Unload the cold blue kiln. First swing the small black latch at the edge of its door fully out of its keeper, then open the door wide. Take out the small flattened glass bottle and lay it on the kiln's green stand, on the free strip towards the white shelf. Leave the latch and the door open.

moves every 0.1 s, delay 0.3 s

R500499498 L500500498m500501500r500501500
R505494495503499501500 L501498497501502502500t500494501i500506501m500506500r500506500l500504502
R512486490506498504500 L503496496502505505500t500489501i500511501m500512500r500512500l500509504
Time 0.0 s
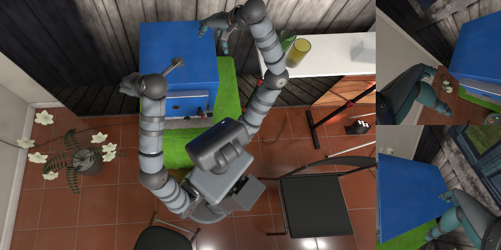C569 R523668395500600500425500567096t515488623i521606624m504606625r487607622l472604602e576672359 L463671343500600500575500434096t515512623i521394624m504394625r487393622l472396602e476665275

R520478484510498506500 L504494496504509508500t500488501i500512501m500512500r500512500
R527472479512498507500 L503493498505513510500t500487500i500512500m500512500r500512500
R530471477514498507500 L501492501506514511500t500488500i500511500m500512500r500512500l501505503
R531472477514498507500 L498492505506515510500t500496500i500499500m500503500r500506500l501507503e486504493
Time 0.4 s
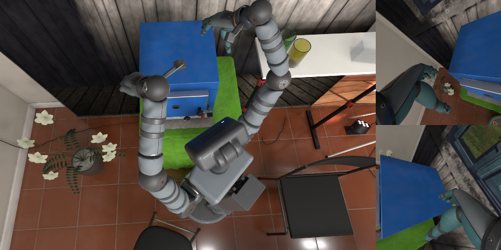C569 R527663392495600508424491564096t515488623i521606624m504606625r487607622l472604602e581672357 L463670343493600503569507428082t515502624i521405626m504404625r488404622l472403606e475665271

R532475476514499507500 L497491508506515509500t500490500i500504500m500503500r500506500l501510503e484506497
R533477476514499508500 L497491509506515509500t500498500m500503500r500502500l500507501e484507499
R535479474514499508500 L500490507506516510500t500496500i500503500m500505500r500503500l500505500e486506498
R536481472514499507500 L504489504505516510500i500504500m500504500r500502500e489505496
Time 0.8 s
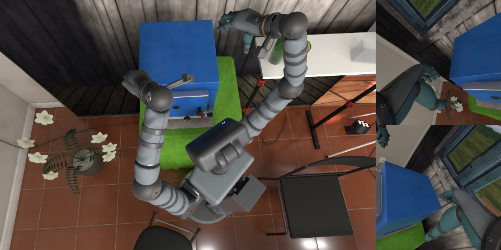C569 R539652384484595526425471559096t515488623i521606624m504606625r487607622l472604602e587672351 L463666345481597513552521417066t515493624i521411626m504413625r488414622l473409608e471665268

R537484471514499506500 L507488502505515510500t500489499i500505500
R537486471514500507500 L509488502505515510500t500499500i500502500
R537488471514501507500 L511488502504516510500t500496500i500502500m500502500
R537491471514501507500 L512488501504516510500t500505500i500499500m500501500
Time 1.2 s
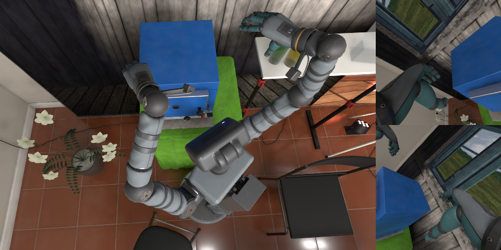C569 R556642373472583548429449548096t515488623i521606624m504606625r487607622l472604602e599677343 L464661349470591528524535410054t515487624i521418626m504418625r488417622l473416609e465668266

R538494471514501507500 L514488501504516509500
R539496471514501507500 L516488500504516509500m500499500
R538499470514501507500 L517488499505516509500
R538502470514502507500 L518489498505516509500
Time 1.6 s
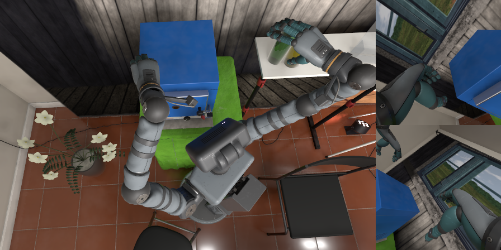C569 R570637363465570563435434538096t515488623i521606624m504606625r487607622l472604602e605681338 L468656351465585540499542409052t515486624i521418626m504419625r488418622l473416609e463669265

R538504470513503507500 L518489497505515509500
R537506471513503507500 L518489497506515510500
R537509471513503507500 L518490497506515510500e497502498
R537512472513503507500 L517491497506515510500
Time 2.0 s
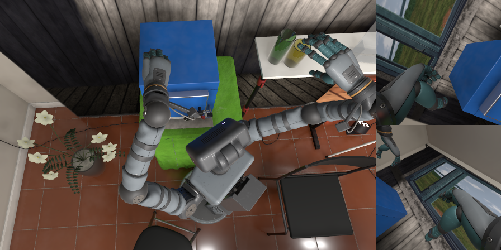C569 R588637351460550576445420523096t515488623i521606624m504606625r487607622l472604602e612689334 L476651352465577554471546416055t515488624i521418626m504418625r488418622l473416609e461670266

R536515472513503507500 L517492497507514510500
R534517473512504507500 L516493497508513510500
R533519474512504507500 L515493497508513511500
R533521475512504508500 L514494496508513512500
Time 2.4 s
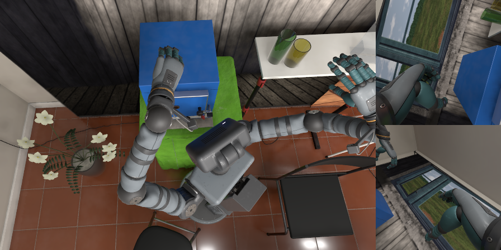C569 R607641338459526587456410506096t515488623i521606624m504606625r487607622l472604602e619700329 L485645352468564570444546432055t515488624i521418626m504418625r488418622l473416609e459672266

R530521478511504507500 L514495496509512512500
R525520481509504506500 L513495496509511512500
R518517485507503505500 L512495496509511513500
R513513489506503504500 L511496496509510513500
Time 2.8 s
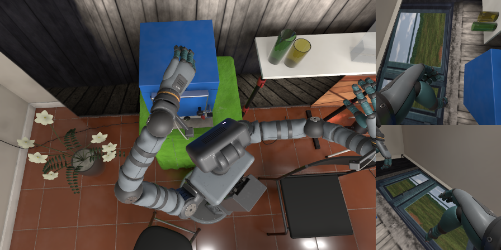C569 R622650328463505593467406492096t515488623i521606624m504606625r487607622l472604602e622710327 L493642351472549583424542450055t515488624i521418626m504418625r488418622l473416609e456674267

R507508493 L511497496509510513500e496503502
R502503497 L511497495508509514500
L510497494508508515500
L511499495508508515500
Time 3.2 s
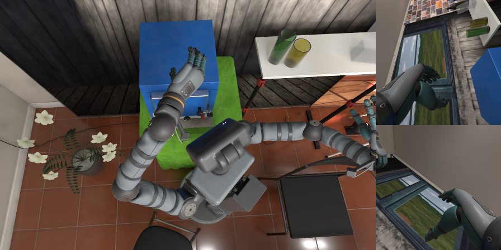C569 R629655323466495594473405485096t515488623i521606624m504606625r487607622l472604602e623715326 L499639350478532592410530468055t515488624i521418626m504418625r488418622l473416609e453676268

L510499495508508515500
L510499494508507515500
L509500494508507516500
R498499499 L509500493507506516500
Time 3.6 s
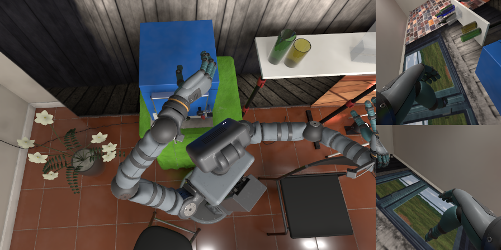C569 R629655323466495594472405485096t515488623i521606624m504606625r487607622l472604602e623715326 L504638348484516598402511482055t515488624i521418626m504418625r488418622l473416609e452677270

L509500493507506517500
L509500494506505517500e504497502
L508501494505504517500
L509501493505504518500
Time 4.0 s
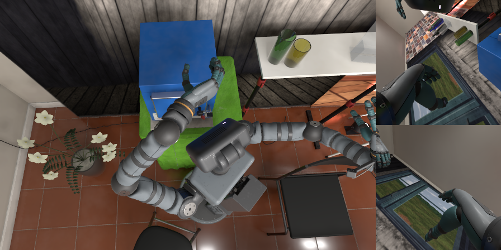C569 R629655323466495594472405485096t515488623i521606624m504606625r487607622l472604602e623715326 L509637345492501600401487492055t515488624i521418626m504418625r488418622l473416609e452678273

L509501493505504518500
L508501494504504518500
L507502494503503518500
L506503494502501519500
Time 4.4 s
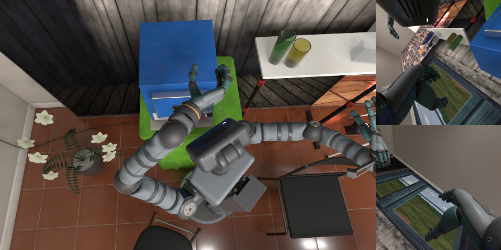C569 R629655323466495594472405485096t515488623i521606624m504606625r487607622l472604602e623715326 L514637343499492600408462496055t515488624i521418626m504418625r488418622l473416609e455676274

L506504493501499519500
L506504493500498518500
L505504493499498519500
L504504493498498519500
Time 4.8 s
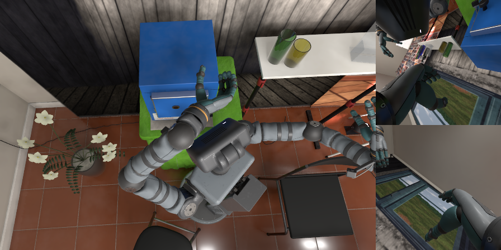C569 R629655323466495594472405485096t515488623i521606624m504606625r487607622l472604602e623715326 L518638341504490599422437497055t515488624i521418626m504418625r488418622l473416609e460673274

L503503494498498518500e519489494
L503503496497499517500e520490496
L503502498497499513500
L504502502498497508500
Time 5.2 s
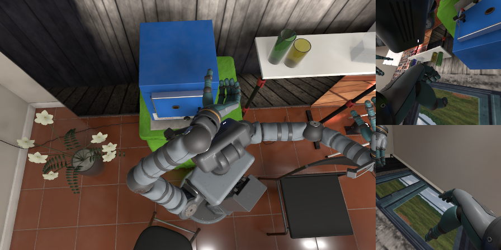C569 R629655323466495594472405485096t515488623i521606624m504606625r487607622l472604602e623715326 L521640338504493600444417496055t515488624i521418626m504418625r488418622l473416609e467668272

L502502503499497504500
L499501502500498501500
L497500500
hold
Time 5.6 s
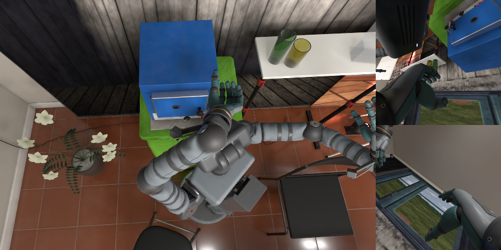C569 R629655323466495594472405485096t515488623i521606624m504606625r487607622l472604602e623715326 L523641338502497600456410498055t515488624i521418626m504418625r488418622l473416609e474665273

hold
hold
hold
R497499500
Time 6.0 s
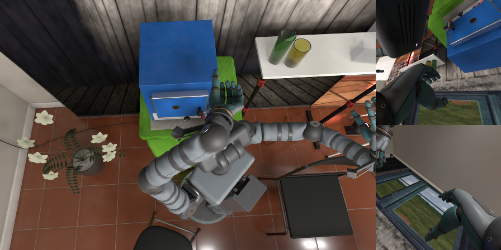C569 R629655323466495594472405485096t515488623i521606624m504606625r487607622l472604602e623715326 L523641338501496600456410497055t515488624i521418626m504418625r488418622l473416609e474665272

L497500500
hold
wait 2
L498501500
R498502500 L498502500
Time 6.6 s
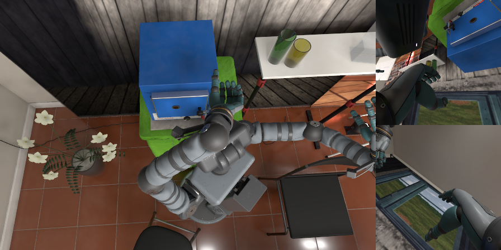C569 R628655323466495594472405485096t515488623i521606624m504606625r487607622l472604602e623715326 L522641338501496600456410497055t515488624i521418626m504418625r488418622l473416609e474665272

R498505500e500505502 L498505500e501505500
R498508499e500509501 L498508500e502509500
R498510499e500512500 L498511499e502512500
R498513500e500515500 L498515499e501515500
R498517500e500518501 L498518500e501518500
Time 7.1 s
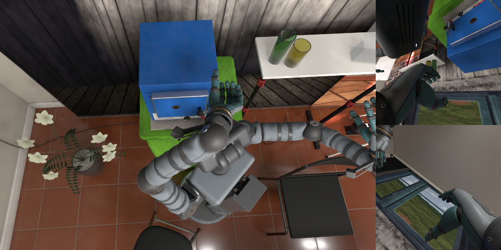C569 R628657323466495594472405485096t515488623i521606624m504606625r487607622l472604602e623717326 L523643338501496600456410497055t515488624i521418626m504418625r488418622l473416609e474667272

R498520500e500520501 L498520500e501520500
R498522500e500522502 L498522500e499521501
R498525500e501524503 L498526500e496522501
R498524500e501523502 L498524500e497521500
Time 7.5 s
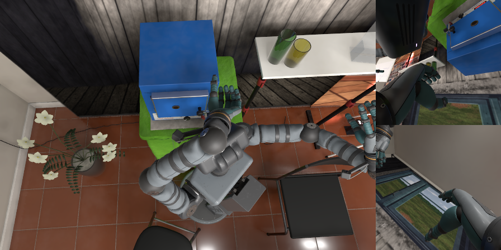C569 R629663323466495594472405485096t515488623i521606624m504606625r487607622l472604602e623722326 L523649338501496600456410497055t515488624i521418626m504418625r488418622l473416609e474673272

R498520499e500521501 L498521499e500520500
R498518499e500519500 L498519499e502519500
R498520499e500520501 L498521499e501520501
R498521500e500521501 L498521500e500521501
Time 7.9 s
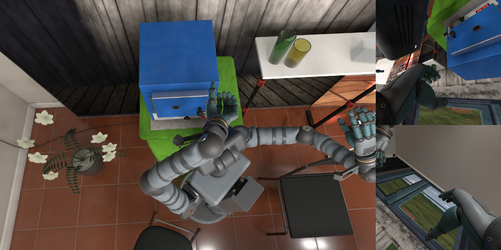C569 R628673323466495594472405485096t515488623i521606624m504606625r487607622l472604602e623732327 L522659339501496600456410497055t515488624i521418626m504418625r488418622l473416609e472682272

R498519500e500521500 L498520500e502520501
R499519500e500521500 L498520500e502520500
R499520499e500521500 L498521500e501520500
R498519499e500520501 L498520500e501520501
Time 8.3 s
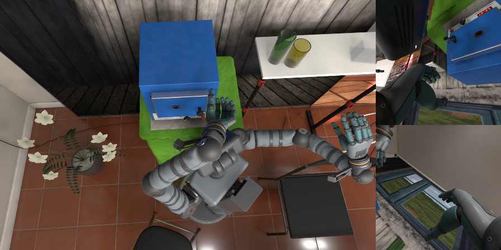C569 R628682323466495594472405485096t515488623i521606624m504606625r487607622l472604602e623741327 L522668338501496600456410497055t515488624i521418626m504418625r488418622l473416609e472691272

R498520500e500521501 L498521499e500520501
R498520500e500521501 L498521499e501520500
R498519500e500521500 L498520500e502520500
R498520500e500521501 L499521500e501521501
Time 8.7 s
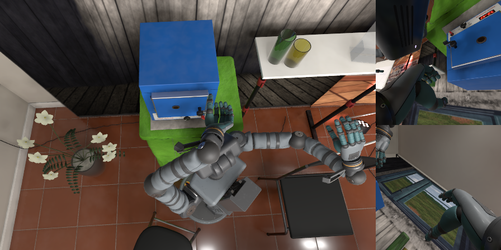C569 R628692323466495594472405485096t515488623i521606624m504606625r487607622l472604602e623752327 L522678338501496600456410497055t515488624i521418626m504418625r488418622l473416609e472702272

R499521499e500521501 L499521500e501520501
R499520499e500521501 L498520500e501520500
R498519500e500520500 L498519500e502520500
R498520500e500521501 L498521499e501521501
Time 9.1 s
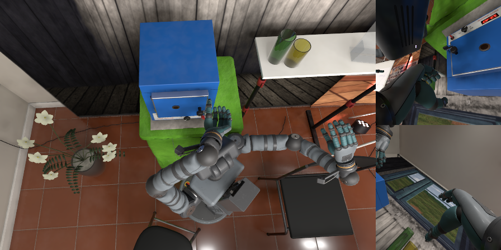C569 R628702323466495594472405485096t515488623i521606624m504606625r487607622l472604602e623762327 L523688338501496600456410497055t515488624i521418626m504418625r488418622l473416609e472712272

R498520500e500522501 L498521499e501521501
R498521500e500522501 L498521500e500521500
R498520499e500521500 L499521500e501520500
R499521499e500521501 L498522500e500520500
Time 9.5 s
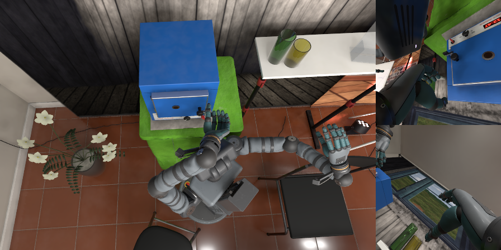C569 R628711323466495594472405485096t515488623i521606624m504606625r487607622l472604602e623771327 L522697338501496600456410497055t515488624i521418626m504418625r488418622l473416609e473721272

R499520500e500521501 L498520500e501520501
R498520500e500521501 L498520500e501520501
R498519500e500520500 L499520500e501520500
R499519500e500520501 L498520499e501520500
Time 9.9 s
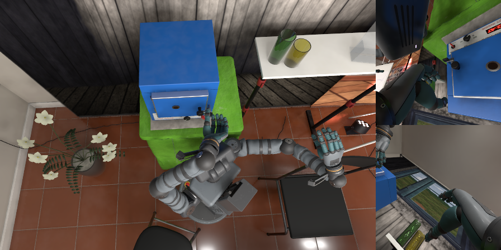C569 R628719323466495594472405485096t515488623i521606624m504606625r487607622l472604602e623778327 L522705338501496600456410497055t515488624i521418626m504418625r488418622l473416609e472728272

R499519500e500521500 L498520499e501520500
R498520499e500521500 L498520500e501520501
R498519499e500520501 L498520500e501520501
R498520500e500521501 L499521500e501520501
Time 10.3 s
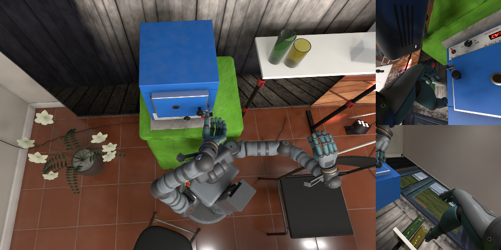C569 R628729323466495594472405485096t515488623i521606624m504606625r487607622l472604602e623789327 L522715338501496600456410497055t515488624i521418626m504418625r488418622l473416609e473739272

R499520500e500521501 L499521500e501520500
R499520500e500521501 L498520500e501520500
R498519500e500520501 L498520499e501520500
R498520500e500521501 L498521499e501520501
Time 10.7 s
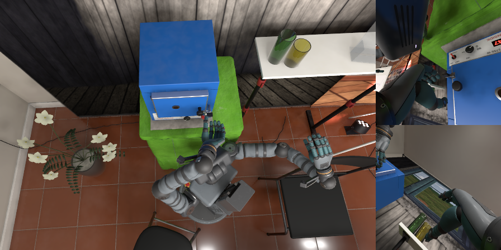C569 R628738323466495594472405485096t515488623i521606624m504606625r487607622l472604602e623798327 L522724338501496600456410497055t515488624i521418626m504418625r488418622l473416609e473748272

R499520499e500521500 L499521500e501521501
R499519499e500521500 L499520500e502520501
R499517500e500519499 L499517500e504519500
R498513500e500517499 L498513500e505517500
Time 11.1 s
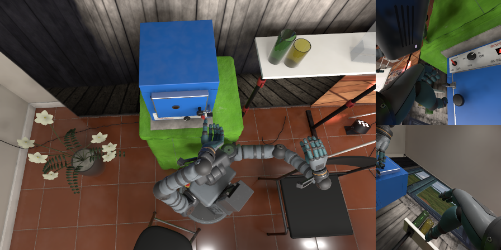C569 R628746323466495594472405485096t515488623i521606624m504606625r487607622l472604602e623805327 L522732338501496600456410497055t515488624i521418626m504418625r488418622l473416609e473755272

R498510500e500512499 L498511500e503513500
R498507500e500508501 L498507499e501508500
L498504499
R499501500 L499502500
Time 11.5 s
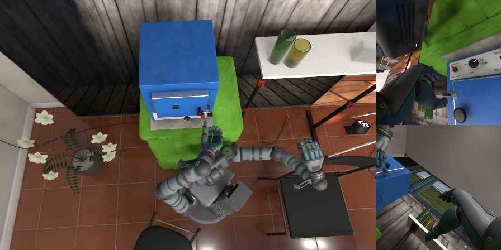C569 R628754323466495594472405485096t515488623i521606624m504606625r487607622l472604602e623814326 L522740338501497600456410497055t515488624i521418626m504418625r488418622l473416609e474764272

hold
hold
hold
L498500510
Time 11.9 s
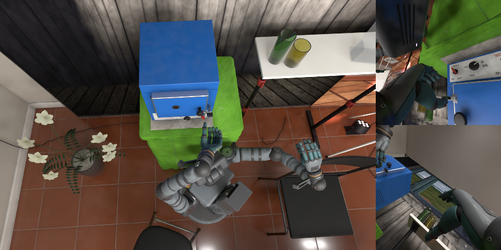C569 R628755323466495594472405485096t515488623i521606624m504606625r487607622l472604602e623815326 L522741338501496600456410497055t515488624i521418626m504418625r488418622l473416609e474765272

L498500519
L498501522
L498501519
L498500515
L499500512
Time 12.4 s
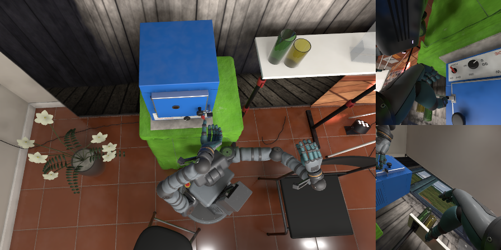C569 R628755323466495594472405485096t515488623i521606624m504606625r487607622l472604602e623815326 L522741344501497600456410497055t515488624i521418626m504418625r488418622l473416609e476766276

L499501510
L498502509
L498506506
L498511506
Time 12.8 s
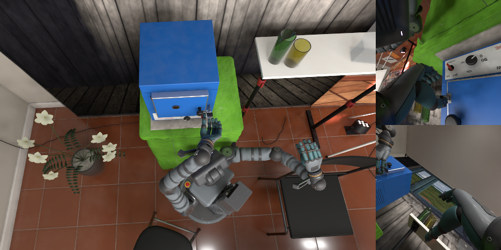C569 R628755323466495594472405485096t515488623i521606624m504606625r487607622l472604602e623815326 L522741350501497600456410497055t515488624i521418626m504418625r488418622l473416609e478766279

R498500502500500500500 L498512505t501499501
L498512505498501499500t502495501
R499500501 L500510504498501495500t504493501
L502508504497501491500t506489501
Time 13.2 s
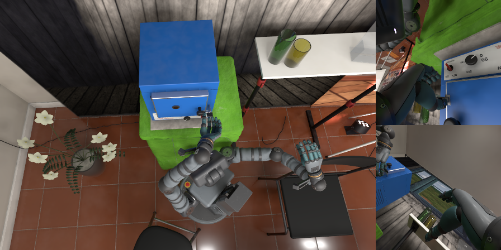C569 R628755322466495594472405485096t515488623i521606624m504606625r487607622l472604602e623815326 L522743351501495600456410496060t512493624i521418626m504418625r488418622l473416609e475767280

L504507504496501487500t508485501
L506506503496501484500t510481501e493504501
L508506503496501482500t511478501
L509506503496502481500t513475500
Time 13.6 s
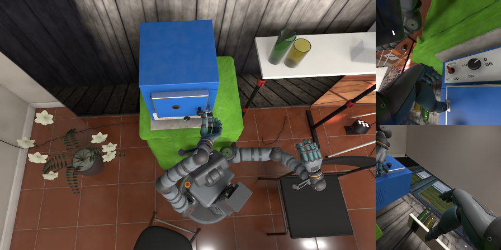C569 R628755323466495594472405485096t515488623i521606624m504606625r487607622l472604602e623815326 L523745351502495600450413497067t509500624i521418626m504418625r488418622l473416609e472768280

L510506503495502481500t514472500
L511505504495502481500t515470499
L512504504495502481500t515469498
L512504505495502481500t514467497
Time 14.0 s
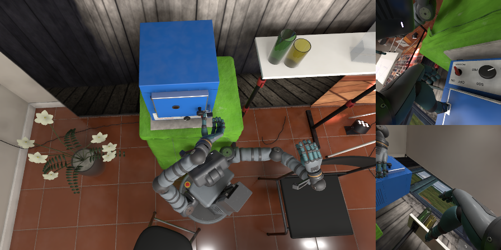C569 R628755322466495594472405485096t515488623i521606624m504606625r487607622l472604602e623815326 L526745351502496600428431499068t509501624i521418626m504418625r488418622l473416609e468770281

L513503505495503481500t513466496
L513502506495503481500t511467495
L513501506495503481500t509468495e495503502
L514501506495503481500e496503501
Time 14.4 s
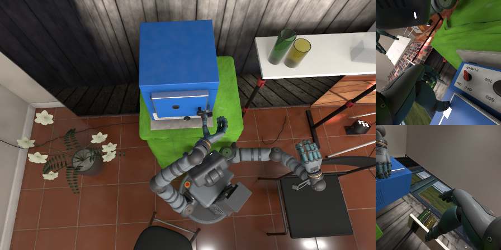C569 R628755322466495594472405485096t515488623i521606624m504606625r487607622l472604602e623815326 L529744351502499600412453501062t515495624i521418626m504418625r488418622l473416609e465772282

L515500506495503481500t507469495
L515500506496503482500t506468495
L515500506497503485500t505468495
L516501506497504489500t503467495
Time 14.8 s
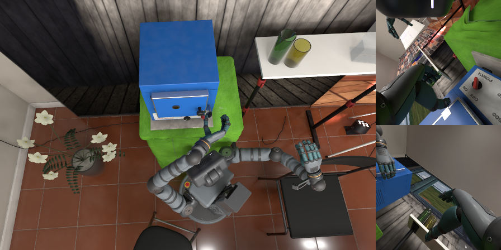C569 R628755322466495594472405485096t515488623i521606624m504606625r487607622l472604602e623815326 L531741351502501600403477502059t519492624i521418626m504418625r488418622l473416609e463773281

L518502506497504494500t502468495
L521504506498504498500t501467495
Lt500466495
Lt499464495
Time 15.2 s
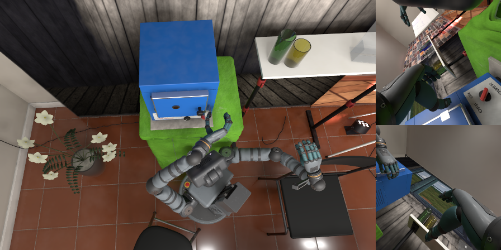C569 R627755322466495594472405485096t515488623i521606624m504606625r487607622l472604602e623815326 L533739351502503600400499502060t520493624i521418626m504418625r488418622l473416609e463773280

Lt498462495
hold
L512504505t496479500i500502500m500503500r500503500l500503500
L503504504t496491500i500505500m500505500r500505500l500506500
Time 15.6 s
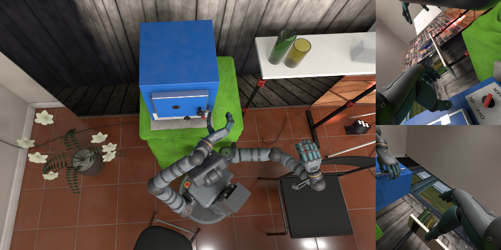C569 R627755322466495594472405485096t515488623i521606624m504606625r487607622l472604602e623815326 L535739351501504600400502501065t519498624i521418626m504418625r488418622l473416609e464772280

L492504501500505500500t496494500m500505500r500505500
L484502493502504498500t497496500i500505500m500504500r500504500
L479500484503503496500t499490501m500501500r500504500l500503500e476511487
L474494481505504494500t501479499i500510498m500506499r500501500l500501500e475514487
L472488484506505493500t502468495i500515497m500509498
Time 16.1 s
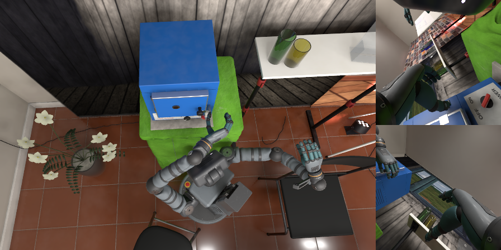C569 R629755323466495594473405485096t515488623i521606624m504606625r487607622l472604602e623815326 L533740350504503600400503504056t515494624i521423626m504423625r488423622l473422609e459775279

L473484491507503492500t499500500i500498500m500501500l500499500
L475481499507501490500t499506501m500496501
L479479505507498489500t499510502i500492502m500496501r500501500l500501500
L481479508507495488500t500502500i500497500m500498500r500501500l500499500
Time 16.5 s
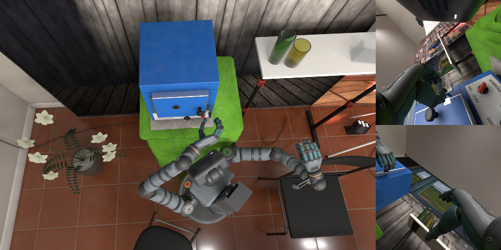C569 R628755323466495594472405485096t515488623i521606624m504606625r487607622l472604602e623815326 L524736344509495599401511510024t517471622i521435624m504430624r488424622l473423609e452779275

L485483509507495488500r500501500
L489487509506496490500i500499500m500499500r500499500l500499500e502495490
L493492509505498493500r500499500e503495493
L496495507503499496500
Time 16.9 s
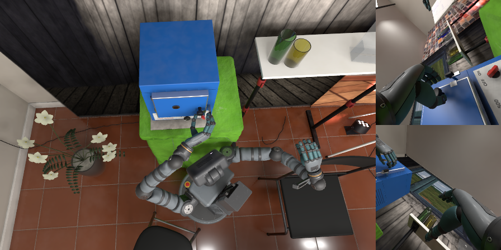C569 R628755323466495594472405485096t515488623i521606624m504606625r487607622l472604602e623815326 L514726347502482598404529507041t515481624i521425625m504425625r488425622l473422609e448782273

hold
L499499501501500500500
hold
hold
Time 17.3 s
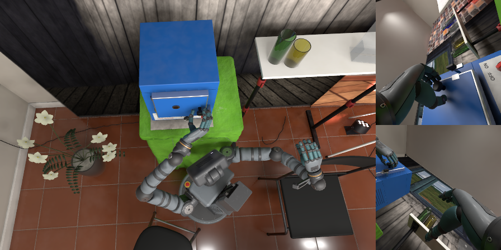C569 R628755323466495594472405485096t515488623i521606624m504606625r487607622l472604602e623815326 L512723350499478597406535507042t515481624i521424626m504425625r488424622l473422609e449780271

L499500499500501500500t500498500i500503500m500503500r500503500l500503500
Lt500495500i500505500m500505500r500505500l500506500
L498500500501501499500i500505500r500505500
Lt500496500i500505500m500505500r500505500l500505500
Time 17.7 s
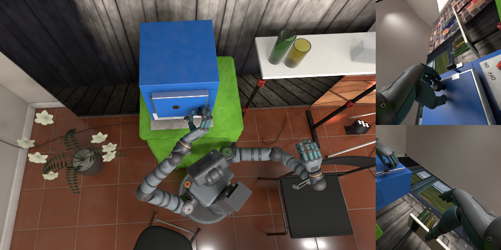C569 R628755323466495594472405485096t515488623i521606624m504606625r487607622l472604602e623815326 L512723350499477597406534508041t515481624i521425626m504425625r488424622l473423609e449781272

L499501499500500500500t500497500i500505500m500505500r500505500l500505500
Lt500497500i500506500m500505500r500505500l500505500
Lt500496500i500506500m500505500r500505500l500505500
Lt500496500i500506500m500505500r500505500l500505500
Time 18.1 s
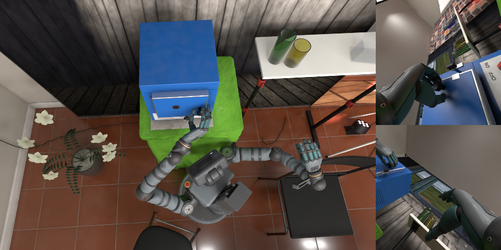C569 R628755323466495594472405485096t515488623i521606624m504606625r487607622l472604602e623815326 L512723350500476597407535508030t515476624i521432626m504432625r488431622l472430609e449781272

Lt500496500i500501500m500505500r500505500l500505500
Lt500496500m500505500r500505500l500505500
Lt500496500m500505500r500505500l500505500
Lt499496500m500501500r500505500l500505500
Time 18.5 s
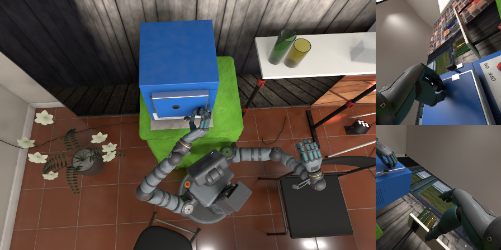C569 R628755323466495594472405485096t515488623i521606624m504606625r487607622l472604602e623815326 L512723350500477597407535508021t515472624i521436626m504437625r488436622l472435609e449781272

Lt499496500m500499500r500505500l500505500
Lt499500500i500502499m500501499r500503500
L498500498t501490497i500508498m500506498l500501500
L498499495t503479492i499514496m500509497
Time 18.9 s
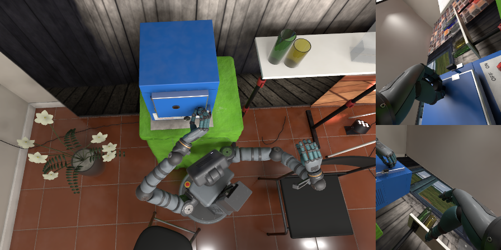C569 R628755323466495594472405485096t515488623i521606624m504606625r487607622l472604602e623815326 L512723350500477597407535508016t515468624i521435626m504439626r488443622l472442609e449781272

L497499493501501500500t504471487i499517494m500510496
L497500488502503499500t503473488i499517494
L495499482504505499500i499518494m501510496r500501500
L494499474505507499500t503475489i499518494m501509496
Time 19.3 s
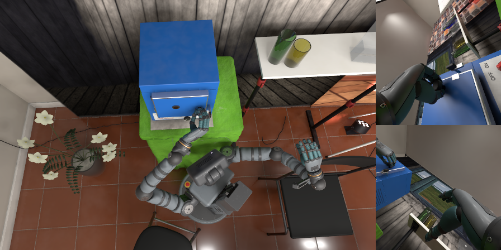C569 R628755323466495594473405485096t515488623i521606624m504606625r487607622l472604602e623815326 L512723350500477597407535509010t516464623i521437625m504442625r488445622l472443609e448782272

L491499468506510498500
L489500470507513497500m500502499
L485500469508515496500
L481499466508515495500
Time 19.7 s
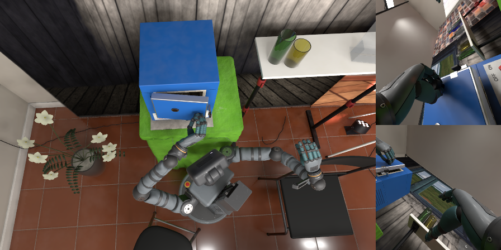C569 R628755322466495594472405485096t515488623i521606624m504606625r487607622l472604602e623815326 L509723341510471595409536521004t516461622i521438625m504446624r488446622l472443609e442789273

L476499466508515494500
L473499467508515493500
L470498470507515492500e501531521
L468498473506514491500e503528518
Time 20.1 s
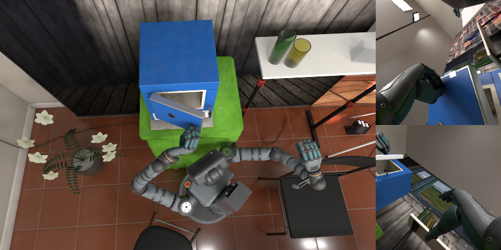C569 R628755323466495594472405485096t515488623i521606624m504606625r487607622l472604602e623815326 L502723328530459586420538546006t515462623i521438625m504445625r488446622l472443609e437807284

L466498476506514490500e506525518
L465499480505514490500t503474488i499515495m501506497e508521517
L464499483503514490500e508517514
L464500485502515490500e508514512
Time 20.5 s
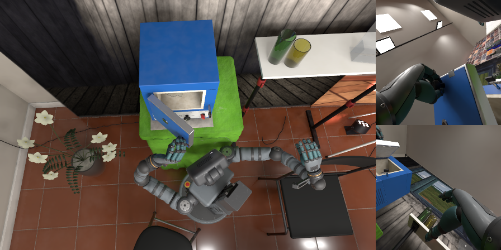C569 R628755323466495594472405485096t515488623i521606624m504606625r487607622l472604602e623815326 L489723316543446572439541567007t517463623i521439625m504443625r488446622l472443609e439820295

L464501488502515491500t500477489m500507496e509511512
L464501490501515491500e506509509
L464501493499515490500e506508507
L463502495499515490500t499479490e505505506
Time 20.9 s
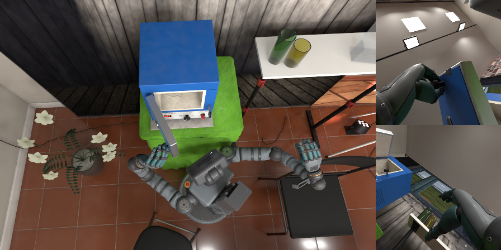C569 R628755323466495594472405485096t515488623i521606624m504606625r487607622l472604602e623815326 L472722311550436558463545581004t518460622i520439625m504443625r488446622l472443609e443827301

L465502498499515491500e501505501
L468502500498514492500i501513495m501508496r500501500l500501500
L472502501497511494500
L476502501498510495500e499500499
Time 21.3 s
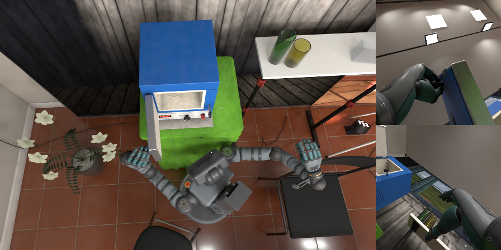C569 R628755323466495594472405485096t515488623i521606624m504606625r487607622l472604602e623815326 L458722310552429548487549586001t517458621i520442624m504444625r488446622l472443609e446828304

L480502500498508496500t498480491i500512496m500509496e498500498
L484502499498506497500e497502496
L490502497499503498500e497503496
hold
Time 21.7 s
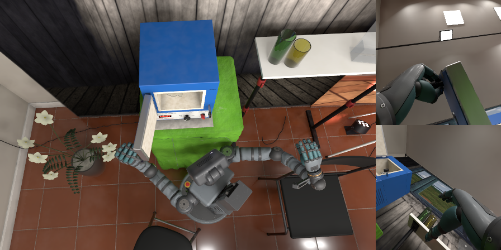C569 R628755323466495594472405485096t515488623i521606624m504606625r487607622l472604602e623815326 L447722313552425541509552585000t518458621i521442624m504443625r488447622l472444609e446828305

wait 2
Lt498489496i500505499m501505498
L498502494t500501500i500501500m500501500
Li500499500m500499500r500499500l500499500
Lt500501499i500498499m500498499r500498500l500498500
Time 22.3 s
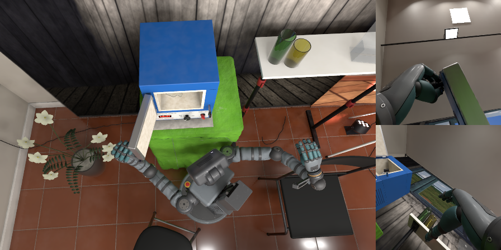C569 R628755323466495594472405485096t515488623i521606624m504606625r487607622l472604602e623815326 L445722314551424540513553584001t518459622i521443624m504443626r488447622l472444609e446828304

Li500497500m500498499r500497500l500497500
Lt500498499i500497500m500498499r500496500l500496500
Lt499506500i500489501m500492499r500489500l500488500
Lt498515501i500482501m500484499r500485500l500482500
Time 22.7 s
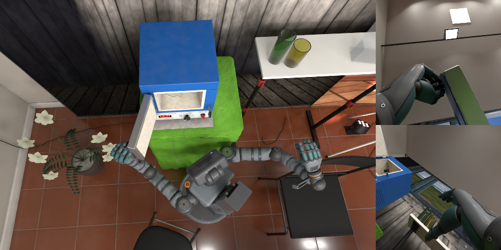C569 R628755323466495594472405485096t515488623i521606624m504606625r487607622l472604602e623815326 L444722313551424540512552584010t518465623i521441624m503441626r488445622l472443609e445829304

Lt497523500i500478500m501481498r500482500l500485501
Lt498519500i500480499m501488499l501488500
Lt499507500i500493500m500496500r500491500
Lt500499501i500501501m500500501r500496500
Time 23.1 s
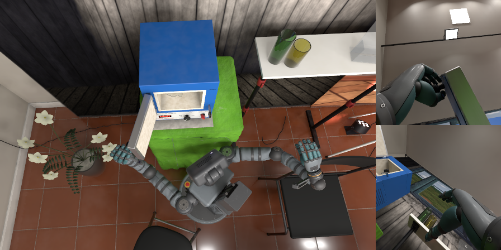C569 R628755323466495594472405485096t515488623i521606624m504606625r487607622l472604602e623815326 L444723312551424540512553584039t516479624i521424625m504426625r488430622l472426610e445829304

L500500499i500505501l500498500
L498500499l500499500
L496503497
L494508494i500502500e500506500
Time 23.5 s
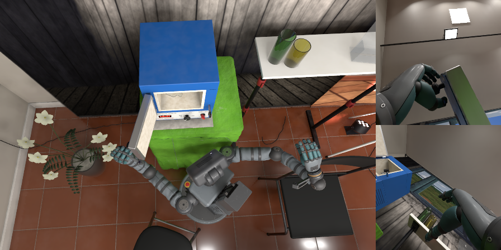C569 R628755323466495594472405485096t515488623i521606624m504606625r487607622l472604602e623815326 L444723313552424540512553584051t515486624i521418625m504421625r488421622l473420609e445829304

L492512489497498500500i500502500e498512497
L490513485493496501500e491515488
L488512481489494502500e482515475
L488511480485492502500e477515464
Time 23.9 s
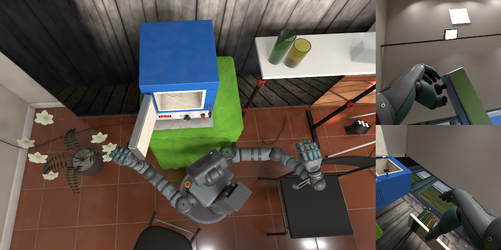C569 R628755323466495594472405485096t515488623i521606624m504606625r487607622l472604602e623815326 L442726311551425542511554583049t515485624i521421625m504421625r488421622l473419609e445831303

L492509480484491502500e478512461
L496506480483492502500e481508460
L501503480483492502500e482502456
L507500479483493502500e484498451
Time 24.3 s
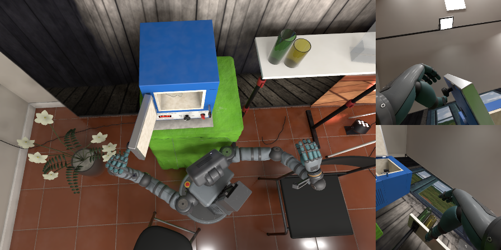C569 R628755323466495594472405485096t515488623i521606624m504606625r487607622l472604602e623815326 L437731303547437562500571571049t515485624i521421626m504421625r488421622l473419609e436837289

L515497479483494503500e487492446
L523493481482494504500
L531490485482494504500
L538490491482494504500
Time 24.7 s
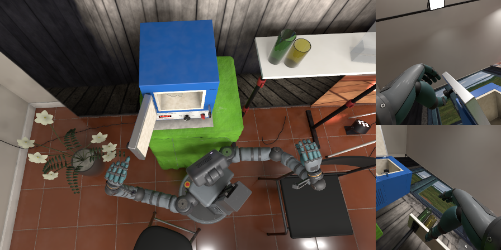C569 R628755323466495594472405485096t515488623i521606624m504606625r487607622l472604602e623815326 L438732297542455579492585552049t515485624i521421626m504421625r488421622l473419609e430837274

L541493499483494503500
L541497507483493503500
L538501514483493503500
L534504520483493502500
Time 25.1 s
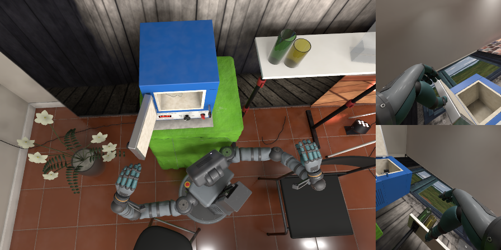C569 R628755323466495594472405485096t515488623i521606624m504606625r487607622l472604602e623815326 L455729292534484593482596523049t515485624i521421626m504421625r488421622l473419609e429824245

L530507525483492501500
L527509529483491501500e511469494
L525510532483491501500e510469502
L523510535483491500500e510467511
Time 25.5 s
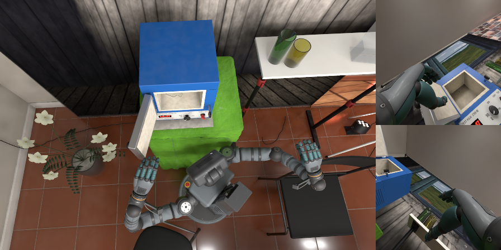C569 R628755323466495594472405485096t515488623i521606624m504606625r487607622l472604602e623815326 L470732301523510597477597495049t515485624i521421626m504421625r488421622l473419609e434811236

L520509538483491500500e511466517
L518509541484491500500
L517509544484490500500
L516508548484490499500
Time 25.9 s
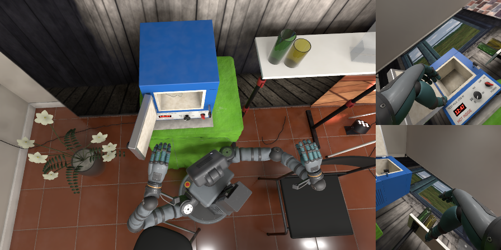C569 R628755323466495594472405485096t515488623i521606624m504606625r487607622l472604602e623815326 L478736314511532594479593470049t515485624i521421626m504421625r488421622l473419609e437800237

L513507549485490499500
L509505547485490499500
L505503539487492500500
L501501529491494500500
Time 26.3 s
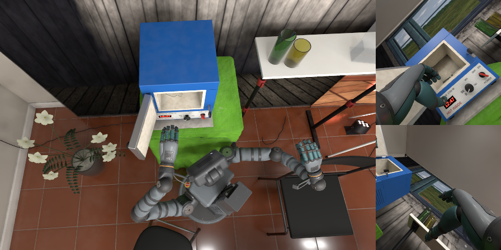C569 R628755323466495594472405485096t515488623i521606624m504606625r487607622l472604602e623815326 L486741336497557582487581443049t515485624i521421626m504421625r488421622l473419609e447781253

L498500517495497500500
L498500506498499500500
hold
hold
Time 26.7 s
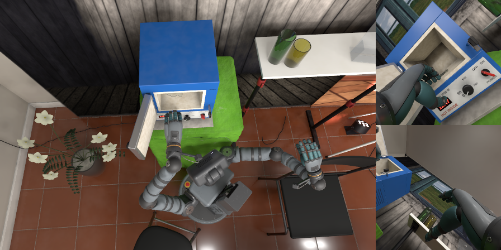C569 R628755323466495594473405485096t515488623i521606624m504606625r487607622l472604602e623815326 L487743349490569572493571430049t515485624i521421626m504421625r488421622l473419609e456774264

hold
hold
hold
L499499499
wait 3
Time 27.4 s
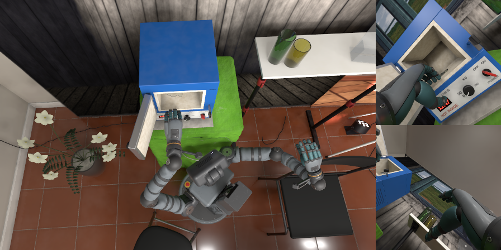C569 R628755323466495594472405485096t515488623i521606624m504606625r487607622l472604602e623815326 L487743349490569571493571430049t515485624i521421626m504421625r488421622l473419609e456774265

R499498499 L499498499e501496496
R499492499e500492501 L499493499e501490496
R499484499e500484501 L499485499e500484499
R499477500e500479500 L499478499e501479501
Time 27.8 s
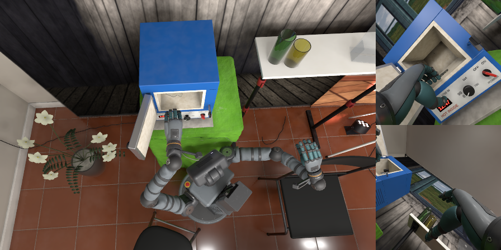C569 R628755323466495594472405485096t515488623i521606624m504606625r487607622l472604602e623815326 L487742349490569571493571430049t515485624i521421626m504421625r488421622l473419609e456773264

R499473500e499476498 L499473499e503476502
R499475499e500477499 L499475499e502477501
R499477499e500478500 L499477499e501478501
R499479499e500480501 L498480500e500480500
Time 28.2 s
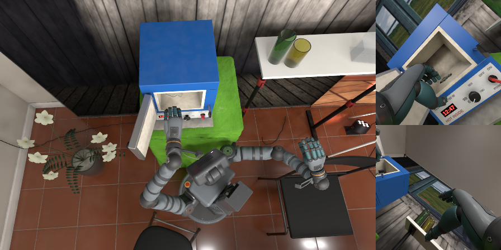C569 R628747323466495594473405485096t515488623i521606624m504606625r487607622l472604602e623809326 L487734349490569571493571430049t515485624i521421626m504421625r488421622l473419609e456767264

R498480499e500480500 L498481500e500480500
R498482499e500482501 L499482499e499481499
R499487499e501485503 L499487499e496483498
hold
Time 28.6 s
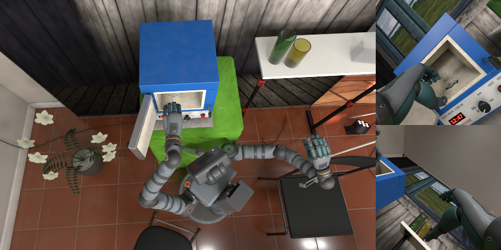C569 R628736323466495594472405485096t515488623i521606624m504606625r487607622l472604602e623796325 L487723349490569571493571430049t515485624i521421626m504421625r488421622l473419609e457755264

hold
hold
hold
hold
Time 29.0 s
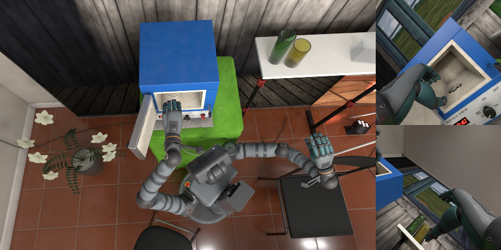C569 R628733323466495594472405485096t515488623i521606624m504606625r487607622l472604602e623792326 L487720349490569571493571430049t515485624i521421626m504421625r488421622l473419609e456751264

L498507506t500497500i500503500m500503500r500504500l500502500
L497515515501499500500t500495500i500505500m500505500r500505500l500508500
L495517525501498500500t500495500i500505500m500505500r500505500l500504500
L495514530502499500500t500496500i500505500m500505500r500505500l500504500
R499499500 L495511533502499499500t500496500i500505500m500505500r500504500l500503500
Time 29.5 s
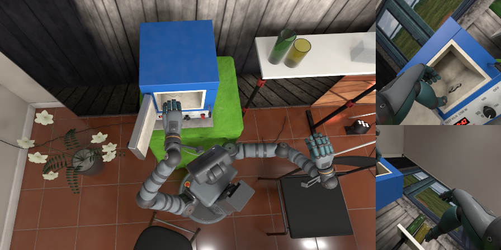C569 R628733323466495594473405485096t515488623i521606624m504606625r487607622l472604602e623793326 L487722351490569571494571430046t515484625i521423626m504423625r488423622l473420609e455752265

L494508534t500496500r500503500
L494505534501498500500t500494499i500504499m500501500
L495503534502498500500t500499500i500501500m500501500e509499521
L495503534502498500500t500499500e510500521
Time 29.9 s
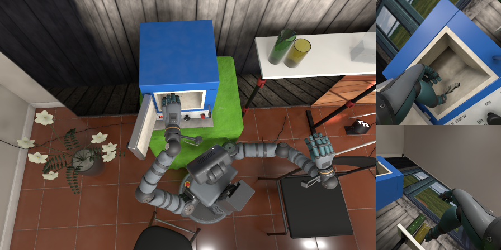C569 R628733323466495594472405485096t515488623i521606624m504606625r487607622l472604602e623792326 L485727363489568573495573431036t515479625i521428626m504428625r488429622l472426609e454753270

L495503533502498500500t500501500e511502522
L495503528502498500500
L496504522503499500500
L497506515502499500500
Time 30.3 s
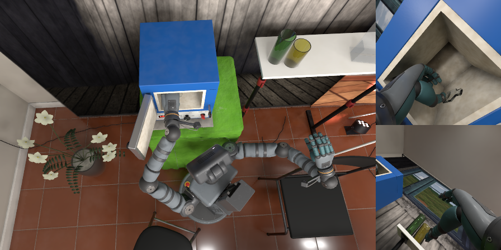C569 R628733323466495594472405485096t515488623i521606624m504606625r487607622l472604602e623792326 L483730381487566573497574433030t515476624i521431625m504431625r488430622l472428609e459754283

L498508509
L499508504
L499507500501500500500
hold
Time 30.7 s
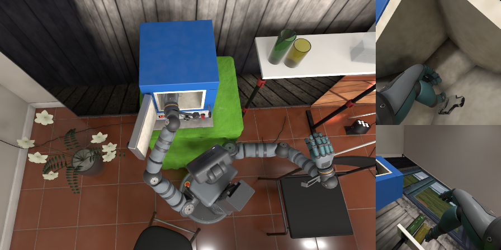C569 R628733323466495594472405485096t515488623i521606624m504606625r487607622l472604602e623792326 L482732390485565575498575434030t515476624i521431626m504431625r488430622l472428609e461755288

hold
L500501497t499503501
L500501493500500499500
L500500487t499504501
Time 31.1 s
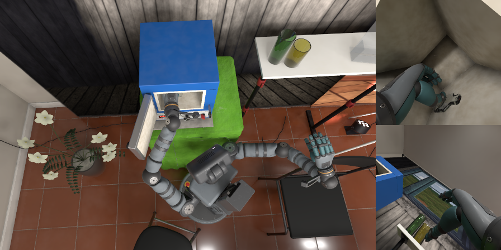C569 R628733323466495594472405485096t515488623i521606624m504606625r487607622l472604602e623792326 L481734391485564575498576435028t516474624i521431626m504431625r488430622l472428609e460756288

L501500481501501498500t500505501
L502500478t500506501
L501500478501501498500t500506501
L501501482501501498500t500506501
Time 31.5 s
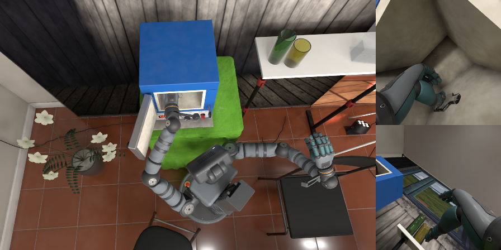C569 R628733323466495594472405485096t515488623i521606624m504606625r487607622l472604602e623792326 L482734388485564575499576435027t515473624i521431626m504431625r488430622l472428609e458756285

L500501485t500506501e496499487
L500501489500500499500t500507501
L500501492500500499500
L500501496t500507501
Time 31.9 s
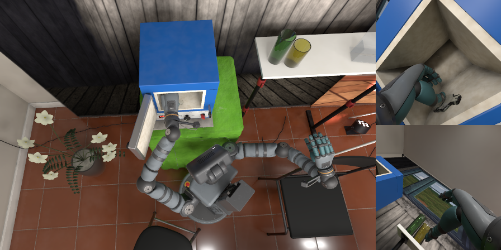C569 R628733323466495594472405485096t515488623i521606624m504606625r487607622l472604602e623792326 L483734379489563577500577437028t515474624i521431626m504431625r488430622l472428609e454756279

Lt500508501
hold
hold
L499502497t501508501
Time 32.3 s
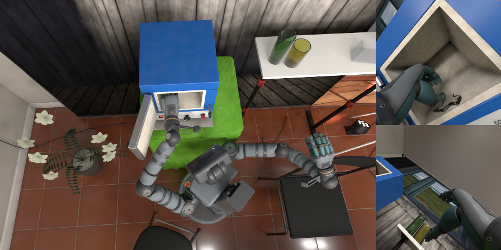C569 R628733323466495594472405485096t515488623i521606624m504606625r487607622l472604602e623792326 L483734376489563577501578437029t515474624i521431626m504431625r488430622l472428609e453755275

L499502494t501509501
L499501492
L500502492
L500502493
L499501494
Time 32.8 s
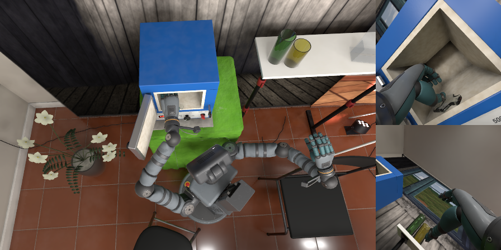C569 R628733323466495594472405485096t515488623i521606624m504606625r487607622l472604602e623792326 L483734374489563577501578437029t515475624i521431626m504431625r488430622l472428609e453755274

L499497497t500509500
L499491499500501499500t499509500
L500486497
L500484493500501499500t500498500
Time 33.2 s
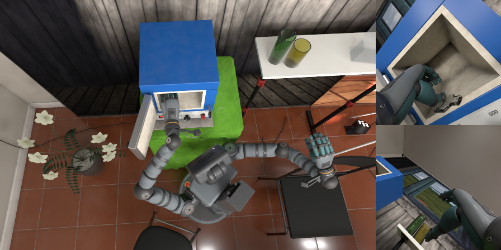C569 R628733323466495594472405485096t515488623i521606624m504606625r487607622l472604602e623792326 L483733371489563577501578437031t516476625i521431626m504431625r488430622l472428609e452755272

L500489486499502498500t500493500
L500497481500503498500t500493500
L500499479501504497500t500495500
L501500479501504497500
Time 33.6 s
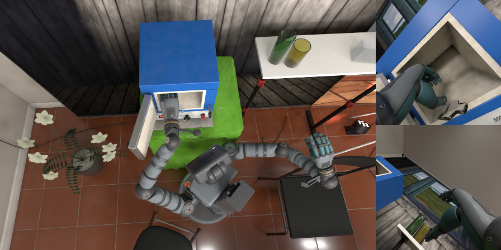C569 R628733323466495594472405485096t515488623i521606624m504606625r487607622l472604602e623792326 L484728369492564577501577436037t515482625i521431626m504431625r488430622l472428609e453754272

L502500478501505497500
L501501478502505497500e490506483
L500502480503506496500
L500504482505507496500
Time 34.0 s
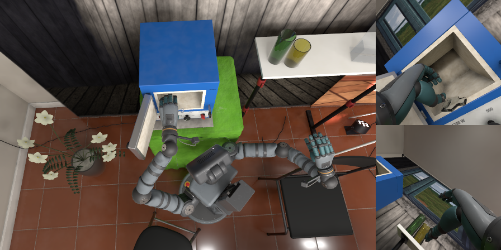C569 R628733323466495594472405485096t515488623i521606624m504606625r487607622l472604602e623792326 L485727360498563578501578437031t515476625i521431626m504431625r488430622l472428609e449757266

L499511488507507496500
L498518494508507497500
L498522497508506498500
L499522498508504499500
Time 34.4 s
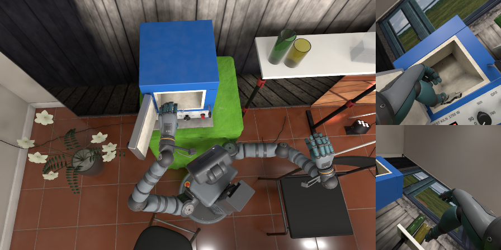C569 R628733323466495594472405485096t515488623i521606624m504606625r487607622l472604602e623792326 L486729352509557581499582443030t515476625i521431626m504431625r488430622l472428609e443763259

L499520500509503500500
L499517503509503501500
L500510509508502502500
L500503515506501502500
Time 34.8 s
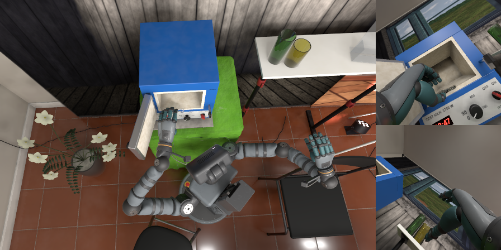C569 R628733323466495594472405485096t515488623i521606624m504606625r487607622l472604602e623792326 L486737351517546587497589454030t515476625i521431626m504431625r488430622l472428609e436772256

L500500515
L498499512501500501500
L498499506
hold
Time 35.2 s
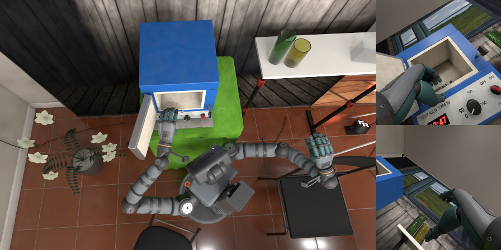C569 R628733323466495594472405485096t515488623i521606624m504606625r487607622l472604602e623792326 L486741355518537591494593463030t515476625i521431626m504431625r488430622l472428609e434777259

hold
hold
hold
hold
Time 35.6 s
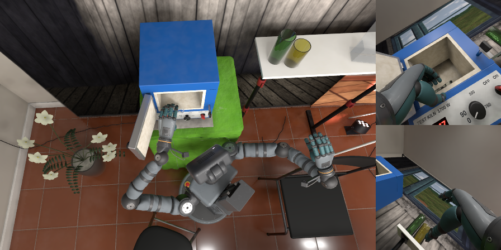C569 R628733323466495594472405485096t515488623i521606624m504606625r487607622l472604602e623792326 L486740359518537591493593464030t515476625i521431626m504431625r488430622l472428609e434777262

L499500500t500494500i500506500m500505500r500505500l500505500
L498500500
L498500500t500494500i500506500m500505500r500506500l500505500
Lt500495500i500506500m500505500r500506500l500506500
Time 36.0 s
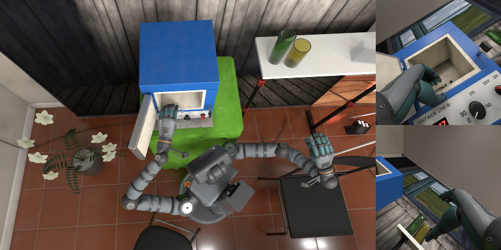C569 R628733323466495594472405485096t515488623i521606624m504606625r487607622l472604602e623792326 L486740359518537591493593464030t515476625i521431626m504431625r488430622l472428610e434777263

Lt500495500i500506500m500505500r500506500l500506500
Lt500495500i500506500m500505500r500506500l500506500
Lt500495500i500506500m500505500r500506500l500506500
Lt499495500i500506500m500505500r500506500l500506500
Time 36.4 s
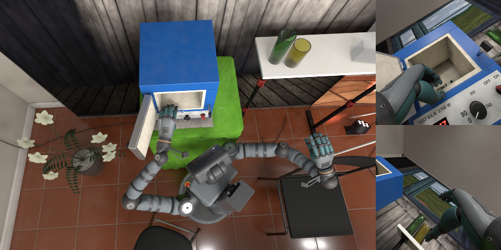C569 R628733323466495594472405485096t515488623i521606624m504606625r487607622l472604602e623792326 L485740359518537591493593464015t515468625i521439626m504438625r488438622l472435610e434777263

Lt499494500i500506500m500505500r500506500l500506500
L500499499t500499499i500502499m500505500r500505500l500505500
L500495499t501492497i500505498m500501499r500502499l501505500e502495497
L499491497t501484494i500508496m500502498r500503499e504492496
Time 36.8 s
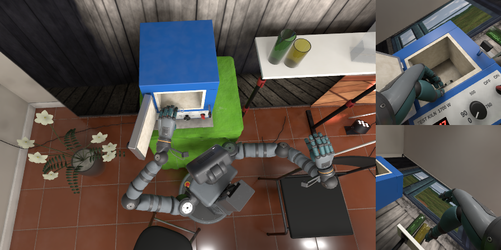C569 R628733323466495594472405485096t515488623i521606624m504606625r487607622l472604602e623792326 L485740359518537591493593464005t515464625i521445626m504443626r488445622l472443610e434777263

L499489494t502477492i500507497m500502498e504492494
L500488490i499506496m500503498e503493493
L501490488t502480493r501503499e503494491
L501492487i499510495r501504498
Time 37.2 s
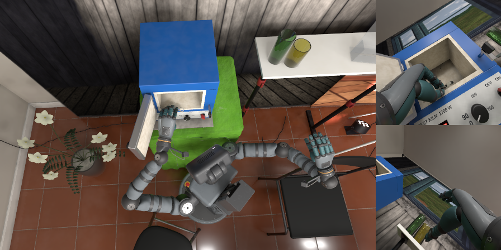C569 R628733323466495594472405485096t515488623i521606624m504606625r487607622l472604602e623792326 L485738358518537591493593464002t515464625i521449626m504445625r487447622l473448610e436774261

L501495491t501485494i499514494m500504498
hold
hold
Lt500485494r500501500
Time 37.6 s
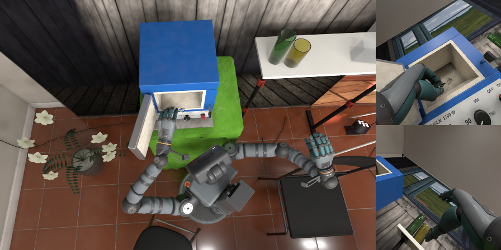C569 R628733323466495594472405485096t515488623i521606624m504606625r487607622l472604602e623792326 L486734353518537591493593464001t516460624i521444626m504445625r488448622l473449610e437772257

L499500498501500500500
L495500492504501500500
L491499485507502501500
L490504486509506501500
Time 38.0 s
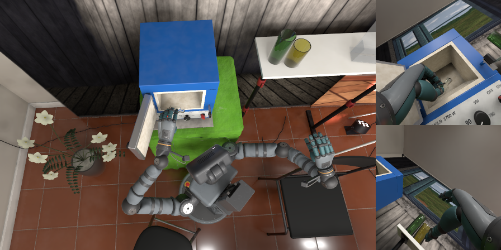C569 R628733323466495594472405485096t515488623i521606624m504606625r487607622l472604602e623792326 L486733353518537591493593464001t516460624i520444626m504445625r488449622l473449610e436772257

L493511489509511502500t499486494r500502499
L502525488505515502500
L514535483501517501500
L522539482497517501500
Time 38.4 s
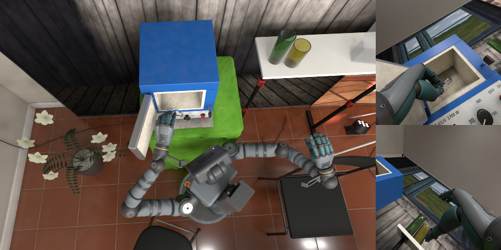C569 R628733323466495594472405485096t515488623i521606624m504606625r487607622l472604602e623792326 L484734349522528593491596473001t516460624i520444626m504445625r488449622l473449610e434778254

L528538483495517502500
L534534487494517503500
L539529491493517504500
L545521498493516505500
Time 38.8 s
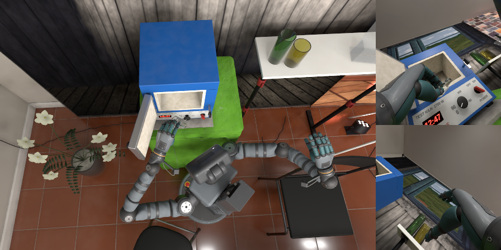C569 R628733323466495594472405485096t515488623i521606624m504606625r487607622l472604602e623792326 L491749341545528585482596479001t516461624i520445626m504445624r487449622l473449610e431788246

L548514505493513505500
L549508511494511504500
L548504516495508504500
L547503521496505504500e512498565
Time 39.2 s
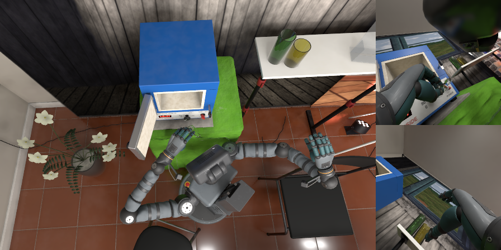C569 R628733323466495594472405485096t515488623i521606624m504606625r487607622l472604602e623792326 L510761338562538568470592475001t516461624i520445626m504445624r487449622l473449610e432782254

L545505525497502503500t498486495e518503566
L541508529498497502500
L536509532499492502500
L528507533499487501500
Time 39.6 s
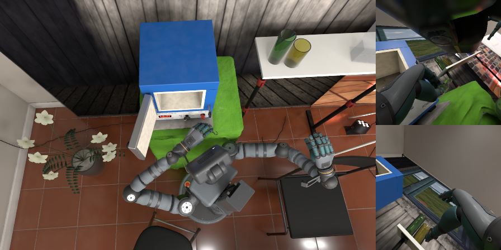C569 R628733323466495594472405485096t515488623i521606624m504606625r487607622l472604602e623792326 L532764346566548558461588472001t516461624i520445626m504445624r487449622l473449610e437780282

L521504532499483501500
L513499526499482501500e529486522
L507495520500482500500e525474509
L502497514500484500500e520474502
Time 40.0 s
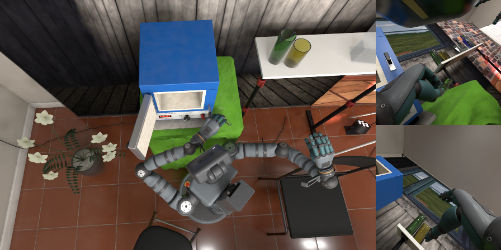C569 R628733323466495594472405485096t515488623i521606624m504606625r487607622l472604602e623792326 L546768360557551564463586464001t515461624i520445626m504445624r487449622l473449610e450784304

L500503509500488500500e516479499
L499507505500492500500e510487499
L499509502500496500500e505494500
L499509501e502497500
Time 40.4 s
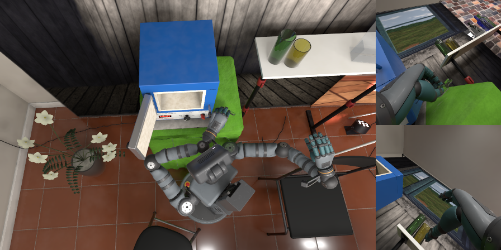C569 R628733323466495594472405485096t515488623i521606624m504606625r487607622l472604602e623792326 L549767369539553576472585455001t515461624i520445626m504445624r487449622l473449610e459774306

L499507500500499500500e501497499
Le501497499
L499501499
hold
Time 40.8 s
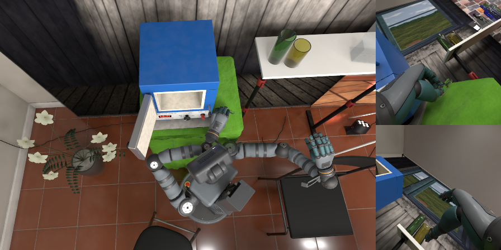C569 R628733323466495594472405485096t515488623i521606624m504606625r487607622l472604602e623792326 L549771370535553578475585453001t515462624i520445626m504445624r487449622l473449610e460772305

hold
L499500501t499488496i501510496m501502499
Lt499496499i500503499m500501500r500501500e502494497
L500500501t500501500i500499500m500499500r500499500l500499500
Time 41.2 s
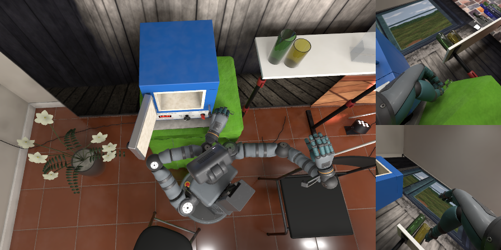C569 R628733323466495594472405485096t515488623i521606624m504606625r487607622l472604602e623792326 L549771370534553578475585453001t515462624i520446626m504445624r487449622l473449610e460771305

Lt500501500i499498500r500499500l500498500e503492496
L499500497t500501500i499498500m500498500r500498500l500497500
L496500494t500502500i499498500m500497500r500497500l500497500e499492492
L496500492t500505500i500494500m500494500r500493500l501494500e499490490
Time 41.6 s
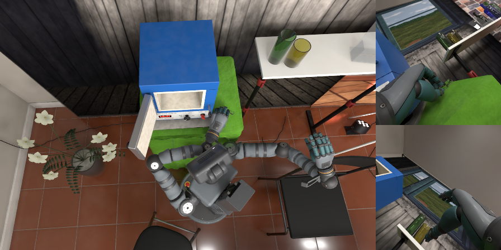C569 R628733323466495594472405485096t515488623i521606624m504606625r487607622l472604602e623792326 L549772371534553578475585453004t515464625i520445626m504445625r487448622l473448610e461769304

L496499492t500505499r500493499l500493500e498491490
L496499492t500504500i501496500m500497501r500492500l501495499
L495500492t500501500i501498500m500499501l500494500
L496500492l499495500
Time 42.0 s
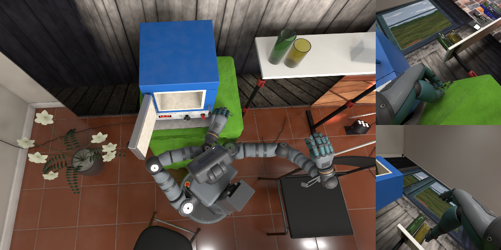C569 R628733323466495594472405485096t515488623i521606624m504606625r487607622l472604602e623792326 L548772369534553578475585453012t515468625i519441626m504440624r487443622l473443610e460766300

L496500492m500499500
hold
Lt500499500
hold
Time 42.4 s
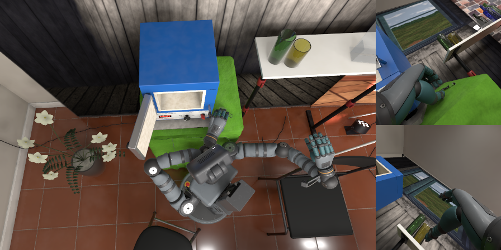C569 R628733323466495594472405485096t515488623i521606624m504606625r487607622l472604602e623792326 L547772365534553578475585453017t515470625i520438626m504438625r487437622l473436609e458765298

L499500499
hold
hold
L504492496502502499500t500502500i501498500m500498500r500498500l500498500
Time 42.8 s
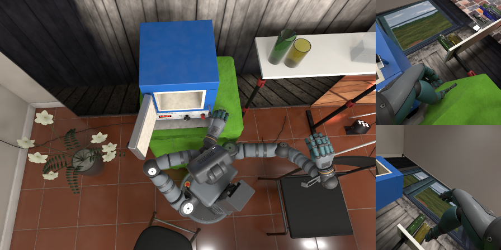C569 R628733323466495594472405485096t515488623i521606624m504606625r487607622l472604602e623792326 L546771365534553578475585453017t515469625i520437626m504437625r487437622l472435609e458765298

L508484493505504498500t500508500i501492500m500492500r500492500l500492500
L510482491508506496500t500513500i500487500m500487500r500487500l500489500
L510483491511508494500t500517500i500483500m500486500r501488500l500485500e498512510
L510485491512510492500t500518500i500483500m500485500r501485500l500482500e497514511
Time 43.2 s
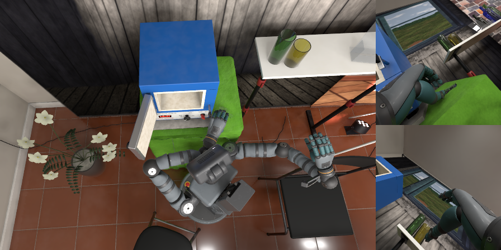C569 R628733323466495594472405485096t515488623i521606624m504606625r487607622l472604602e623792326 L548769364536551578475586456019t515470625i521436626m504436625r487436622l472434609e458765298

L510486491512510492500t500515500i500486500m500485500r500486500l500485499e499514511
L511486490512510492500r500488500e502513511
L512486489511509492500e504511511
L514485488510508492500e509504510
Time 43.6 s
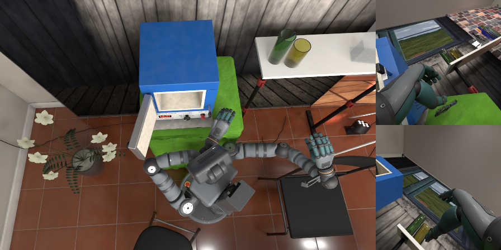C569 R628733323466495594472405485096t515488623i521606624m504606625r487607622l472604602e623792326 L553762360548537580478593471051t515486625i521419626m504421625r488422622l472417610e458769301

L516484488509508492500e512495506
L515486488506506495500e514487501
L512489490503503497500e513484497
L506493494e509489497
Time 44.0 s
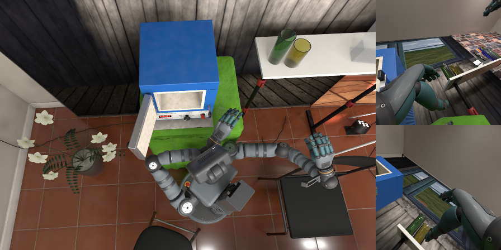C569 R628733323466495594472405485096t515488623i521606624m504606625r487607622l472604602e623792326 L560754355563515576488599491070t515496625i521411626m504411625r488410622l472409609e461772306

hold
hold
hold
L499500499
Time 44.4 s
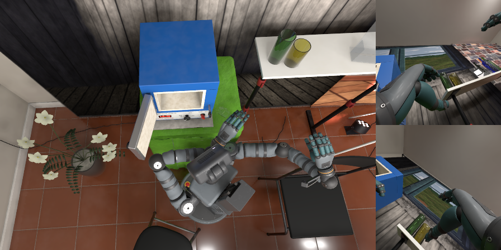C569 R628733323466495594473405485096t515488623i521606624m504606625r487607622l472604602e623792326 L565750352567509574491600496070t515496625i521411626m504411625r488410622l472409609e464767304

hold
hold
hold
hold
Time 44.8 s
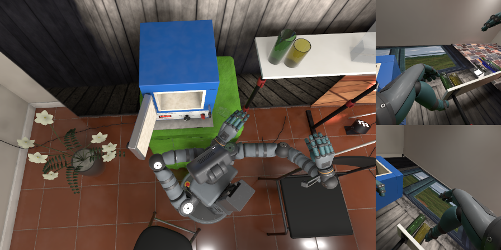C569 R628733323466495594472405485096t515488623i521606624m504606625r487607622l472604602e623792326 L565750352567509574492600496070t515496625i521411626m504411625r488410622l472409609e464767304

hold
hold
hold
hold
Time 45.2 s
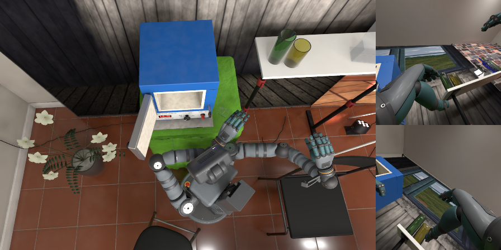C569 R628733323466495594472405485096t515488623i521606624m504606625r487607622l472604602e623792326 L565750352567509574492600496070t515496625i521411626m504411625r488410622l472409609e464767304

done
